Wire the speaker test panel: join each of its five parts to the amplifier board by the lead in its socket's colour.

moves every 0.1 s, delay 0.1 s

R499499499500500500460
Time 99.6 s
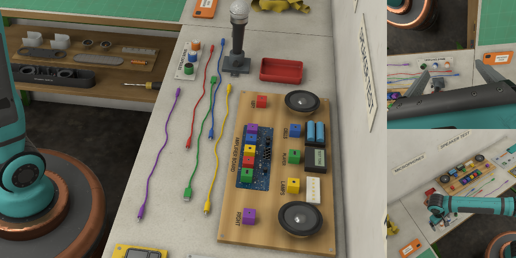C541 R482678619500600500501500600110

R501500491499503499460
R503502479498507497460
R506505459496513494460
R509508439493519492463
R512511423491524490500
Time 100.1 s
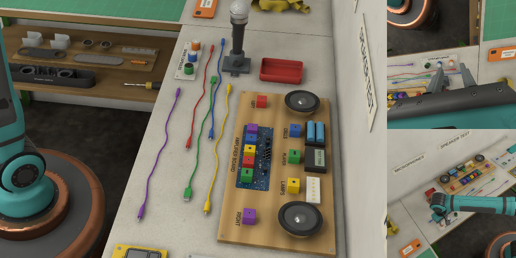C541 R484679613503600497509502600029

R514512413490527488500
R515513408489529487500
R515513405489530487500
R515513404489530486500
R514513404488530486500
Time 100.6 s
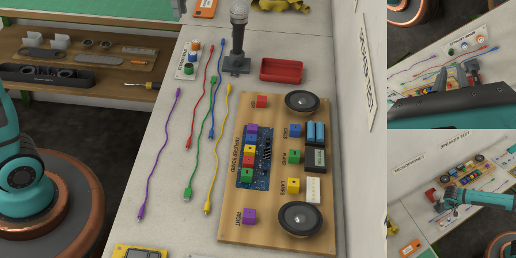C541 R490684581514597482544510589023

R514513404488530486500
R513512404488530487500
R513512404488529487500
R513512404488528487500
R512512404487528487500
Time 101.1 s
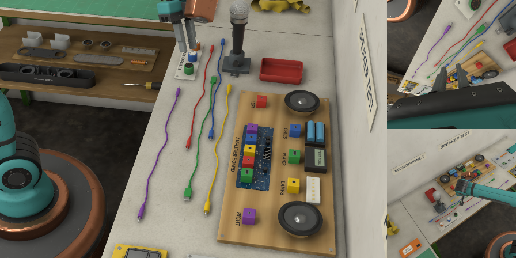C541 R495689545519591462576511564023

R512512404487527487500
R512512404487527488500
R512512405487526488500
R512512405487525488500
R511512405487524488500
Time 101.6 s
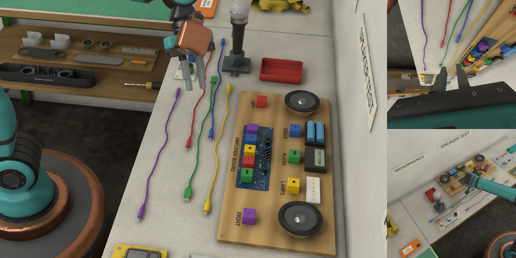C541 R500694509516581443594504533023

R511512405487523489500
R511512405487522489500
R511513407487520490500
R510515409487519490500
R508521417489516493500
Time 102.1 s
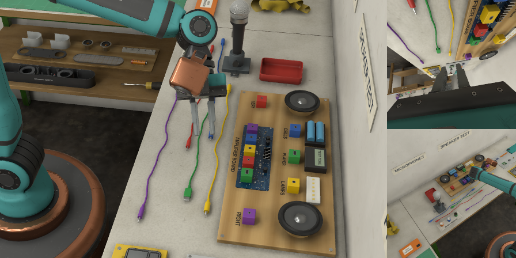C541 R505700474508569428600493504023

R505528428492514497500
R501532443495511501500
R499533458497508503500
R498526473499505503500
R498516486
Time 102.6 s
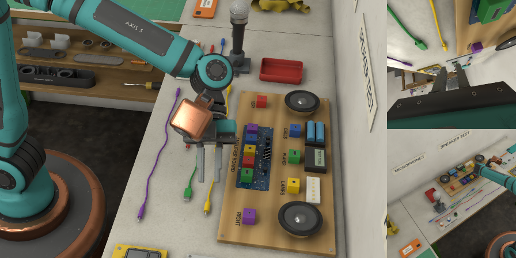C541 R507711450497563422599491489023

hold
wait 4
R499498501
hold
R498497501
hold
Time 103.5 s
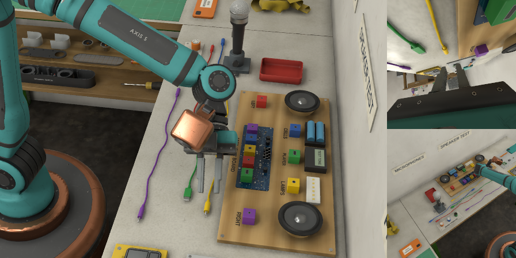C541 R507714448495562422599492487023

R499498501
hold
hold
R499508502500501502500
R498517502500502504500
R498526502501503505500
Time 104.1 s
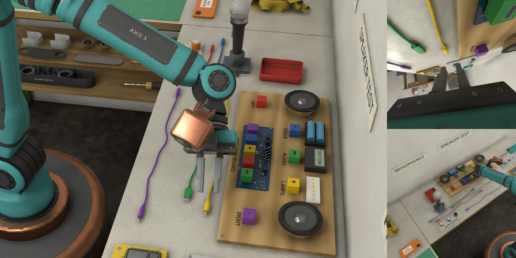C541 R507713448495562422599492487023

R498529502501503506500
R498525502
R498519501501501504500
hold
R499505500501500501477
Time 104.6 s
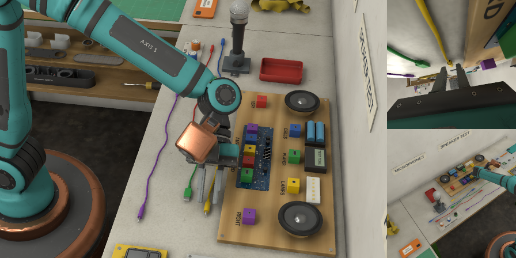C541 R506723448488563423599499484023

hold
R499499501
hold
R499497501
R500487501499500498500
R500473501499501494500
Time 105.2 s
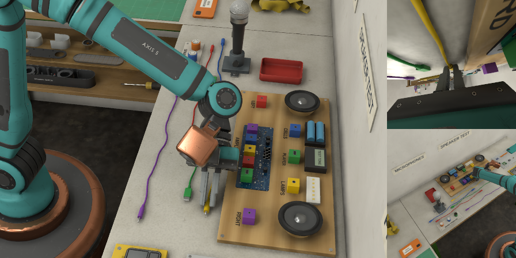C541 R506725448488563423599500484011

R501457504500502487500
R502448509503504480500
R504451518509509471500
R506460527516513463500
R508473535523518458500
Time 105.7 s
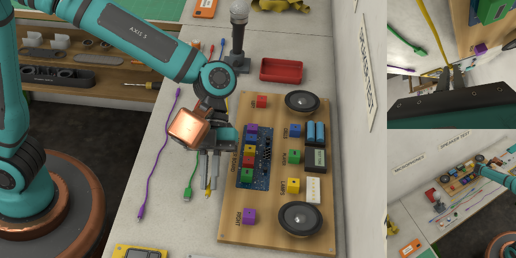C541 R507713450494565424597487482011

R509483540528521456500
R510488542531523456500
R510489543533525457500
R510489543534526458500
R510489543535527460500
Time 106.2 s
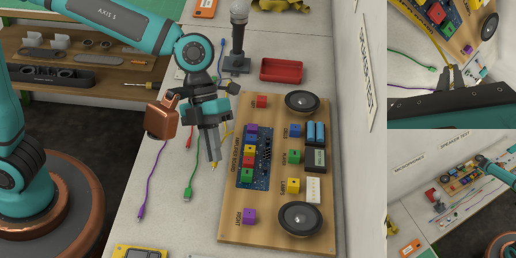C541 R510704464521583449566449445011

R510489543537528462500
R510489543538529464500
R511489542539529467500
R512491540538529470500
R518500533534525476500
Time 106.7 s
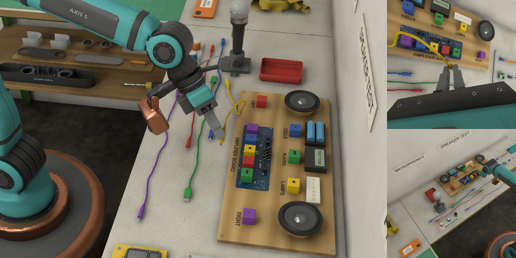C541 R514700480550583475514464408011

R524511525529520483500
R526519514520512492500
R524522506512506498500
R516516502
hold
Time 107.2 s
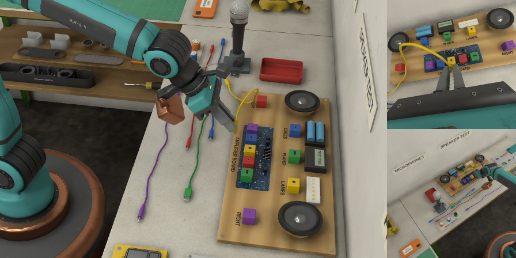C541 R523704489563577489485498401011

hold
hold
hold
hold
R505502499
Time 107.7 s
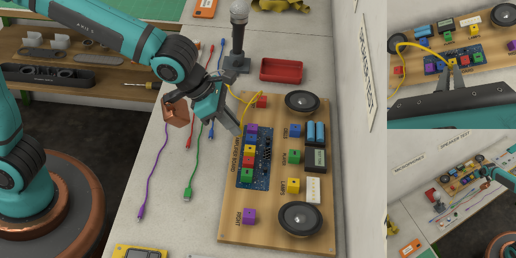C541 R525706489562578491485500401011

R511506498
R516510497
R517512497
R513512498
R508512499
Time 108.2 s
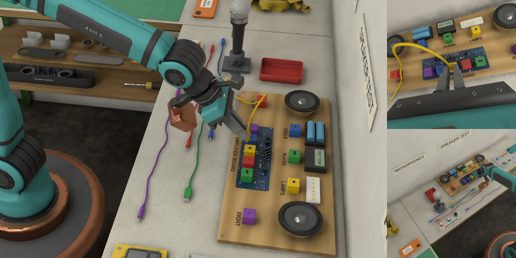C541 R529709489562578491485500401011

R503511500
R500509500
R499509500
R499509500
R499511500
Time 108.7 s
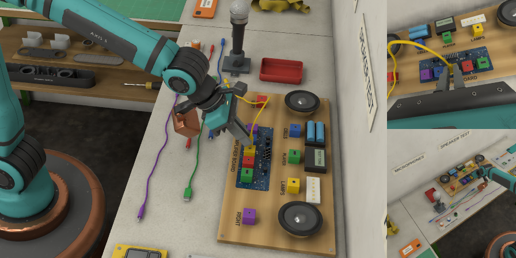C541 R531713488562578490485500401011

R500513501
R500512501
hold
hold
hold
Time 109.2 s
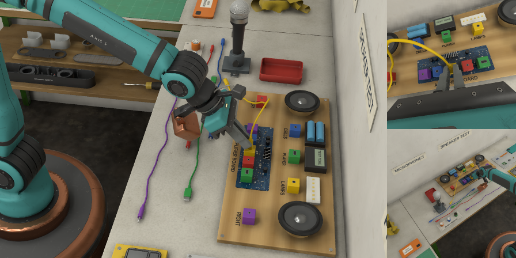C541 R531715488563577490485500401011

R499509501
R500510501
hold
R500509501
R499502501
R499496501
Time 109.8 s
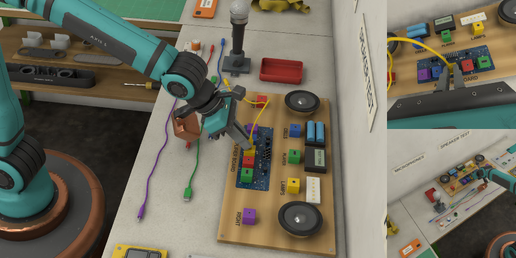C541 R531716488563577490485500401011

R499495501
hold
hold
hold
R499495501500500499511
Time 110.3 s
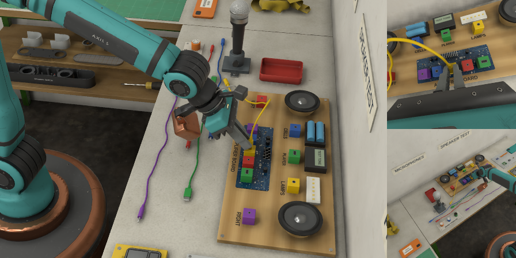C541 R531716488561578490485500401011

hold
R499497501
hold
R499498501
R495488501499500498500
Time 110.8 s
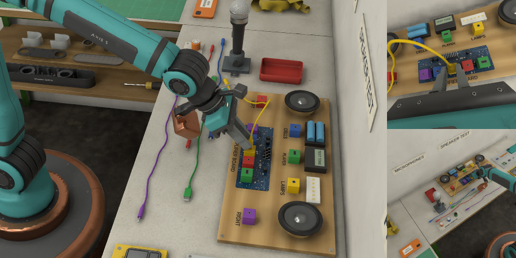C541 R531715488562578490485500401022

R490475502497499496500
R485463506490494493500
R484456511480488490500
R488463517468479489500
R494474522459472490500
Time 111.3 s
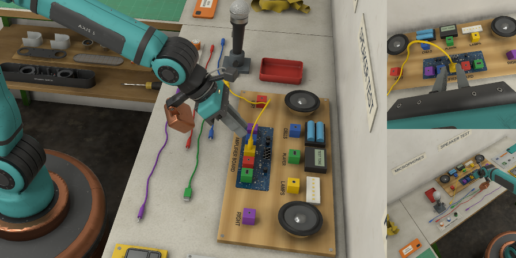C541 R527705490568572486491489401022

R499485526453467491500
R503492528450465492500
R504494530449464491500
R504495530449464491500
R503496529453467491500
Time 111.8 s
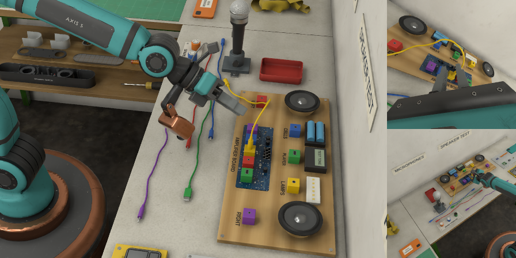C541 R527699499583552481525434430022

R502496527458470492500
R502496525462473492500
R502497527460472491500
R502497530456468489500
R502498534453465488500
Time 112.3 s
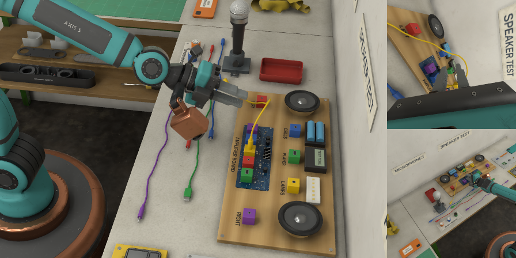C541 R529698508593536491534408482022

R501498537451463487500
R501498539452461486500
R500499539453460485500
R499500539454458484500
R498502539456457484500
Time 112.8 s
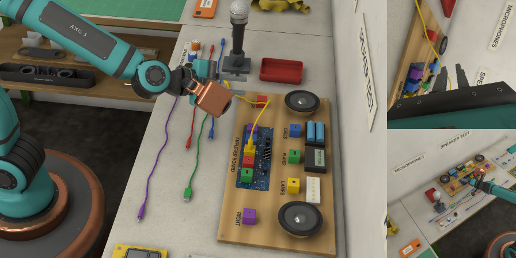C541 R530698523595521523504418558022

R497502539457455483500
R496503539459454483500
R495503538461452483500
R494504537464450483500
R493504535466448483500
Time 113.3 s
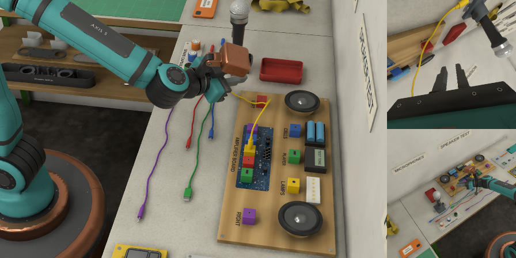C541 R529699539574526561448465578022

R493504534468446484500
R492504532470445485500
R492505531472444486500
R491507530475444488500
R491511529477445490500
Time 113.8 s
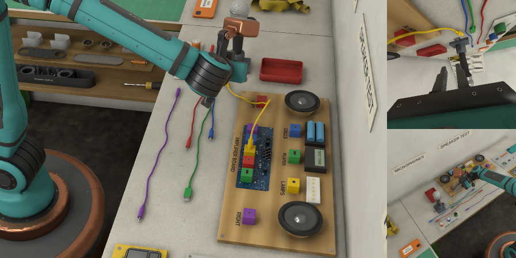C541 R526701551529547584405505530022

R490519530481448494500
R489526531485453499500
R490530528490465503500
R492529524494476505500
R494520516
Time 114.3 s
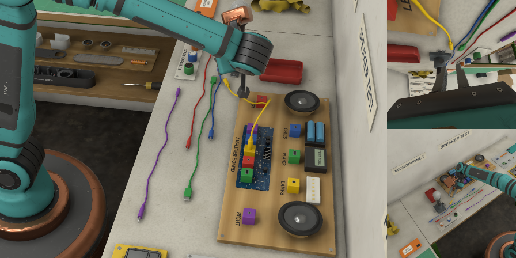C541 R522710562481564574406510468022

hold
hold
hold
hold
hold
R500508501499500501500
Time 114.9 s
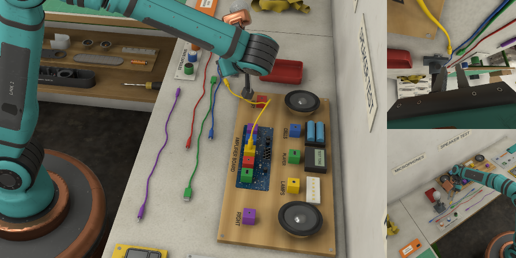C541 R521714565474565572408507460022

R500517501498500503500
R499526501497501504500
R499528500497501505500
R498523500498501504500
R499517500499500503500
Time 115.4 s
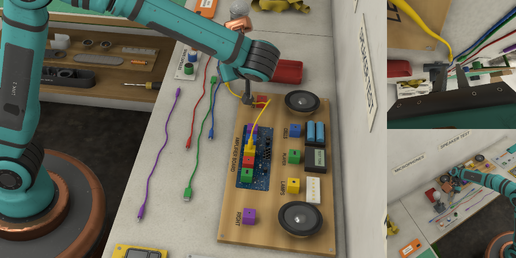C541 R521720566472566570408503461022

R499511500
R499505500500500501479
hold
hold
hold
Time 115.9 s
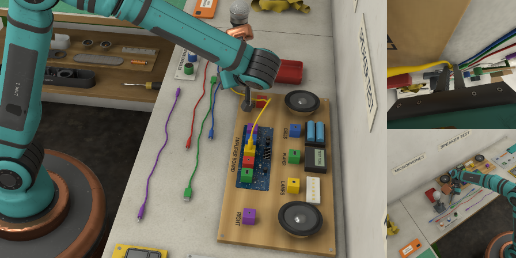C541 R521725566470565570408500461011

R499497500
R499488500500500498500
R500475499500500495500
R501460496499500489500
R503450490499499483500
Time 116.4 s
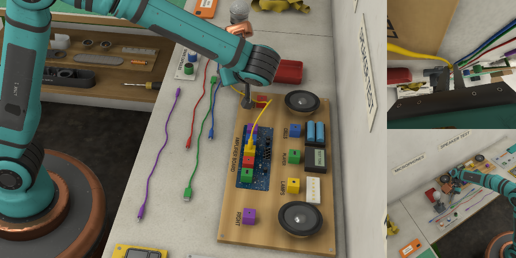C541 R521722565472566570408502461011

R506452473498498474500
R509459454496497467500
R512473436493496461500
R514483425490494458500
R514489419486493458500
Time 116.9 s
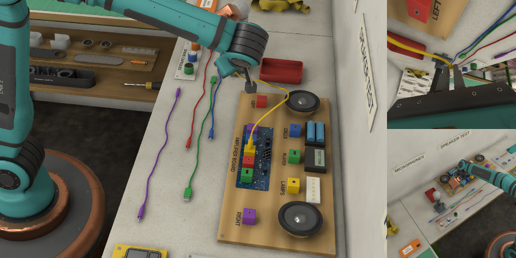C541 R524707552496575567416534457011

R514491417482491459500
R514492415479491461500
R513493414476490462500
R513493414473489465500
R513492413470488467500
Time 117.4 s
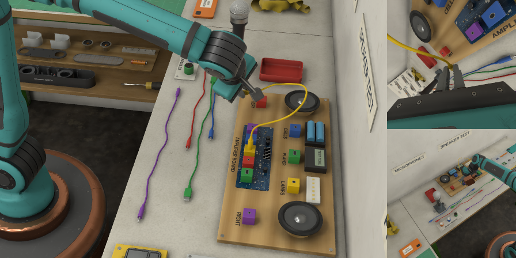C541 R530703521530581551448559438011

R512491413468488470500
R512491413466487472500
R511491413464487475500
R511491413462487478500
R512492414461487481500
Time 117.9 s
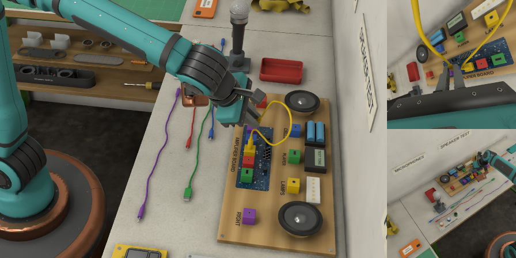C541 R535701488555579525481541411011

R513495419462488485500
R519504435469490490500
R524514454478492495500
R526521474487494499500
R524522488494496501500
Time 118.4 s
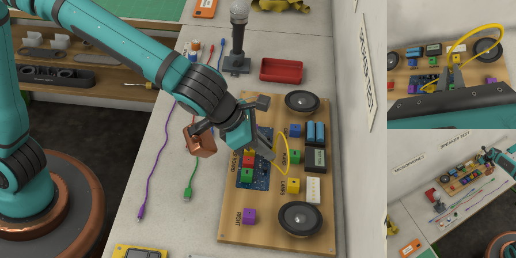C541 R542701462566575502500503400011

R516516497
R508508500
hold
hold
hold
R506502501
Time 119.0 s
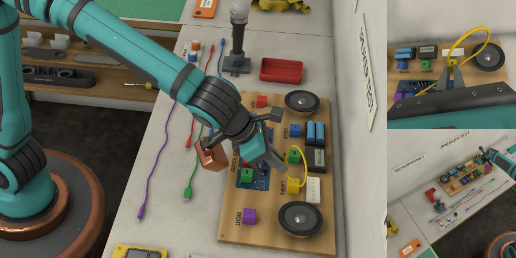C541 R547707460565576501502500400011

R512505501
R517509501
R517511501
R513512501
R508512501
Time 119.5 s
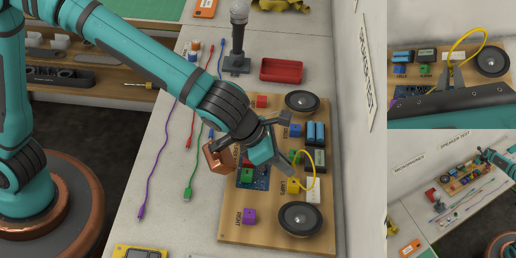C541 R552710460565576501502500400011

R504511501
R501508501
R500507501
R499508501
R499509501
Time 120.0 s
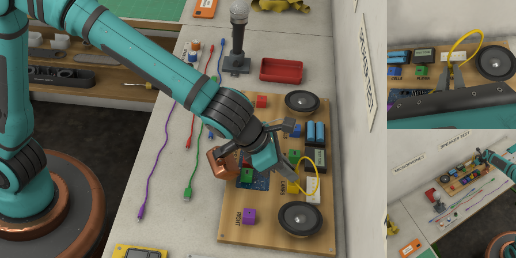C541 R554713460565576501502500400011

R499512501
hold
hold
hold
hold
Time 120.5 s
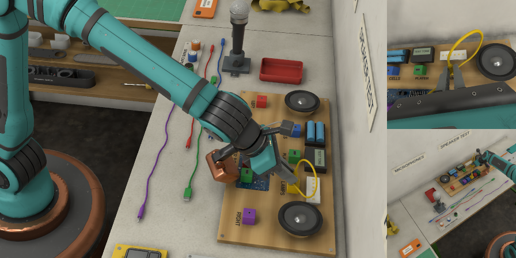C541 R554715460566575501502500400011

hold
R499507501
R499508501
hold
R499507501
R499502501
R499498501
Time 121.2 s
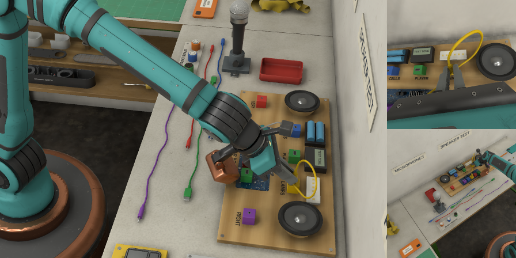C541 R554716460567574501502500400011

R499497501
hold
hold
hold
hold
R499497501500500500511
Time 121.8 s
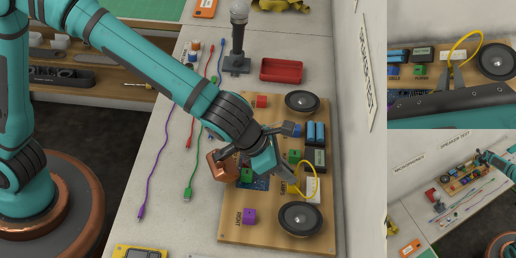C541 R554716460565576501502500400011

hold
R499497501
hold
R499496501
R495487500499500498500
R488474500498501497500
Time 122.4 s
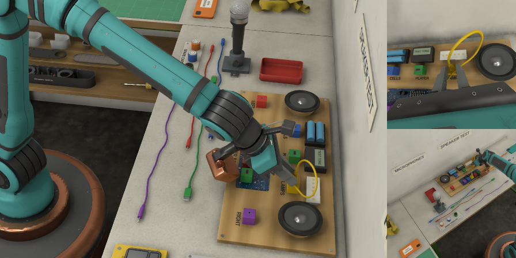C541 R554715461565576501502500400022

R477461500497502495500
R465452500497503494500
R450453499498505494500
R439458501501509493500
R440468507510520489500
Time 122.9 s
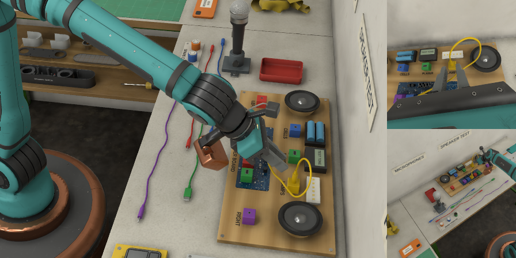C541 R545702460570572498500497400022

R448477515520530483500
R464486521530538479500
R477493525536541476500
R487497526540542474500
R492499526541540474500
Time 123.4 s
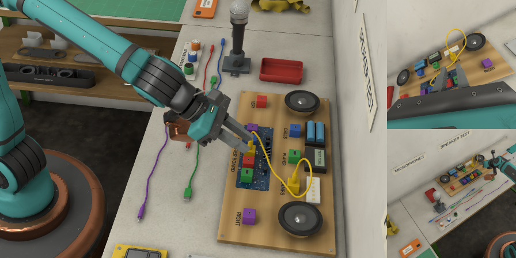C541 R527694465580558486466525409022

R493500522536533477500
R494500518530526482500
R495500515524520486500
R497499513521517488500
R497499514520517488500
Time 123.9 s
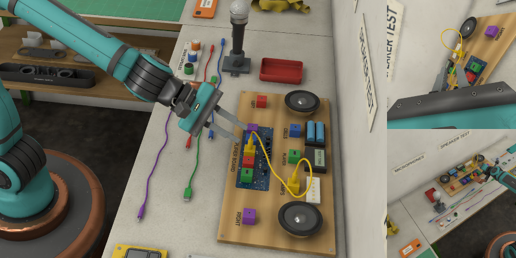C541 R525694472586545474449568448022

R497500514522519488500
R496500515524520487500
R495501516526522487500
R494502519530526484500
R493502523536531481500
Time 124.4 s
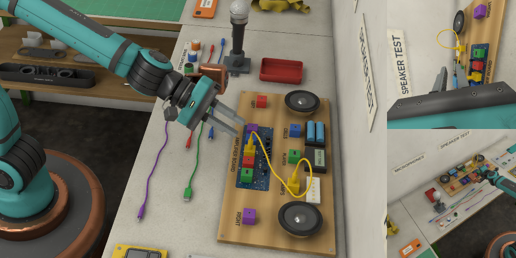C541 R524695478585539464454588488022

R492503526541536478500
R491504528543538476500
R490505528543540475500
R490506529542541474500
R490506529541542473500
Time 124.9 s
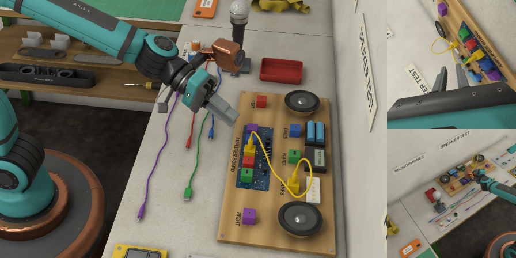C541 R522696487575540448488587548022

R490506530539544472500
R489507530537546472500
R488507531534547472500
R488506531531549471500
R487507531528551472500
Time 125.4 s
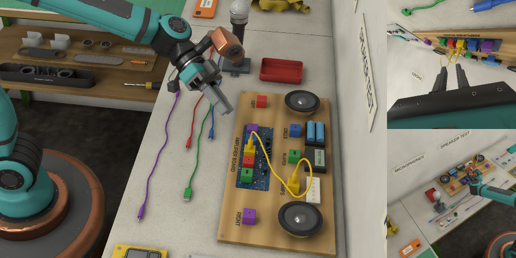C541 R518699498556548432551545573022

R488507530525553472500
R487510529522554474500
R486517523516553477500
R486527515510550483500
R488533504505540490500
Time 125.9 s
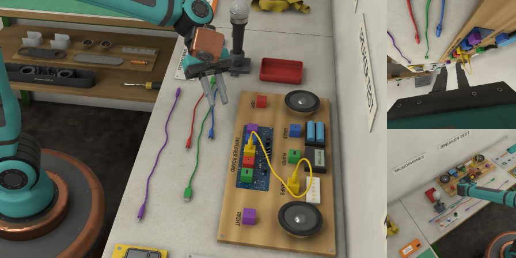C541 R514702508528557423594502535022

R491534495502528497500
R494525491500516501500
hold
hold
hold
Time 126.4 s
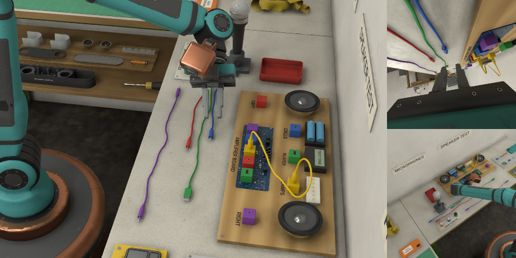C541 R510713509499560420599491491022

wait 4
R499499499
hold
hold
R498508499501501502500
R497517499501502504500
R497525499500503505500
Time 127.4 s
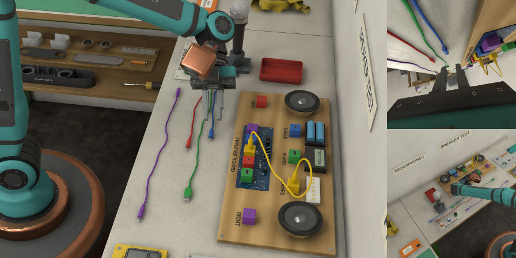C541 R510714509497560420599492491022

R498528499500503506500
R498524499499502505500
R498518499500501504500
R498511500
R499505500500500502478
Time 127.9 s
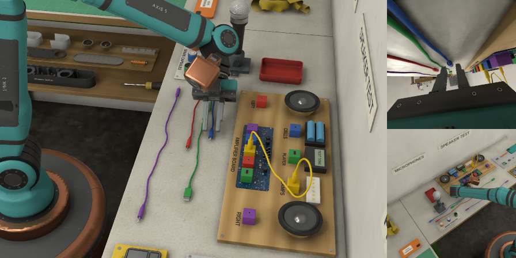C541 R509724508491560420599498488022

hold
hold
hold
R499498500500500499500
R500487500501500497500
R500473499502500493500
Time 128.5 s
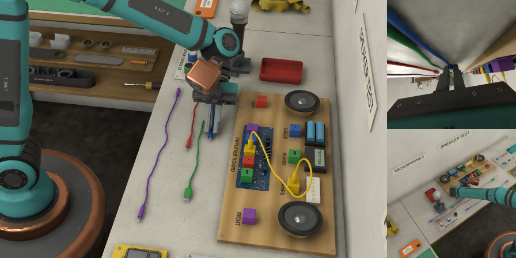C541 R509725509490559420599500487011

R501456497504502488500
R501445494508506482500
R503443487515513475500
R504447480523519469500
R506454473529525464500
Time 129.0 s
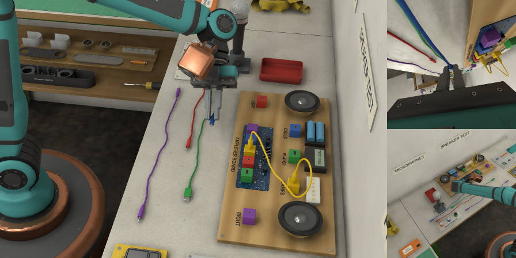C541 R510711507496566425597486482011

R508460469532529462500
R511463468533532462500
R514464468533534463500
R522463468533534463500
R531462469533534463500
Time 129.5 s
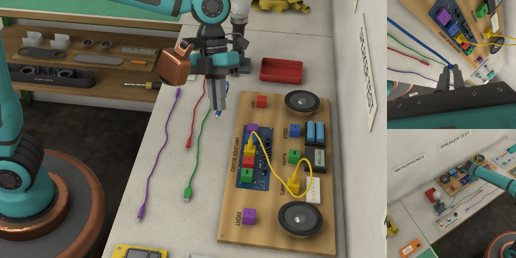C541 R513696496511589456569461438011

R544462471533533464500
R556462473533532466500
R566463475531529469500
R569466478529526472500
R561471483524521477500
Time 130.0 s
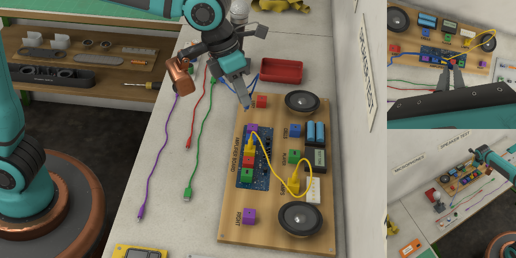C541 R530682486540590485518476404011

R549478487519516482500
R531485493512510488500
hold
hold
hold
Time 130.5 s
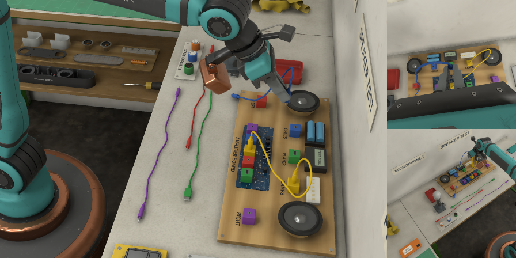C541 R548674480558582496494499400011

hold
hold
hold
R499499502
hold
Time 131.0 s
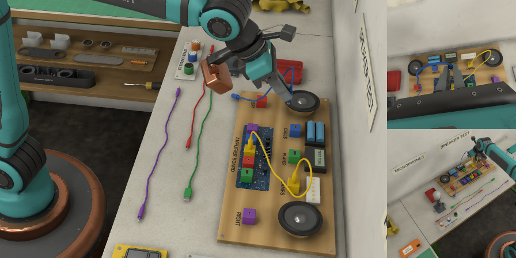C541 R548674480558581496493500400011

R499499502
R499499502
hold
hold
hold
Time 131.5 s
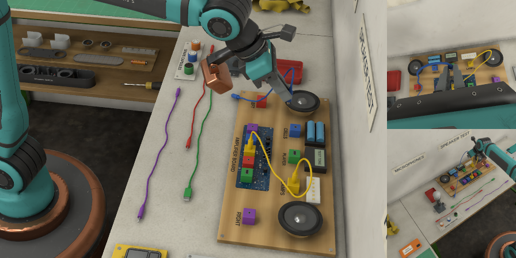C541 R548674481558581496493500400011

hold
R492504507500500499500
R483509514499500498500
R471517524499500496500
R462524532499500495500
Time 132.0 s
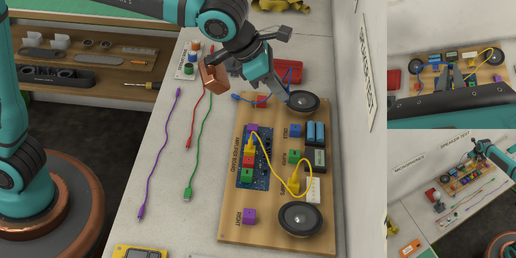C541 R547676482559581496493500400011

R457530536499500495500
R457536536499500495500
R463540531
R470544524500500500500
R478545516501499503500
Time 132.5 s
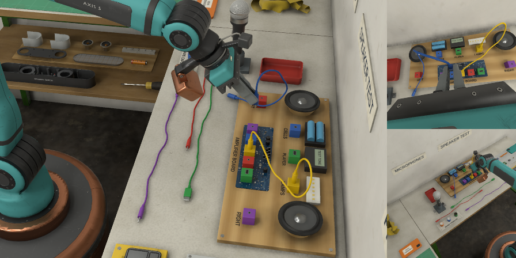C541 R532689495564576494493499400011

R485544510501499505500
R490539505501500506500
R493533503501500506500
R495522501
R497512500
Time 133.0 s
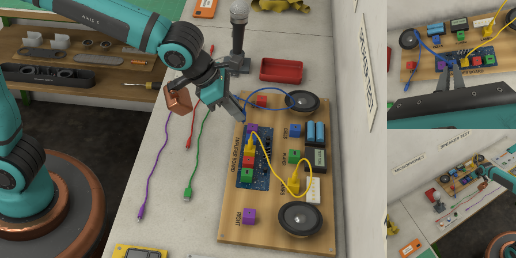C541 R527704499560580495493499400011

R498504500
hold
hold
hold
hold
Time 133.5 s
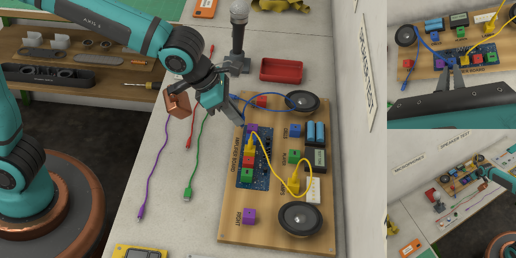C541 R526707499558581496493500400011

hold
R499498500
hold
R499498499
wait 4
R508504500
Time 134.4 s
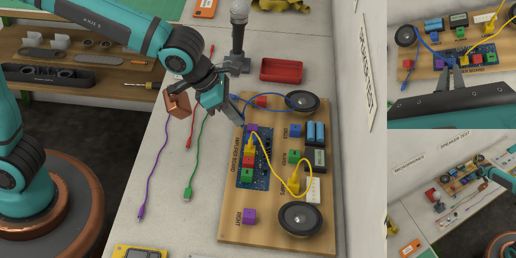C541 R526706498558581496493499400011

R516509500
R520515500
R517517499
R510515500
R504511500
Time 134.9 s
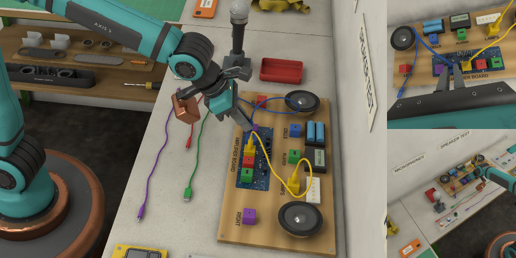C541 R531710498558581496493499400011

R501509500
R500509500
R499510500
R499511501
hold
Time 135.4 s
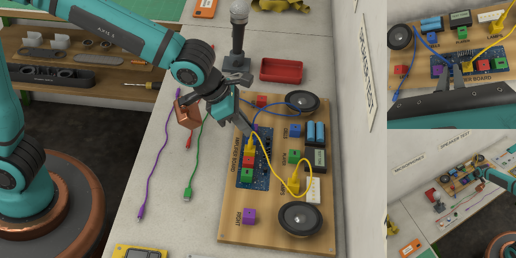C541 R533714498559581496494499400011

hold
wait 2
R499506500
R499507500
R499508500
R499507500
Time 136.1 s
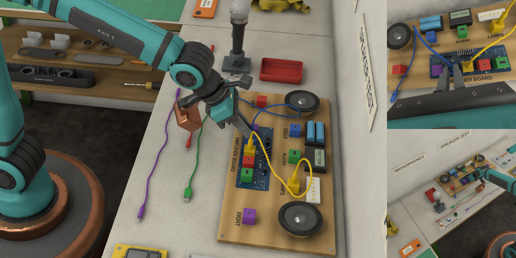C541 R533715498560580496493499400011

R499502500
R499498501
R499497501
hold
hold
hold
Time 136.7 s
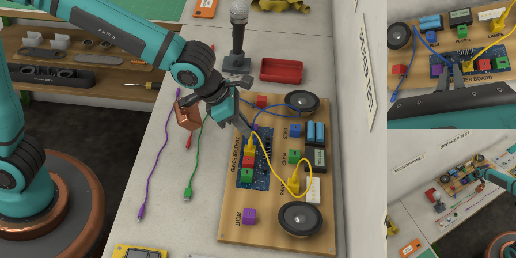C541 R533715498558581496493499400011

R499497500500500500511
hold
hold
hold
R497492501500500499500
R492481501500500497500
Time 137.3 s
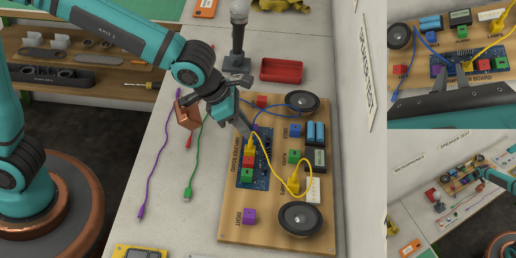C541 R533715498558581496493499400022

R487468502494497494500
R484459504486491490500
R487460507474483488500
R492468510463475488500
R499479512456470488500
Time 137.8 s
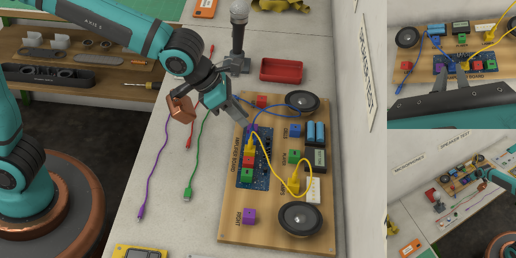C541 R529705499565576492500489401022

R503488514451466489500
R505492516449464490500
R505494518448463490500
R506494519449463490500
R505495519449463490500
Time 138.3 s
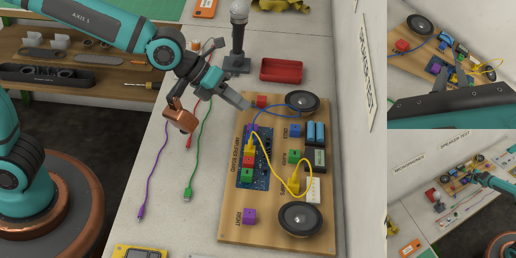C541 R529700503579558482529438427022

R505496520449464490500
R505495521448464490500
R505495521449463489500
R504496522449463488500
R504497523450462488500
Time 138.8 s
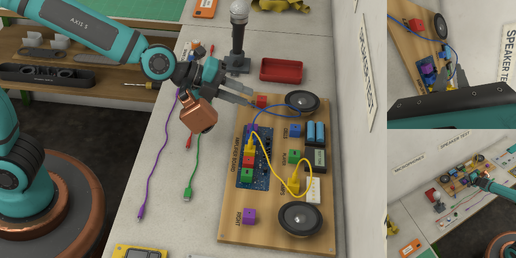C541 R532698511593536494536407509022

R503498524450462487500
R502498525451461487500
R501499525452459487500
R500500526454458487500
R500501525455456487500
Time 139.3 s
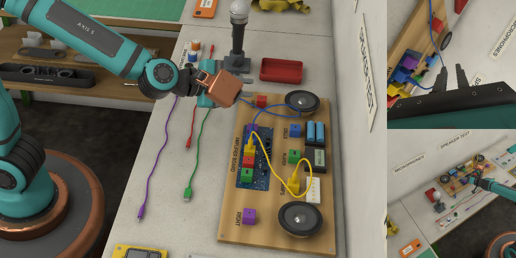C541 R534697519595525519505429570022

R499502525457455486500
R498503524459453486500
R497503524461451486500
R496503522462450487500
R496503521464448488500
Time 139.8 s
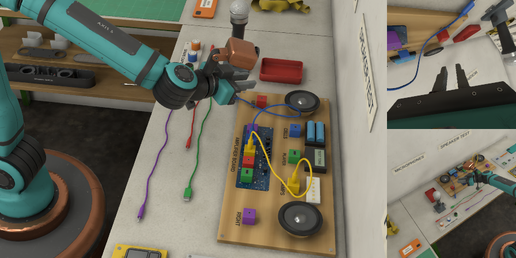C541 R534698530575533558443487581022

R495503520465447489500
R495504519467446490500
R494504517469445491500
R494504516471443493500
R494504515472442495500
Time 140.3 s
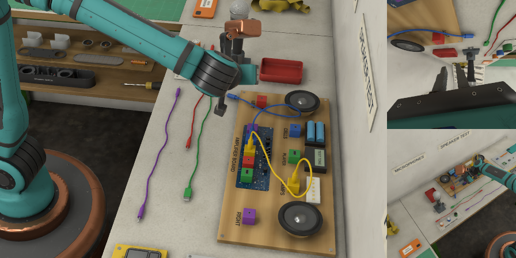C541 R532700537539554575408523531022

R494505514474442498500
R494506513475443501500
R491511514478446505500
R488519516481451509500
R485525517485460512500
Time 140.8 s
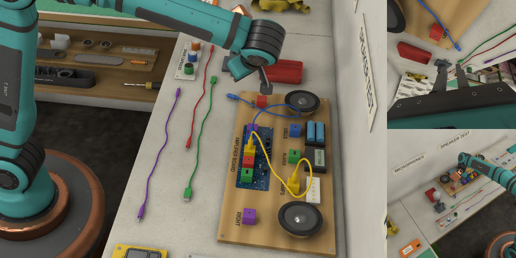C541 R529703542484580557419523445022

R484528516490472512500
R487524513495483509500
R491515508
hold
hold
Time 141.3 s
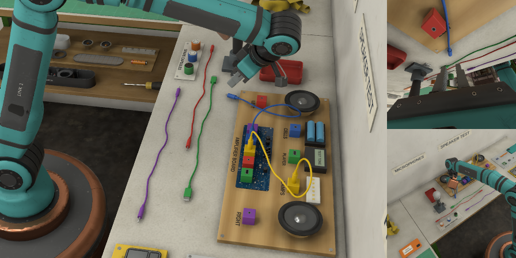C541 R524713547456583535444505417022

hold
hold
R499508501500500503500
R499517501500500505500
R499525501501500508500
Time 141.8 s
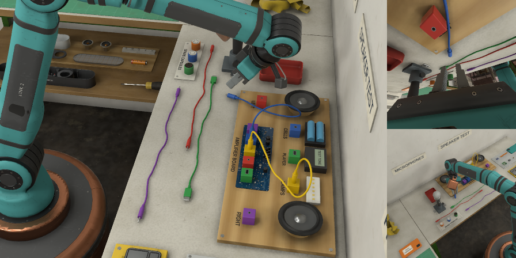C541 R524714548454582534445504417022

R498527501501499508500
R498523500501499507500
R498518500
R498510500
R499505500500500501479
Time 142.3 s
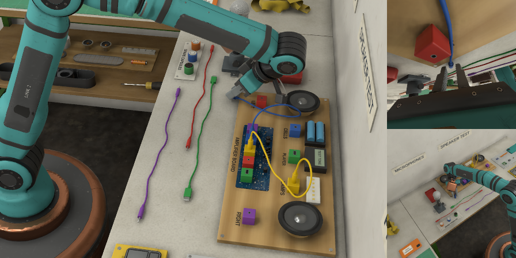C541 R524723548447577535446500416022

hold
hold
hold
R500498500
R500488500500500497500
R501476500500500494500
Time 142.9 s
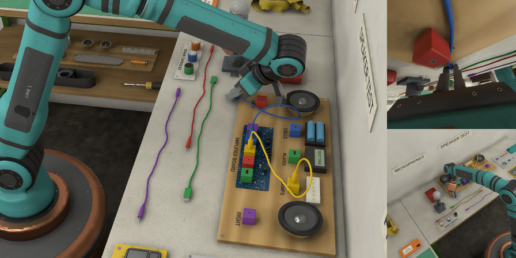C541 R523724548446577535445500416011

R502459498500500488500
R503447494501499482500
R507441484502497470500
R512441473502495459500
R517444461500492449500
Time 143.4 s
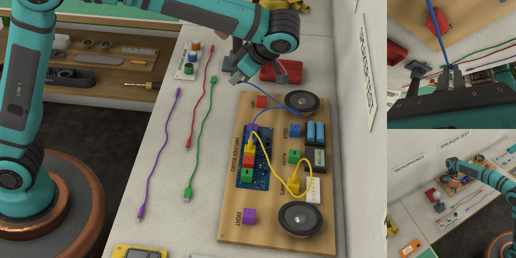C541 R525709546463586535448512415011

R520447453496489444500
R521448447491487441500
R522448444485486441500
R522446441479486442500
R523446440474486445500
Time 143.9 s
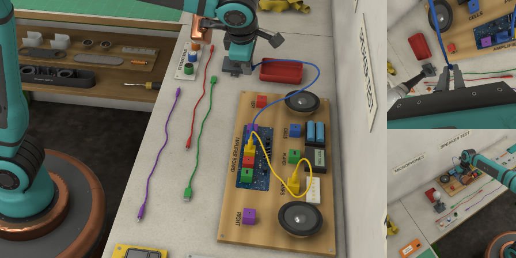C541 R533690528524593528480533408011

R528451440469487449500
R534462443466488455500
R540488458473491469500
R542516475482494484500
R537537490492497497500
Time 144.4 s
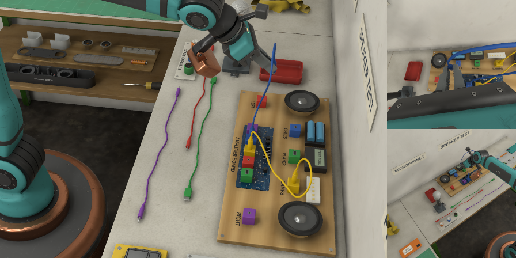C541 R545676508571570507508501400011

R529549498497498504500
R517549501500499506500
R509546501501500507500
R503543501501500507500
R500540501501500507500
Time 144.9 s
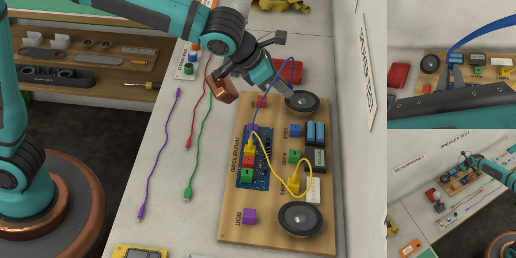C541 R554691507569572505511497401011

R498537501501500506500
R498532500501500505500
R498523500501500504500
hold
hold
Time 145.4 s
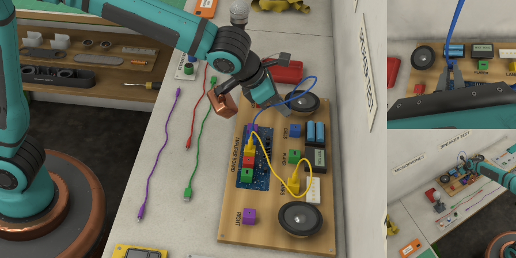C541 R555706507563578507511500401011

hold
hold
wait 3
R505502501
R511505502
R516509502
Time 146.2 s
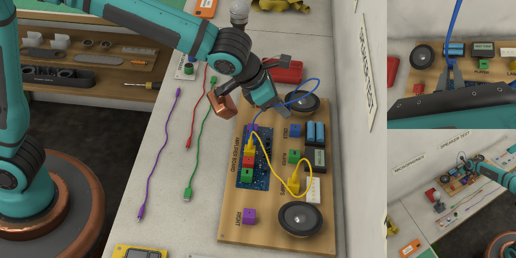C541 R555707507562578507511500401011

R517511502
R513512502
R508511501
R504510501
R501509500
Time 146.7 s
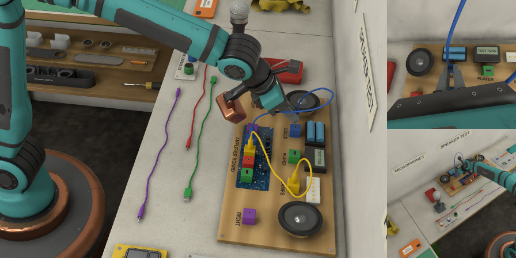C541 R560711507562578507511500401011

R500508501
R499509501
R499509501
R499510500
R499509500
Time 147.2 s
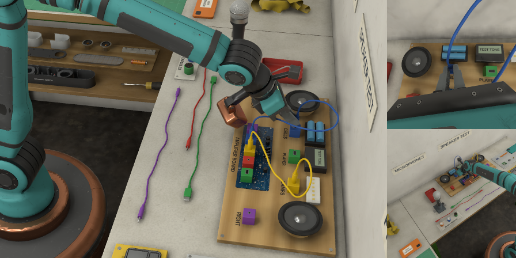C541 R561714507562578507511500401011

hold
hold
hold
hold
hold
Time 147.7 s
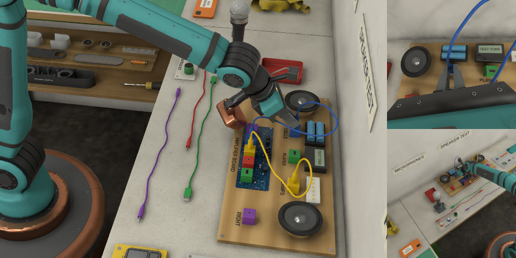C541 R561715507564577507511500401011

hold
hold
hold
hold
hold
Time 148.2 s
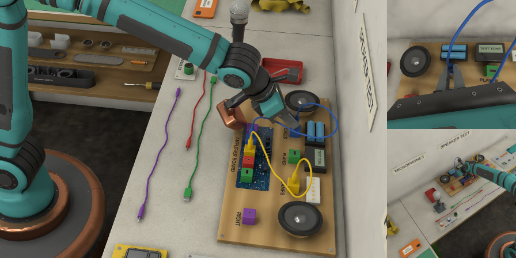C541 R561716507563577507511500401011

R499506501
R499508501
hold
R499506500
R499501500
R499497500
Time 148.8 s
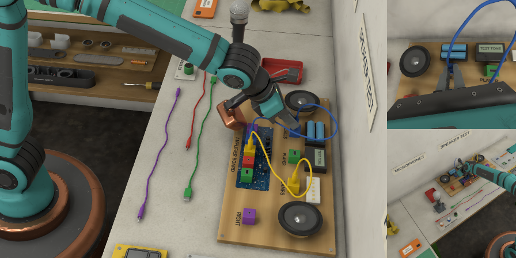C541 R561716507563577507511500401011

R499496500
hold
hold
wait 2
R499502500
R499508500
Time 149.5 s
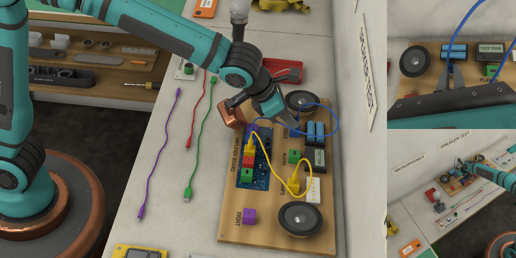C541 R561716507562578507511500401011

R499509500
R499508500
R499503500
R499498500
R499497500
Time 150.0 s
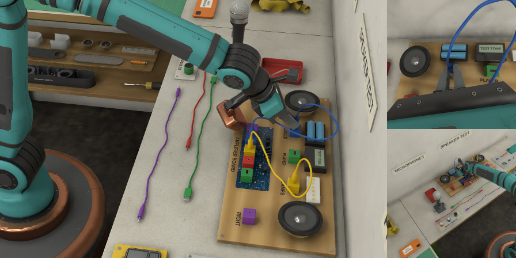C541 R561716507563577507511500401011

hold
hold
hold
hold
R499497500500500499511
hold
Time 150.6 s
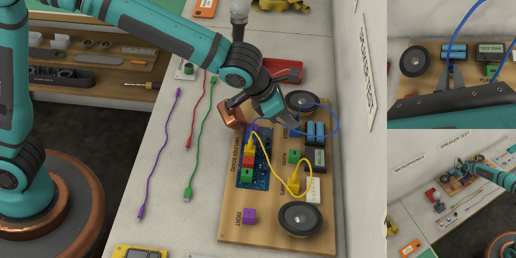C541 R561716507562578507511500401011

hold
hold
R497493501
R492483500499500498500
R484469499499501496500
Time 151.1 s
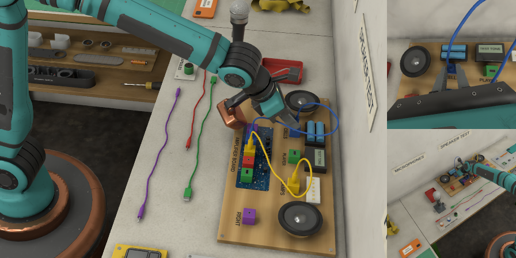C541 R561715507563578507511500401022

R475457497499501494500
R463453496499502493500
R449456495499503494500
R439464501506507496500
R435474512517514500500
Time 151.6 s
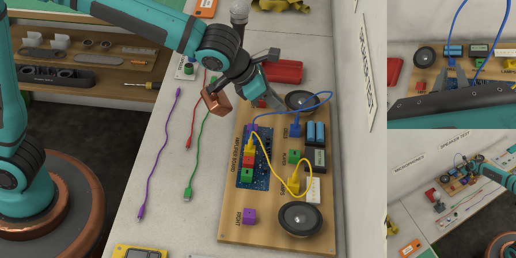C541 R549700506568573504508498400022

R441485527530521504508
R454495539541526509500
R466502547547528513500
R474506551550529516500
R478508554551529519500
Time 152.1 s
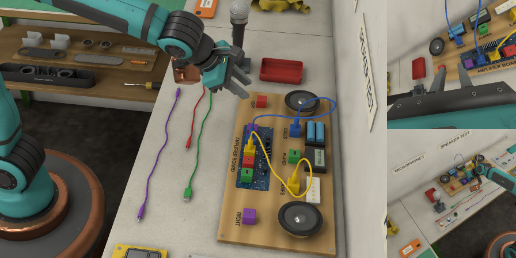C541 R530696517566574516479539410030

R479507555550529522500
R480507555550528525500
R480506555549528527500
R480507555548527530500
R479506554546526533500
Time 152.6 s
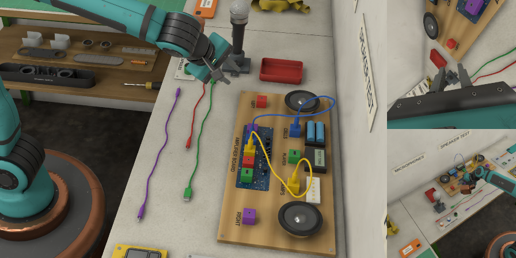C541 R522699537554573541436568464030

R480507554545525535500
R480509554542523537500
R482516554538519537500
R485525552531514535500
R490531546523509529500
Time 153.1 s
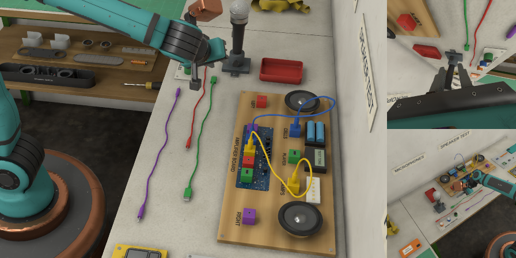C541 R515703557539565565409535520030

R494532536514504522500
R496526525508501514500
hold
hold
hold
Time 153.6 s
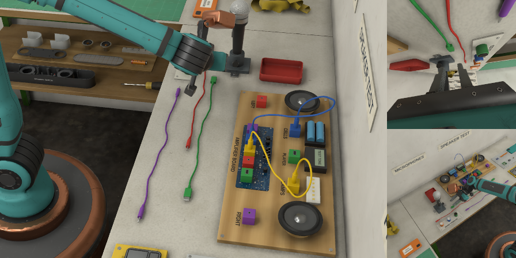C541 R513713568527562574404508528030

hold
hold
hold
R499499498 B500502500
R499499496 B501504500
R498499494 B501506500
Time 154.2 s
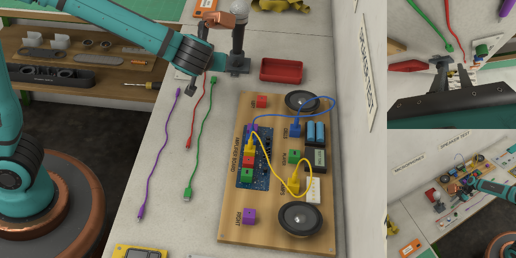C541 R513714569527561574404508528030

R498499492 B501507500
R497499489 B501509500
R497499487 B502510500
R497500485 B502512500
R497499483 B502513500
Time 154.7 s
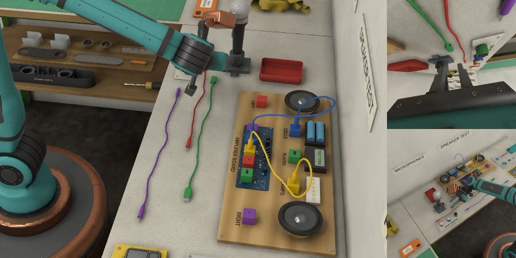C541 R513714569527561574404508528030

R496499482 B502515500
R496499480 B502516500
R496499480 B502516499
R496499479 B502517499
R495499477 B503517500
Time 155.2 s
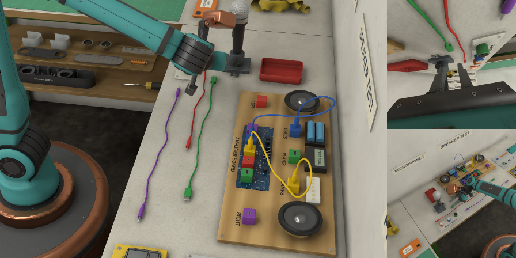C541 R513714570527561574404508528030

R495499478 B503518500
R496499477 B503517500
R496499478 B502517500
R496499478 B502516500
R496499479 B502516500
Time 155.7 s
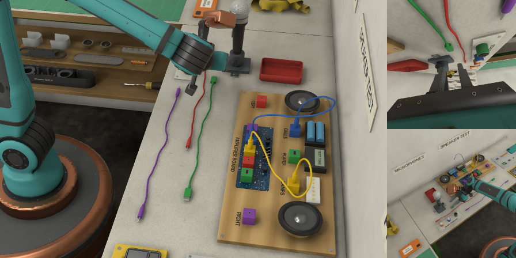C541 R513714570527561574404508528030

R496499480 B502515500
R496499482 B502514500
R496499483 B502512500
R497499485 B502511500
R497499487 B501509500
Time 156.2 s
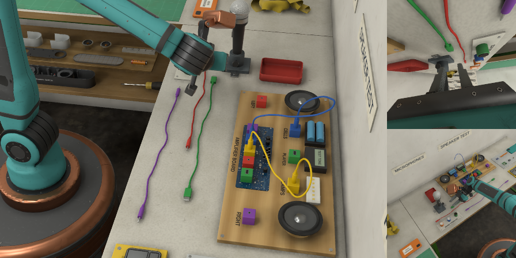C541 R513714570527561574404508528030

R498499490 B501507500
R498499491 B501505500
R498499493 B501504500
hold
hold
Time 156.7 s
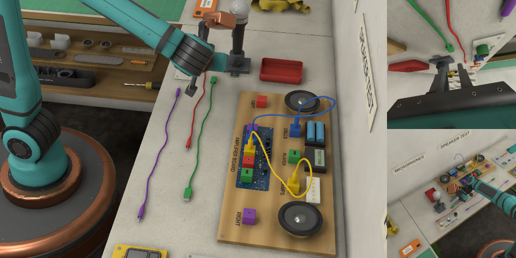C541 R513714569527561574404508528030

hold
hold
hold
R499508500498497502494
R498518500497493504500
R498526500497492506500
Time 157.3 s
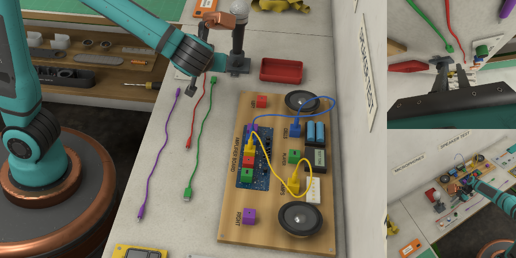C541 R513715569526562574404507527024

R498528500498492507500
R498524500499495506500
R498518500
R498511500
R498505500500499501476
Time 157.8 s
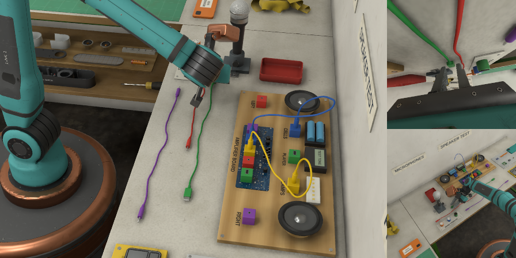C541 R512724569515565574402501519024

R499501500
hold
hold
R499497500
R500488500499500498500
R500475499498500495500
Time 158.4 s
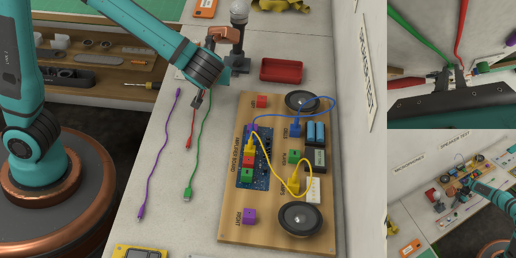C541 R512725568514565574402500519015

R501459496496500489500
R502448490493498484500
R504447475485494475500
R506451457477489468500
R508460440469484463500
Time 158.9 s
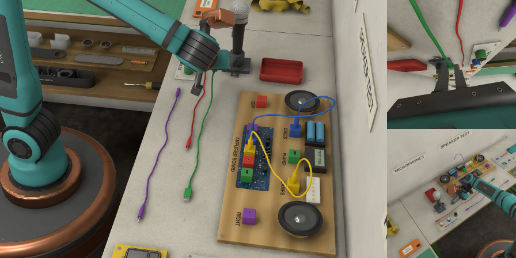C541 R513712566522568570403515516015

R509468428463480462500
R509473422459477464500
R509476419455475466500
R508476417453473470500
R508476417451472473500
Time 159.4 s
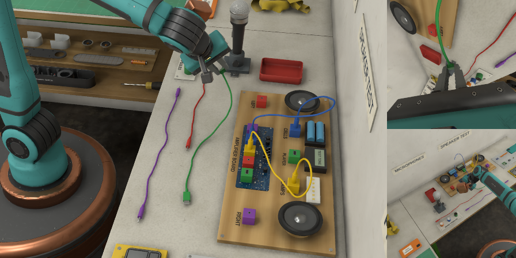C541 R517699540543578546422557476015

R507475416449472478500
R508475416448471482500
R509475416447471486500
R512477417448471489500
R524483424455475493500
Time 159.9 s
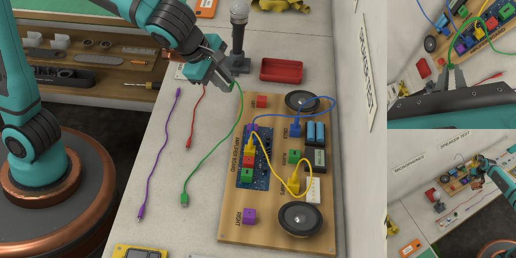C541 R520690509557581513460541418015

R538490434464481496500
R552501450477488498500
R559512464487494499500
R557524478
R549534489
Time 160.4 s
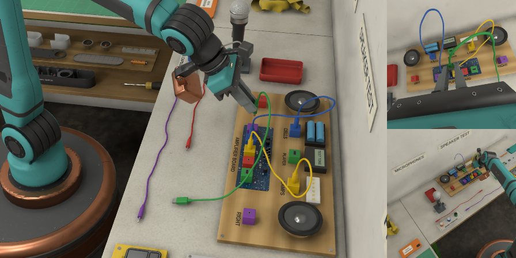C541 R534687485562578492485502401015

R538539498
R527541505
R517537508
R510532510
R505521508
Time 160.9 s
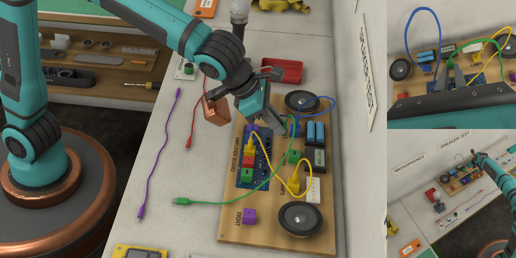C541 R548700483562578490485500401015

hold
R500504503
hold
hold
hold
hold
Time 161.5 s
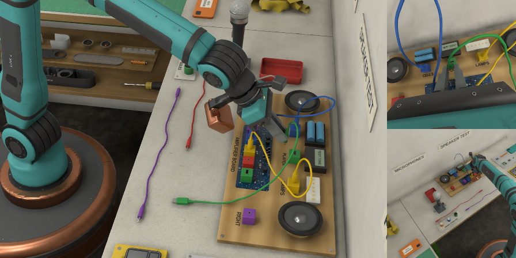C541 R551707485562578491485500401015

R505501500
R511505499
R516508498
R517511497
R512511498
R508511499
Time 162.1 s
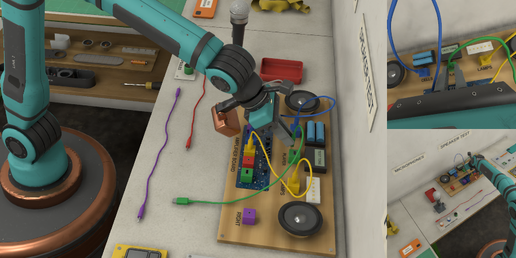C541 R555709484562578491485500401015

R504510500
R501508501
R500507501
R499507501
R499509501
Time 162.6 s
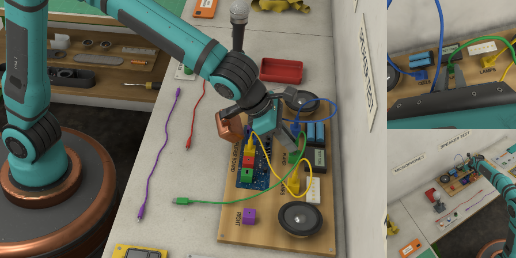C541 R557713484562578490485500401015

R499511501
R499511501
hold
hold
hold
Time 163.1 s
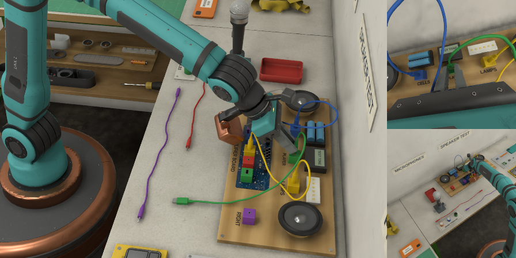C541 R557715484563577490485500401015

hold
hold
R499507501
R499507501
hold
hold
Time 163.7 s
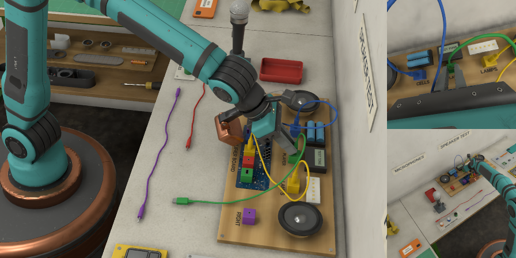C541 R557715484563577490485500401015

R499502501
R499497501
R499496501
hold
hold
hold
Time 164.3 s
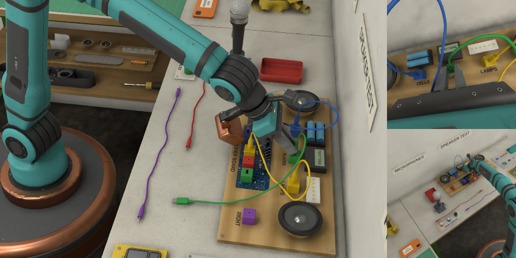C541 R557715484562578490485500401015

hold
R499503501
R499508501
R499509501
R499508501
R499503501
R499498501
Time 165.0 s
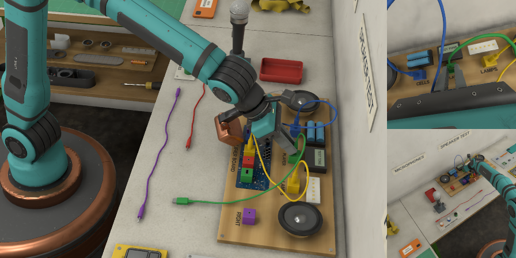C541 R557715484564577490485500401015

R499497501
hold
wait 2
R499497501
R499497501500500500511
hold
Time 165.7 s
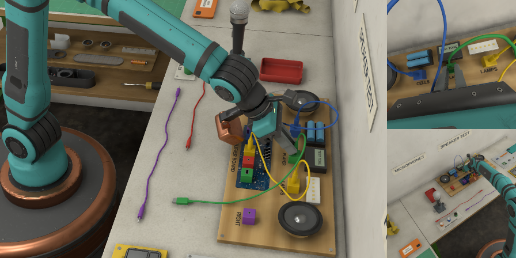C541 R557715484562578490485500401015

hold
hold
R497493501500500499500
R492482502499500497500
R484468503498501496500
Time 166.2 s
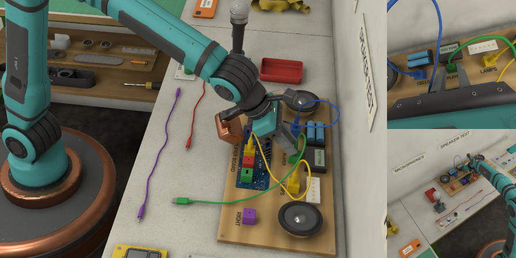C541 R557714484562578490485500401026

R474456504497501494500
R461452506497503494500
R448455508498504494500
R439463507503510491500
R437472504511520485500
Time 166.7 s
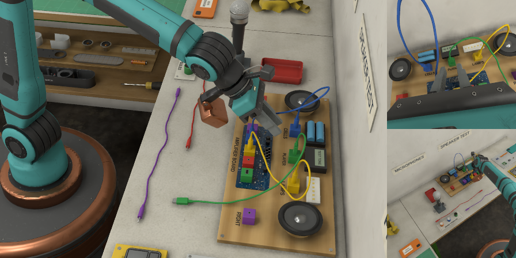C541 R544699486567573486482498402026

R443480498519531479504
R453487493526538474500
R463492490530541471500
R470496487533541469500
R473498486534542468500
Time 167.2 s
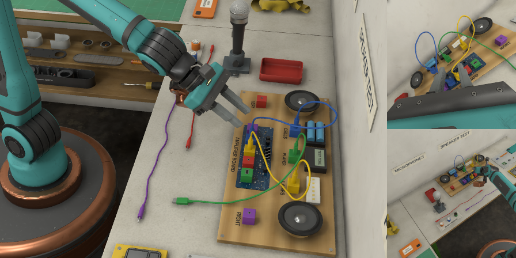C541 R526693484578557474449534421030

R474499485534541467500
R474500484534541467500
R474500484534541467500
R473500483533541467500
R474501483533541466500
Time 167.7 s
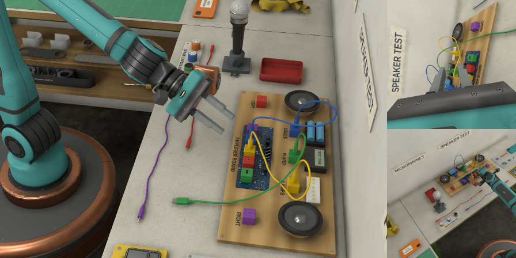C541 R517693479579541455444578473030

R474502483532542466500
R476502483532542466500
R477503483531542465500
R478504483529543465500
R480504484527543464500
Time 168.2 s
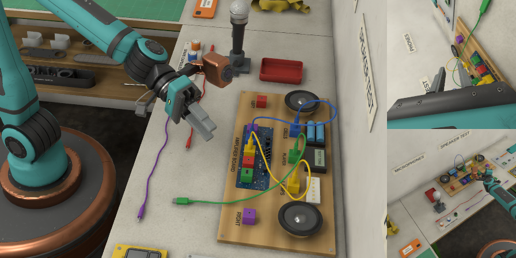C541 R508694471561534429492593537030

R481504484526544464500
R483505484524545464500
R485505484522547464500
R487505484520548465500
R489505484518549466500
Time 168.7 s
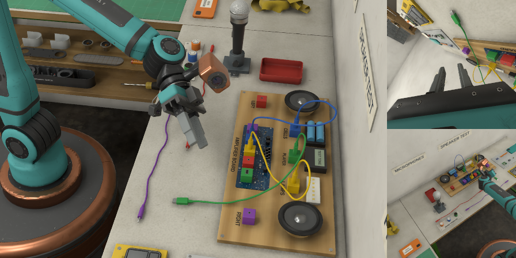C541 R501696465531539413559564550030

R490505485516550467500
R492505486514552468500
R494506486511553469500
R496506487509555471500
R498506487507556473500
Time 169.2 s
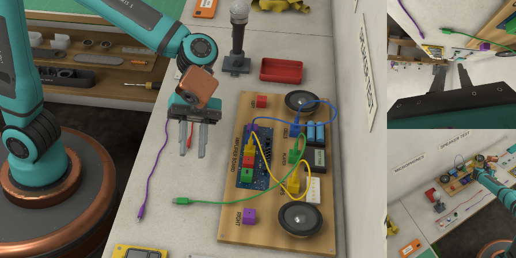C541 R498699459492552415598521504030

R499505488506558475500
R500505488504559477500
R501505489503560480500
R501506490502560483500
R500507491502559488500
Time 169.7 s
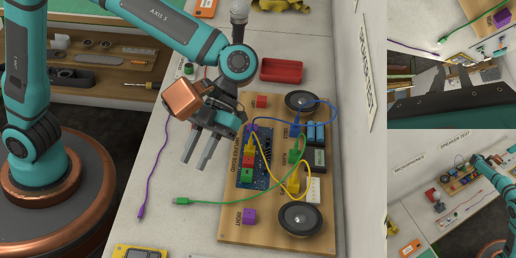C541 R497702455455567441576493435030

R497513493502556493500
R491522494502552499500
R487528496503543504500
R484530498504530506500
R485524499504517506500
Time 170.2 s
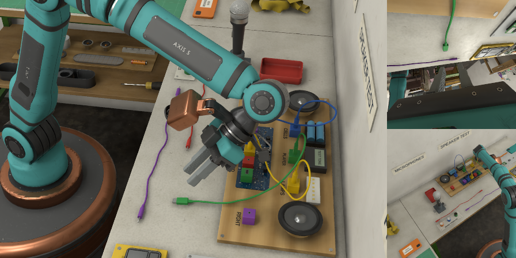C541 R495709453432571482517492402030

R489515500
R494506500501503502500
hold
R499500501
hold
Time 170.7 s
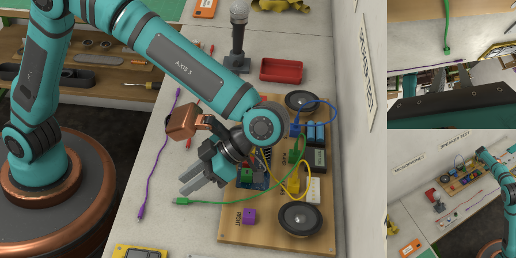C541 R492714452428569492507495400030

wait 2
R499508501501500501500
R499516501502501501500
R498525501503501502500
R498526501504501502500
R498523502503500502500
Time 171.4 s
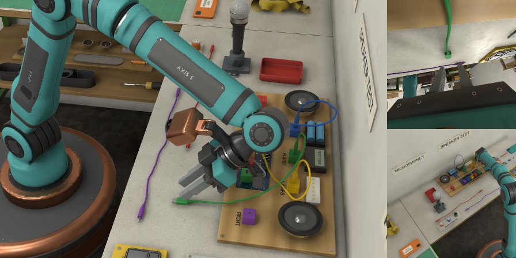C541 R492717453427568493506496400030

R499517502502500502500
R499510501
R499505501501500501470
hold
R499499501
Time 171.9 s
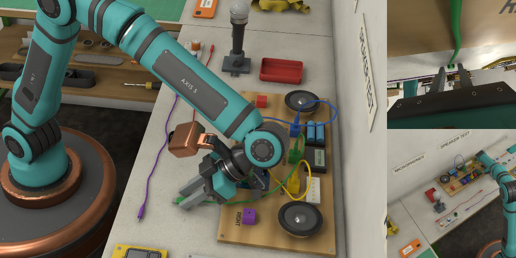C541 R492725453425566495506500400030

hold
R499497501
R500487500498500498500
R500473500497500494500
R503458502496500486500
R506449505496499477500
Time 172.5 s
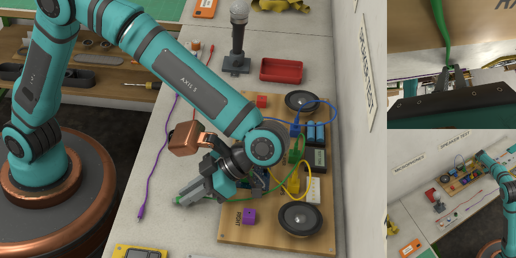C541 R492723453426567495506499400015

R512452511499498465500
R518462516501497455500
R523474521503497447500
R527481524503498442500
R530483526503502439500
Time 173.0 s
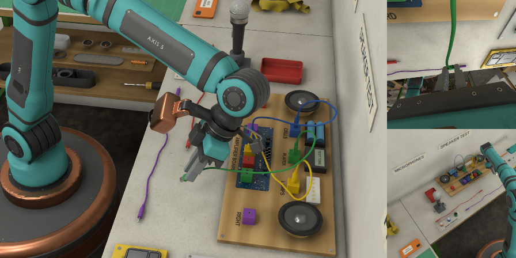C541 R497708456461592493507496400015

R531482527501505438500
R532481527500510439500
R532481526499514442500
R534491520499515452500
R535502514500513464500
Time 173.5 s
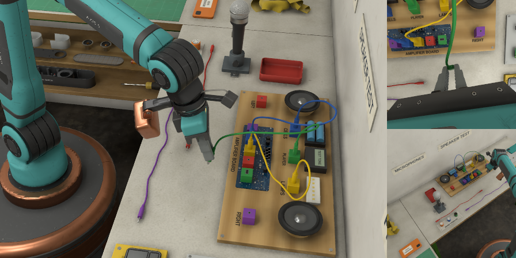C541 R509702466536593495497496400015

R533514507501509479500
R528519502502504490500
R519516501
hold
hold
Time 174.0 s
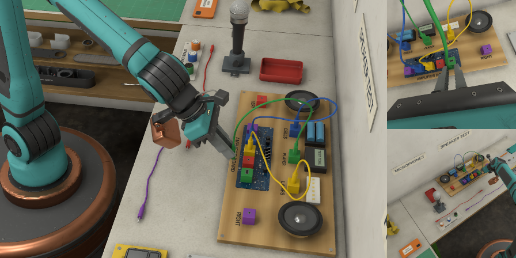C541 R521706469562578490485500401015

hold
hold
hold
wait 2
R505502499501500504500
R510505498501500508500
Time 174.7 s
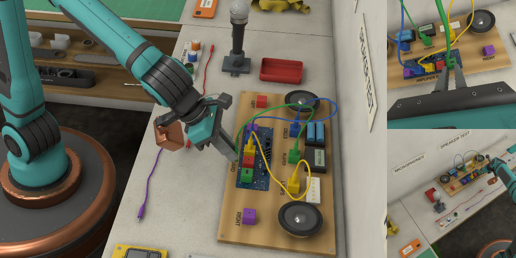C541 R522707469562578490485500401015

R516508497501500508500
R518510497
R514511498
R510511499
R505511500
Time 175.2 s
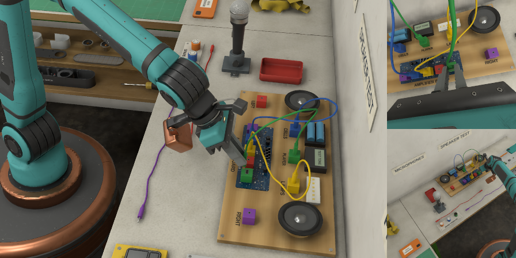C541 R527710468556582491485500401015

R502509501
R500506501
R499503501
hold
hold
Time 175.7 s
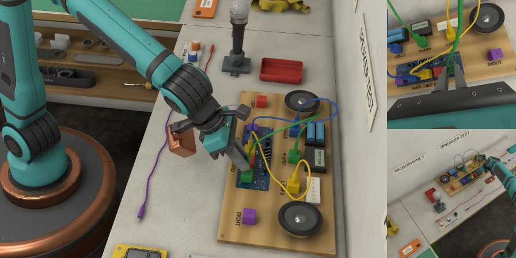C541 R528713468557582491485500401015

R500502501
hold
R500503501
R500504501
R500504501
R500506501
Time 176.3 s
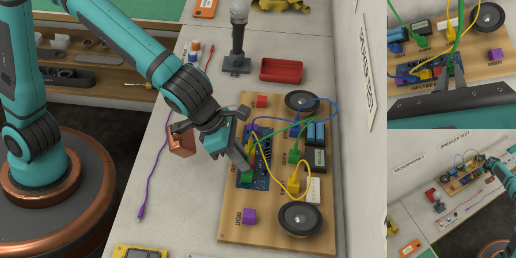C541 R528714468556582491485500401015

hold
hold
hold
R500506500
R499507500
R499508500
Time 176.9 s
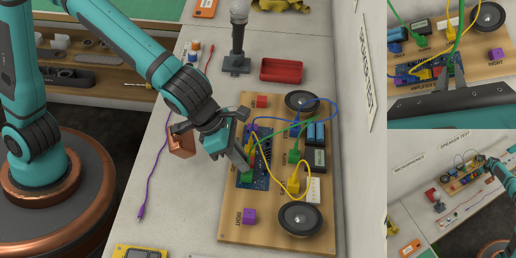C541 R528714468557582491485500401015

R499510501
hold
hold
R499506501
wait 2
R499507501
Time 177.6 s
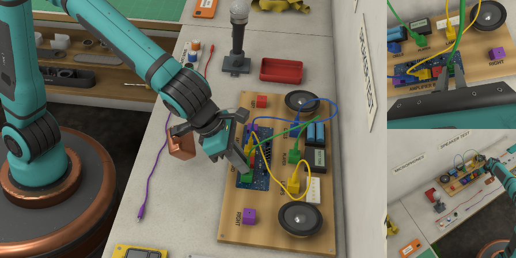C541 R528715468557581491485500401015

R499508501
hold
R499507501
R499503501
R499498501
R499497501
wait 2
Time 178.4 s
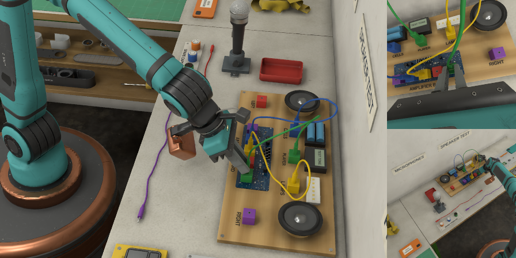C541 R528715468556582491485500401015

hold
hold
R499497501500500500511
hold
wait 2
R498497501
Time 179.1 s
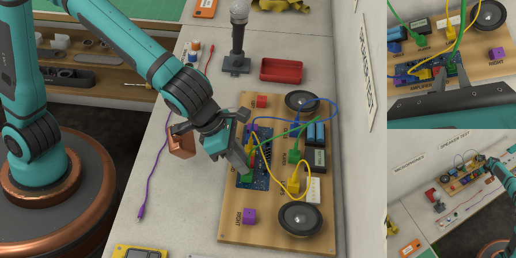C541 R528715468556582491485500401026

R494488501499500499500
R489476503497500498500
R481464508492496500500
R474458516487490504500
R469467527480480514500
R468481535474472523500
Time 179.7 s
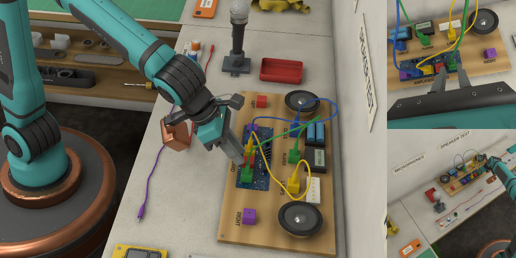C541 R524707470556582488488494401026

R469494540471466531500
R470500542469464535496
R470502541468463538500
R470502541466464538500
R470501540465465539500
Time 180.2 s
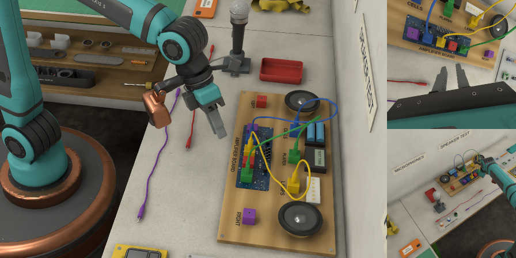C541 R513703484532591475536464414022

R472500539465466539500
R473499536465467538500
R475502533465469537500
R476511524468473536500
R478520515472478533500
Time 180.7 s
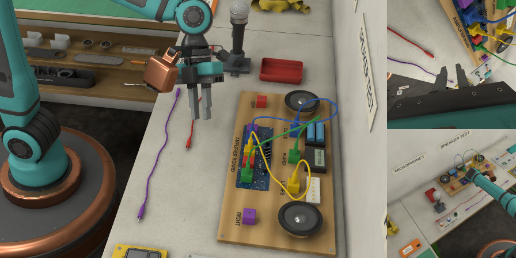C541 R502704498505582442585466459022

R483526503480486527500
R488527496488493519500
R493520494494498511500
hold
R497504498
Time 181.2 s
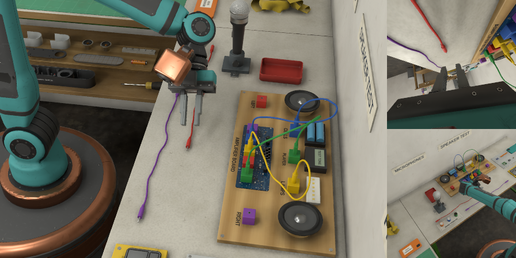C541 R496713501494563423598490484022

hold
hold
hold
R499508501498500502500
R499517501497500504500
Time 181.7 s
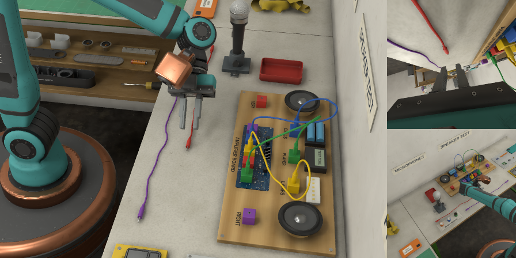C541 R495714500493563422598491484022

R498525501496500506500
R498528501496500507500
R498523500497500506500
R498518501499500505500
R498511500
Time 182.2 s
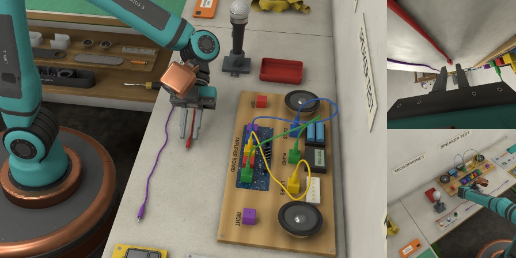C541 R495723500488558420599498484022

R499505501500500502478
R499501500
R500500500500500500500
hold
R499497500500500499500
R500487500500500497500
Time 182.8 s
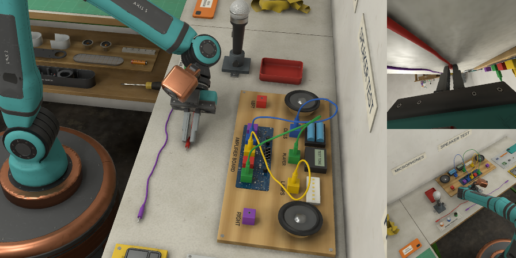C541 R495725500487558420599500484009

R500473500500501493500
R502457499502503486500
R504448497506507478500
R508452493513513470500
R511461490519519464500
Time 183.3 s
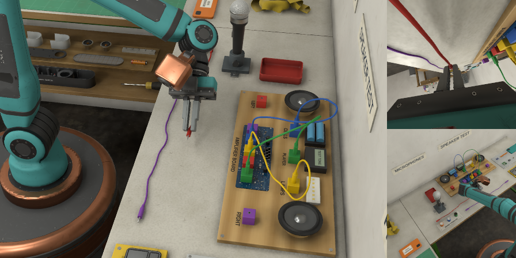C541 R496713500493562422597486480009

R515473487524524460500
R517481486527527458500
R518487485529530458500
R519488485529531458500
R519488485530533458500
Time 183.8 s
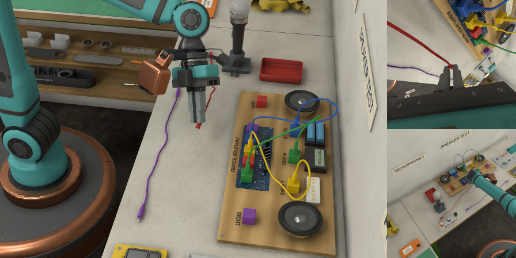C541 R502705495509584446568455442009

R520487484529534459500
R520486483530535460500
R520486482530535461500
R521487482530535462500
R522489481529534465500
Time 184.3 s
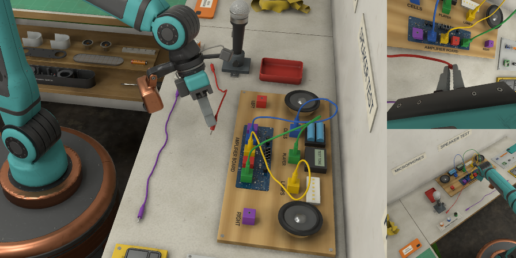C541 R510701489537588470509465407009

R526498481525530471500
R529508481521524479500
R529517484515515488500
R525519488509508495500
R517515493
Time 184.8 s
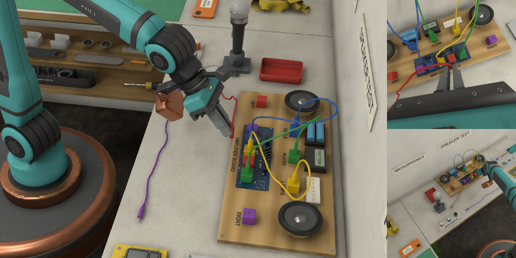C541 R520702482555581480469497405009

R509507498502501500500
R503502500
hold
hold
hold
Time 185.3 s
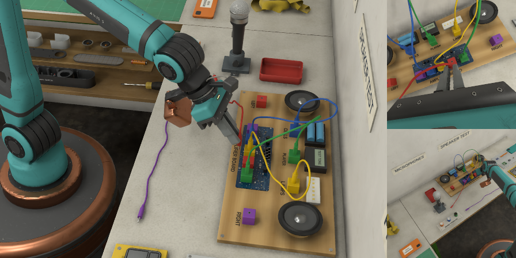C541 R524705480555581481468500405009

R500499501
R505502499
R510505497
R515508495
R516511495
R512512496
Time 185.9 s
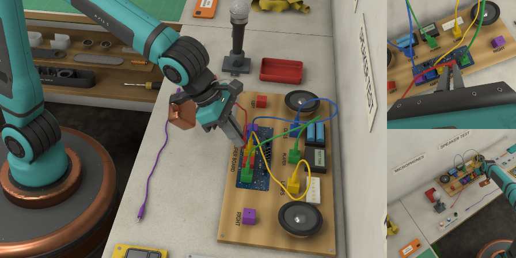C541 R526707480555581481468500405009

R508512498
R503510499
R501510500
R499510500
R499510501
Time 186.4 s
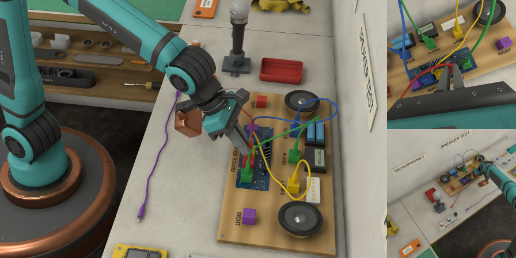C541 R530712478555581481468500405009

R499512501
R499513501
R499510501
hold
hold
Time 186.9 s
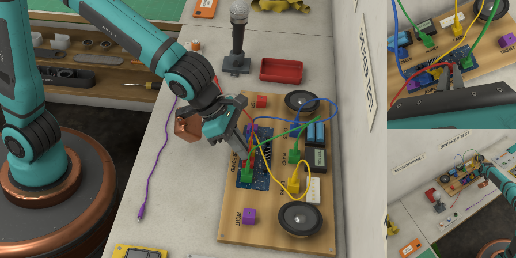C541 R529715478556580481468500405009

hold
R499506501
R499508501
hold
R499507501
R500502501
R499498501
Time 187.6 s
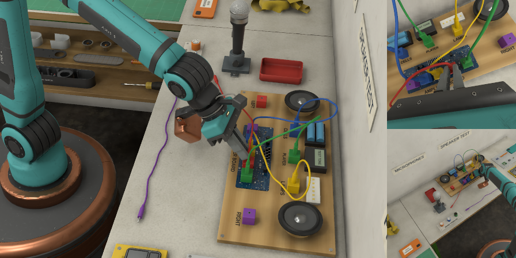C541 R529715478557580480468500405009

R499496501
hold
hold
hold
R499496501500500499511
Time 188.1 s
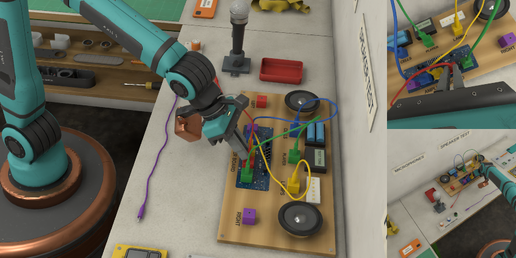C541 R529715478555581481468500405009

hold
R499497501
hold
R499497501
R495487502499500499500
R490475504496499497500
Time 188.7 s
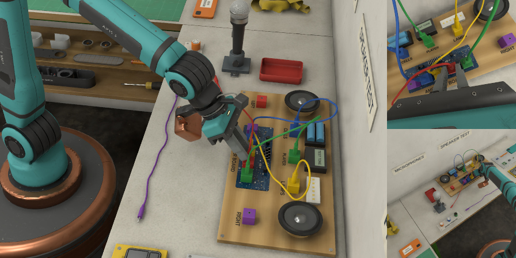C541 R529715478556581481468500405020

R485462510488494496500
R483457516477488496500
R486463523466479498500
R491475527457472500500
R496485531451466502500
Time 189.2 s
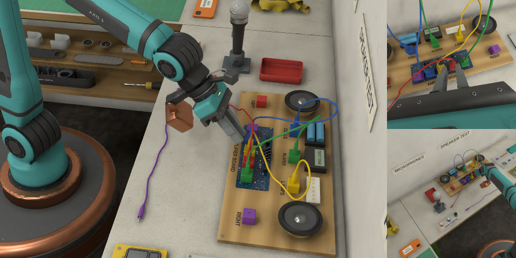C541 R525703482561575473477484404020

R499491533448463503500
R500493535448461503500
R501494536448461503500
R501495537448461503500
R501496538448461502500
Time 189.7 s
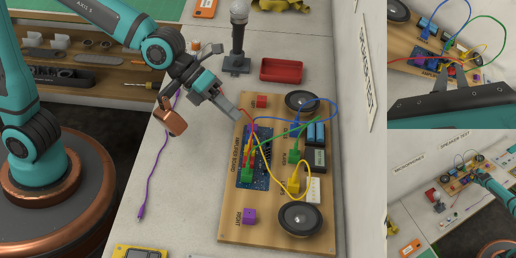C541 R524699494575554462519427434020

R500496540447461502500
R500496541448461501500
R500496543448461500500
R499496543448460499500
R499498545449460498500
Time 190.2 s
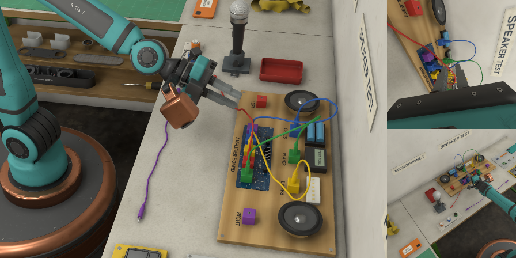C541 R525698508591533475537408510020

R498499545450458497500
R497500546451457497500
R496500546453455496500
R495501546454454496500
R495502546456452496500
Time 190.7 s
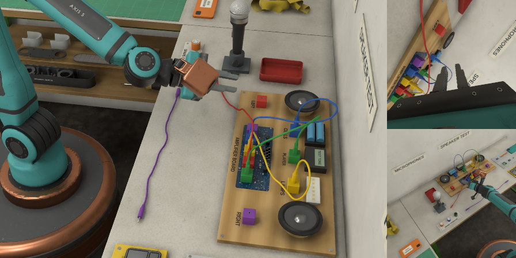C541 R525697525597524509508438578020

R494503545457451496500
R492504544459449497500
R491504543461448497500
R490504541463446497500
R489505539466444498500
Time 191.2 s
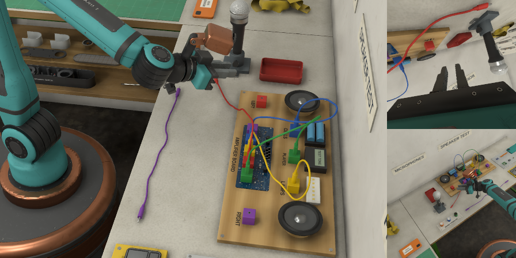C541 R523699543579537550451490586020

R489505537468443499500
R488507536470443501500
R488510535473445503500
R487518536477448505500
R487525536482454508500
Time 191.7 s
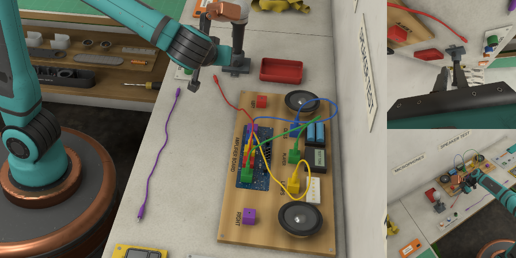C541 R518702557533563570406518529020

R489529532488465509500
R491529526494476508500
R495521517498487506500
hold
hold
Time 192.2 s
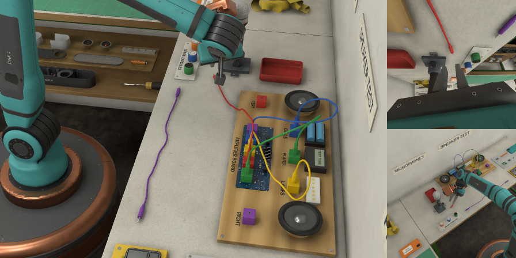C541 R514712569495576565402509482020

hold
R499499501
hold
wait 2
R499508500506499503500
R499517500511497506500
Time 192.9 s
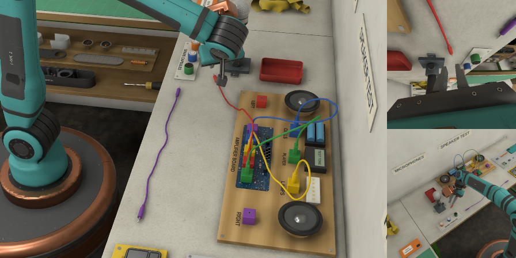C541 R514713570493576565402508480020

R499526500515497508500
R500529500514497509500
R499525501510498507500
R499519501506499506500
R498512500
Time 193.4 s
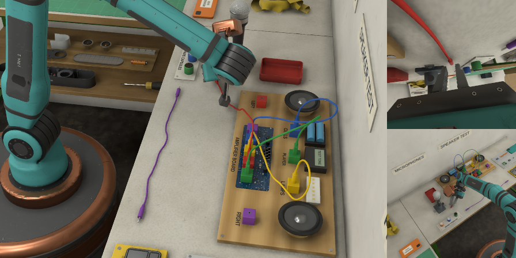C541 R514723570484563576403502478020

R498506500501500502480
hold
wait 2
R500497501
R500488500499500497500
R501475500498499493500
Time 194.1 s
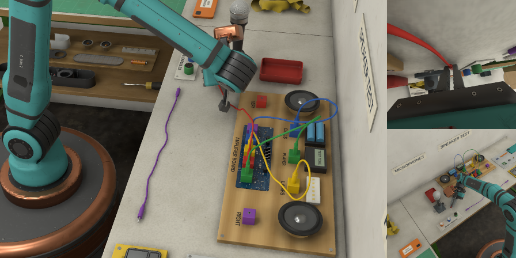C541 R514725569482562577403500478009

R501459497496498486500
R503449494493497479500
R506452487489494469500
R509459480484491461500
R511472474479486456500
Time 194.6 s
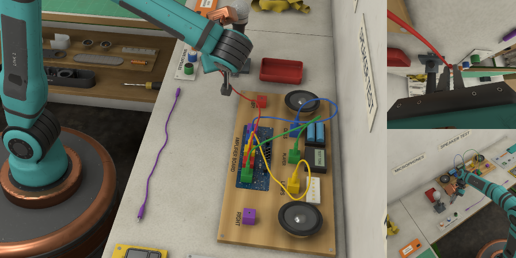C541 R515712568492569572405516474009

R513480469475483454500
R513486467471480455500
R513488466469478456500
R513488465466476459500
R513488465463475461500
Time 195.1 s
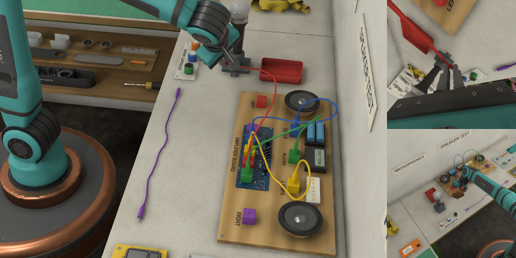C541 R520704557524583551435552445009

R512488465461474464500
R512487465459474466500
R513488466458474470500
R515490467458475473500
R520500473463478480500
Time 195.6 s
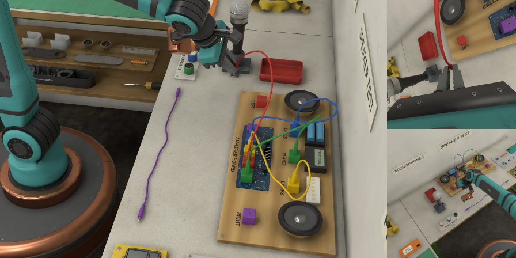C541 R525700544552582522484535408009

R525510480471482487500
R527519489481488494500
R525521496490493499500
R516515499
hold
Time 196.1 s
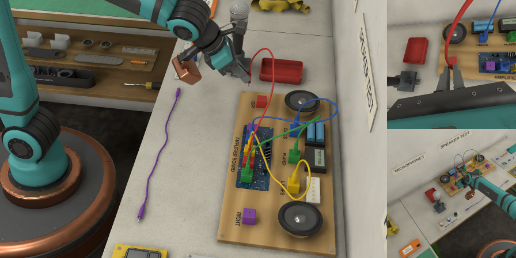C541 R533702536563577507509502400009

hold
R500500501
hold
hold
hold
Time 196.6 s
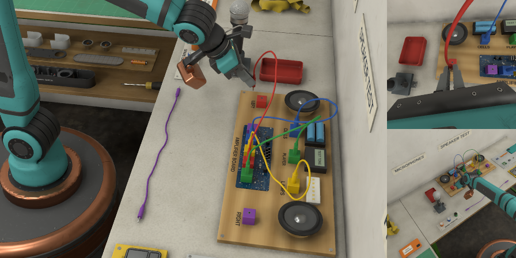C541 R536705536563578506511499401009

R505502501
R511505501
R516509501
R517511502
R513512502
R508512501
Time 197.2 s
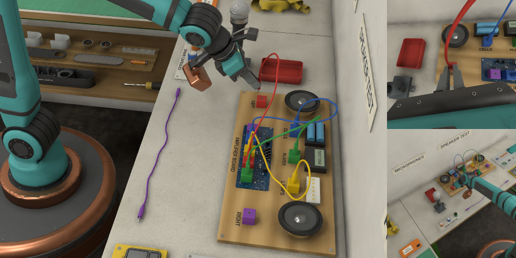C541 R540708537562578506511499401009

R504511500
R501510500
R499510500
R499511500
R499512501
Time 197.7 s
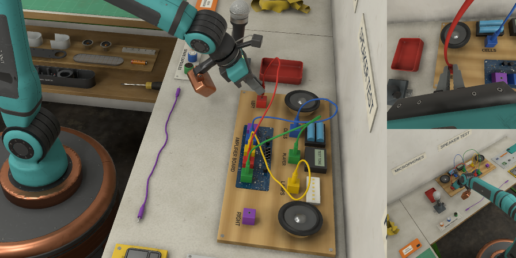C541 R542712537563578506511499401009

R499514500
hold
hold
hold
hold
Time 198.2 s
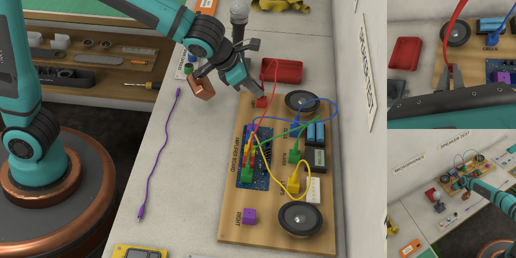C541 R542714537564577506511499401009

R500506501
hold
hold
R500506501
R500507500
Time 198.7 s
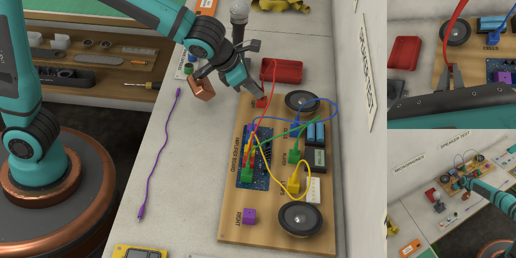C541 R542715537564577506511499401009

hold
hold
R500502500
R500497501
R499496501
hold
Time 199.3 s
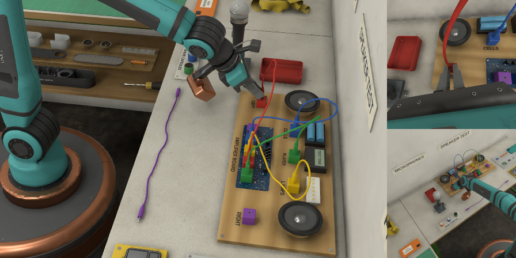C541 R542715537563577506511499401009

hold
hold
hold
R499503500
R499508500
R499509500
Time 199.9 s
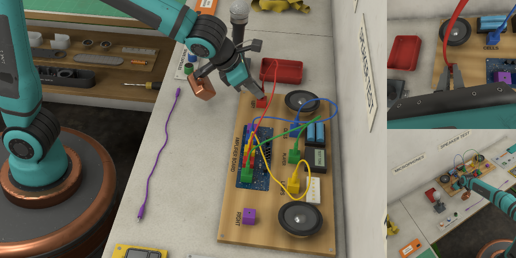C541 R542715537562578506511499401009

hold
R499503501
R499498501
R499497501
hold
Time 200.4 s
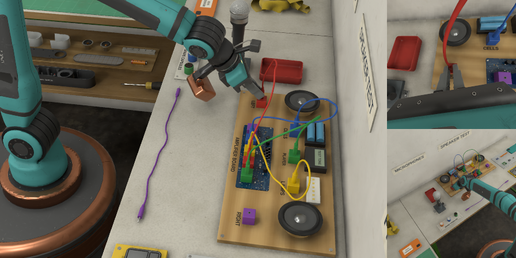C541 R542715537563577506511499401009

hold
hold
hold
R499497500501500500511
hold
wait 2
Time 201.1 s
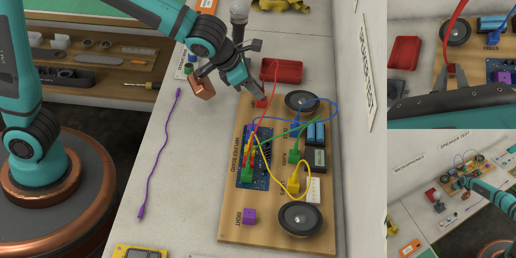C541 R542715537562578507511500401020

R497493500500500499500
R493483500499500497500
R485471500502503496500
R474460500507507496500
R464461502516514501500
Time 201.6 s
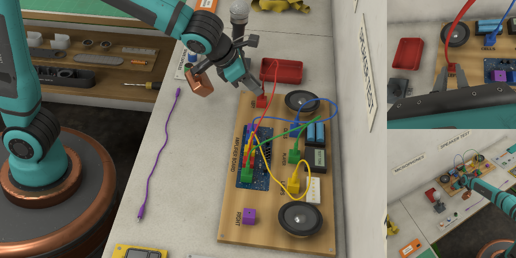C541 R541712537564577506510500401020

R457472505527521507500
R454485508536527514500
R453495509542531518500
R452500511544532522500
R451502511544533524500
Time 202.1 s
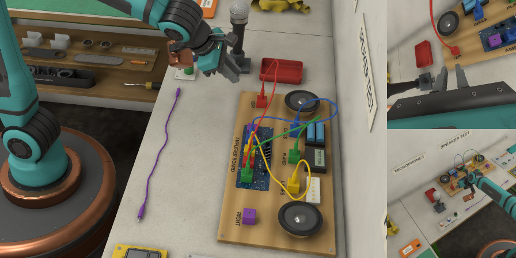C541 R524702538558579518478537410020

R452502512544533526500
R452502511543533528500
R452501512542532530500
R452501512542532532500
R453502512540530533500
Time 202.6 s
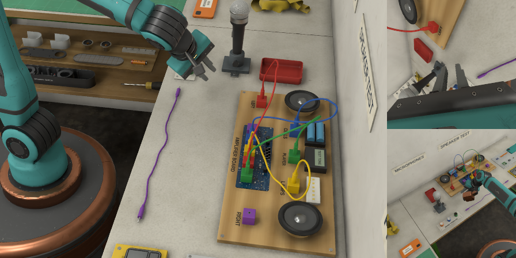C541 R506703543543580541430559459020

R455503513539528534500
R459510517536524535500
R464519521532519534500
R473526523526512530500
R482529522518506523500
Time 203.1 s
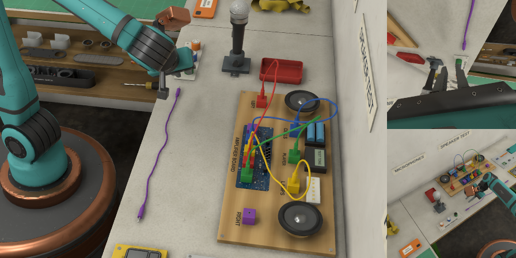C541 R492705547529571564406533507020

R490524517511501515500
hold
hold
hold
R499500501
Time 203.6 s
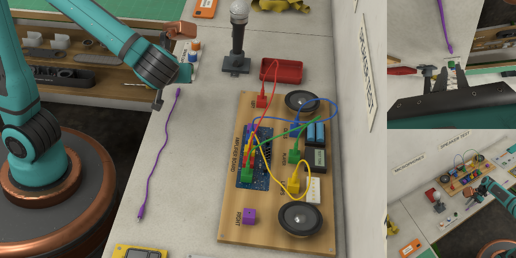C541 R488714553518565574402510515020

hold
R499499501
hold
R499500501
R499508501501500502500
R499517501502499504500
R499524500503499506500
R499527500504499507500
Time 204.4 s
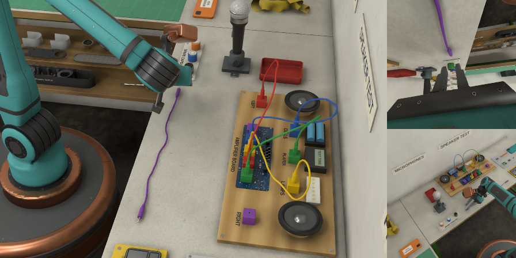C541 R487716554517565575401508515020

R499523500503499506500
R499518501
R499510501501500503500
R499505501501500501480
hold
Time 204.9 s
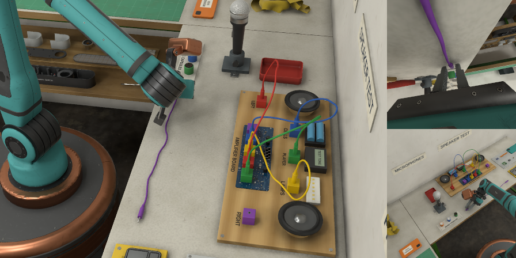C541 R488725554511563577401500514020

R499500500500500500500
hold
R499498500
R499487500498500497500
R500474499496500493500
R503457496492498486500
R507448491487496479500
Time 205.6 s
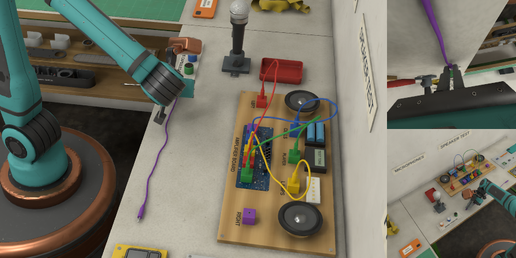C541 R488722554512563577401502514009

R514451481479492471500
R520460472472487466500
R526472464466482463500
R529481459461479463500
R530487456458476464500
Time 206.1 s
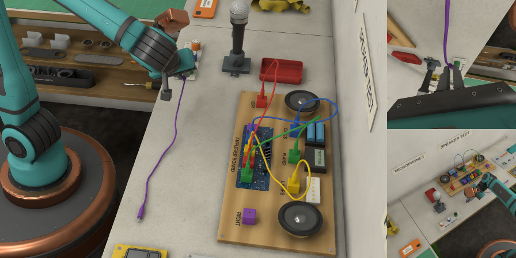C541 R493706546529574561408539497009

R531488455456474466500
R530489454455472470500
R531488454453472473500
R530488454452471476500
R531487455451471478500
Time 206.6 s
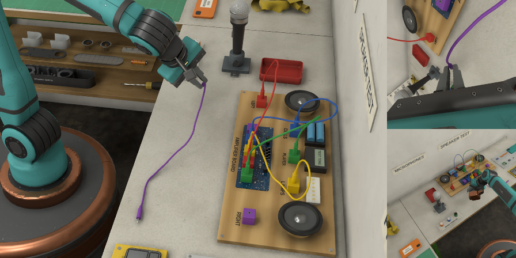C541 R505702530548582530441556442009

R531488456450470482500
R532490457452471485500
R535500464459475490500
R537511471469480495500
R534519482481487499500
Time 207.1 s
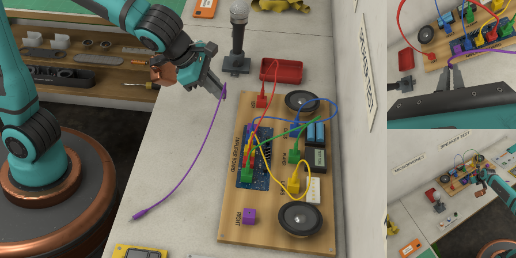C541 R517698513563578501482516403009

R528522490491493501500
R518516496497497502500
hold
hold
R500500501
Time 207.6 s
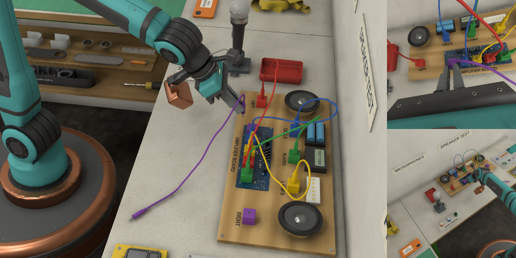C541 R527705508563578496493500400009

hold
hold
hold
R505502500
R511505499
R516509499
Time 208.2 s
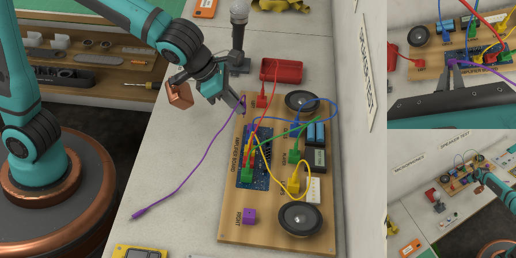C541 R528706508562578496493500400009

R518511499
R514512499
R508512499
R504511500
R501510500
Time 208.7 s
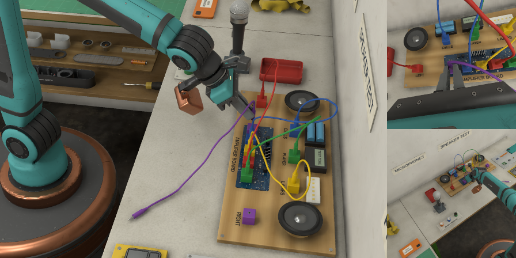C541 R534710508562578496493500400009

R500509501
R499510501
R498512501
R498513501
R498511501
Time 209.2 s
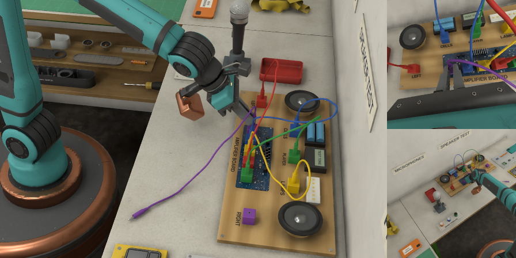C541 R534714508563578496493500400009

hold
hold
hold
R499506500
R499508500
hold
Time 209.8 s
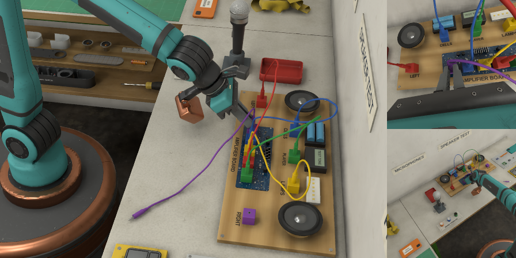C541 R534716508564577495493500400009

R499507500
R500502500
R499498500
R499497500
hold
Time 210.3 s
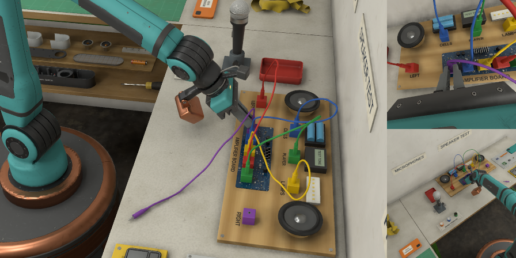C541 R534716508563578496493500400009

hold
hold
R499497501500500499511
hold
R499497501
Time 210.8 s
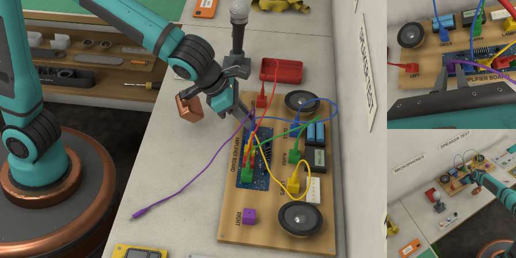C541 R534715508562578496493500400020

hold
R495494501499500499500
R487485501499501498500
R476472501498501496500
R466459502497502494500
R463451500499506490500
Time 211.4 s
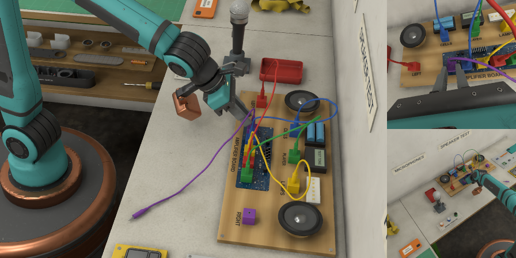C541 R531712508564577495493500400020

R463447496504514485500
R468454489512524481500
R474468482522533477500
R480482476530540474500
R483492472535543472500
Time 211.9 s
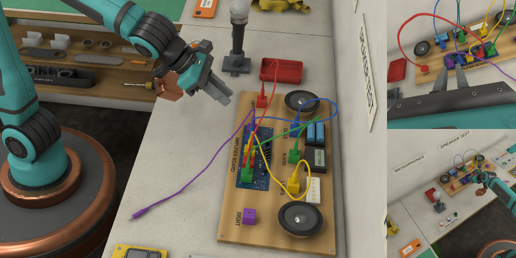C541 R519696506574566488478507403020

R483497470537544471500
R482498469538544470500
R481500469538544469500
R481501468538543469500
R480501468537543468500
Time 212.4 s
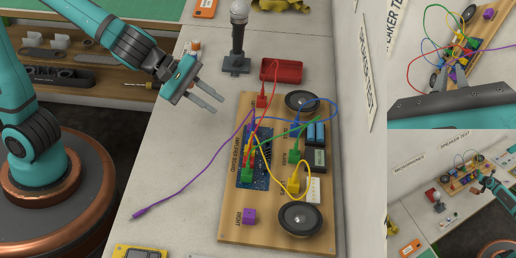C541 R513693495583545467444565448020

R479502468537543468500
R478502468536544468500
R477503468535544468500
R477504468534545467500
R476505469533545466500
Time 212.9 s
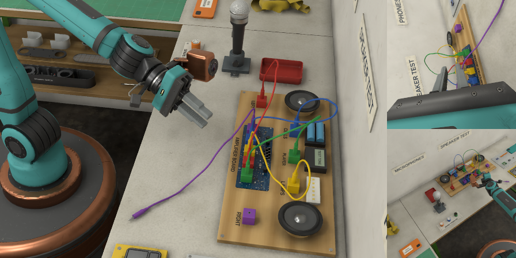C541 R505694482573535441468593517020

R476505469531546465500
R476504470529546464500
R476505470527547464500
R476505471524548464500
R475505471522550464500
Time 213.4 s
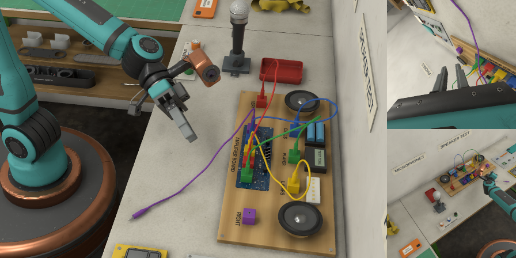C541 R498696471549537421526580554020

R475505472519551464500
R475505473516552464500
R475505474514554465500
R475505474511555466500
R475505475509557468500
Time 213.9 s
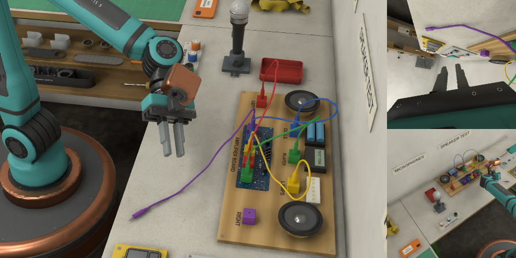C541 R487699459509547412590534528020

R475507476506557470500
R474509477504557473500
R473515477502555478500
R471523476502552484500
R472529477502543491500
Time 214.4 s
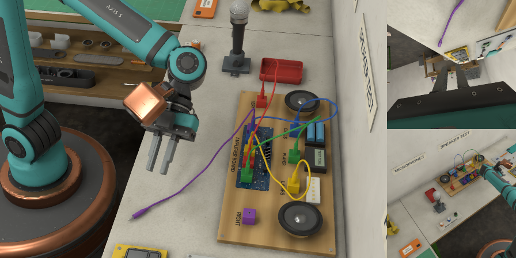C541 R478703450469560426591496459020

R475531480502531497500
R482525486502519501500
R489516493
hold
hold
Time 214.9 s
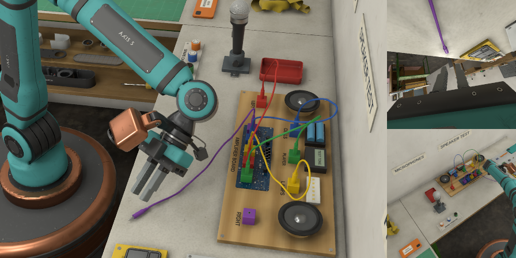C541 R470713443447565445566492426020

hold
hold
R499507500501500502500
R499516501501500504500
R498525501502500505500
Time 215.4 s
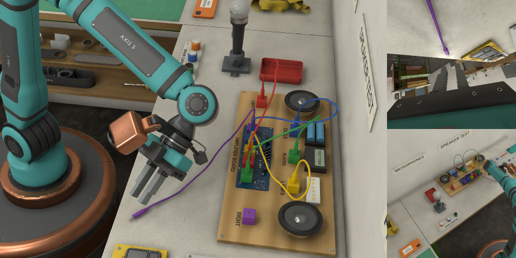C541 R469715443445564446566493425020

R498527502502500506500
R498524502503500505500
R498518502
R499510501
R499505501501500501480
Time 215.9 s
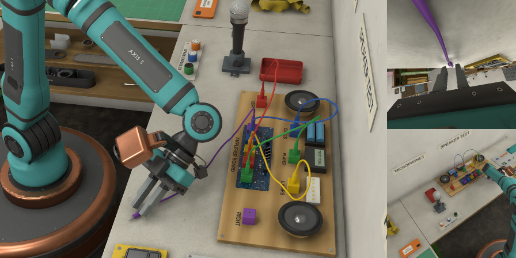C541 R469724443441562448566499425020

hold
hold
hold
R499497501500500499500
R500487500498500497500
R501473500497500494500
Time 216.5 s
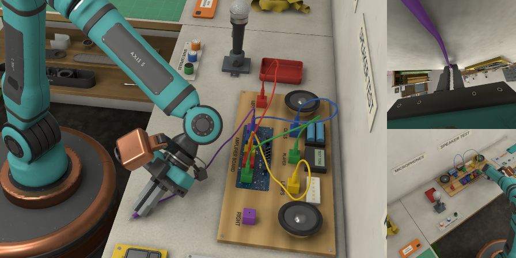C541 R469725443441562448566500425009

R505456500496502487500
R511447501496504478500
R522451501499507466500
R533461502502511455500
R542474502506514448500
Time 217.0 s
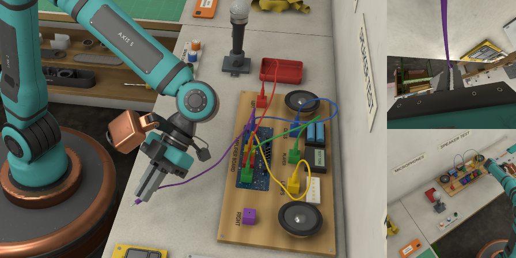C541 R472711443451570448562485423009

R548481503509518444500
R551485503511520443500
R553485503513523443500
R553484502514525444500
R553483501515527445500
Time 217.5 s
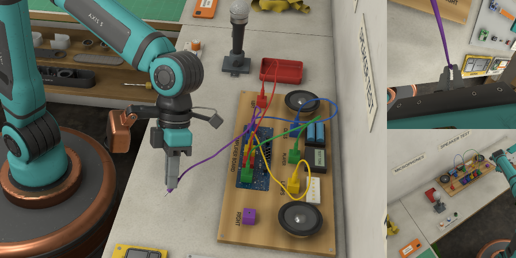C541 R487705444494592461529464411009

R553483500516528447500
R553485499517528451500
R551495495516525460500
R548506492514519470500
R541516490511512482500
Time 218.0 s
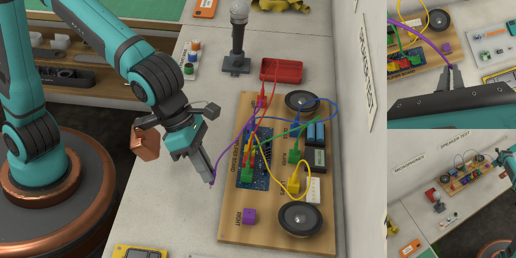C541 R507699444545585472475482405009

R531520491507506492500
R519516494504502497500
R510509498
R503503500
hold
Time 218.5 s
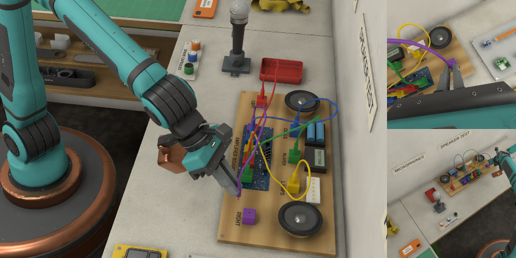C541 R521705441557578474460500408009

hold
hold
hold
R507504497
R514509494
R517515493
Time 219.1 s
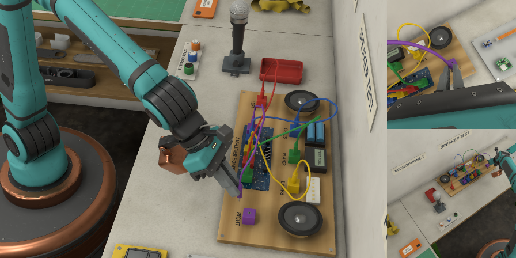C541 R521705441558578475460500408009

R514517494
R508515497
R503512499
R501511500
R500511500
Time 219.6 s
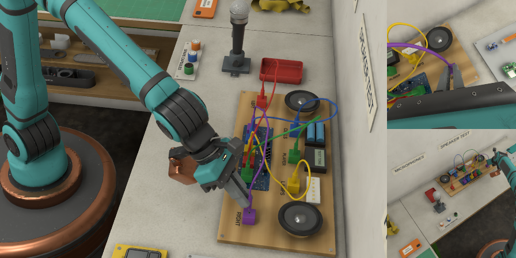C541 R527711438558578475460500408009

R500512500
R500513500
R500511500
hold
hold
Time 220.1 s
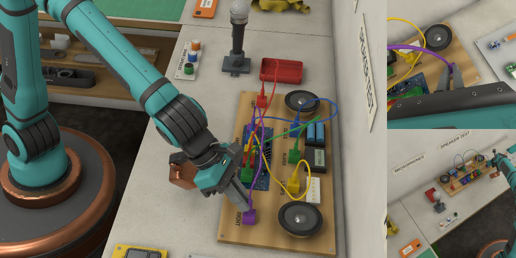C541 R527714438559577474460500408009

hold
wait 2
R500506501
R500508501
hold
R500507500
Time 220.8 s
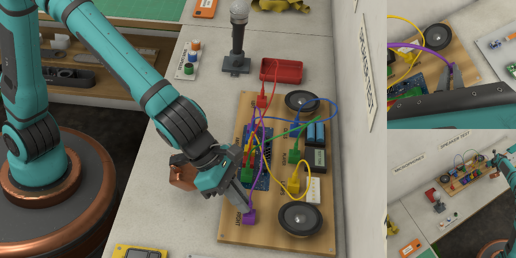C541 R527715438559577474460500408009

R500502500
R500498500
R500496500
hold
hold
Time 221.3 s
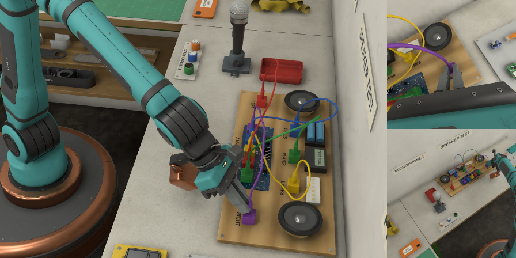C541 R527715438558578475460500408009

hold
hold
R499496501499500500511
hold
R499497501
hold
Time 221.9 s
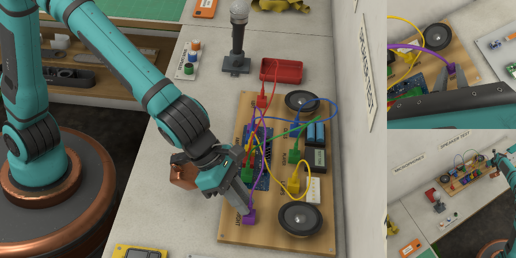C541 R527715438557578475460500408020

R499497501500500499500
R495488502499500498500
R489478504498501497500
R479465506497502496500
R469457508496503496500
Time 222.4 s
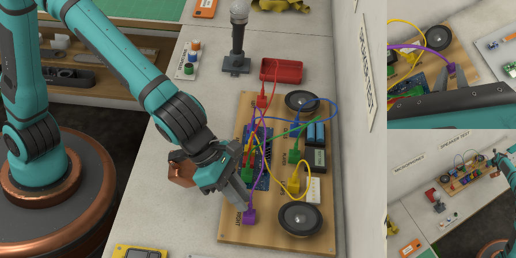C541 R526712439558577474460499409020

R459454508496503496500
R451455509495504496540
R443460508496505496540
R439464508496506496540
R436468507496507496529
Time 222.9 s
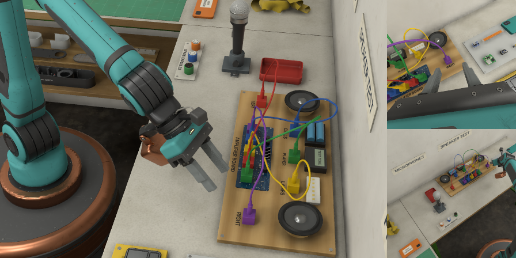C541 R509696441561572467455497411060

R438470506496507497500
R446475505497507498500
R458480504497506498500
R473488503
R485493502
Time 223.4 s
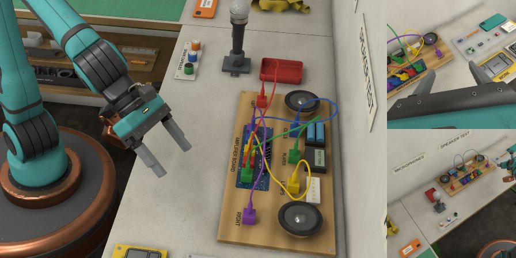C541 R489686443561568459448495415081

hold
hold
hold
hold
hold
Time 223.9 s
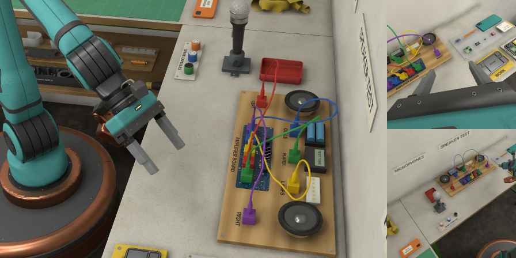C541 R487685443561567458447495416081

hold
hold
hold
hold
hold
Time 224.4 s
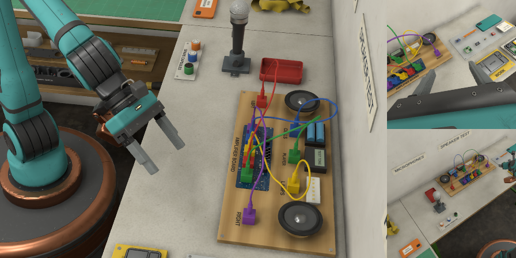C541 R487685443560567457447495416081

done
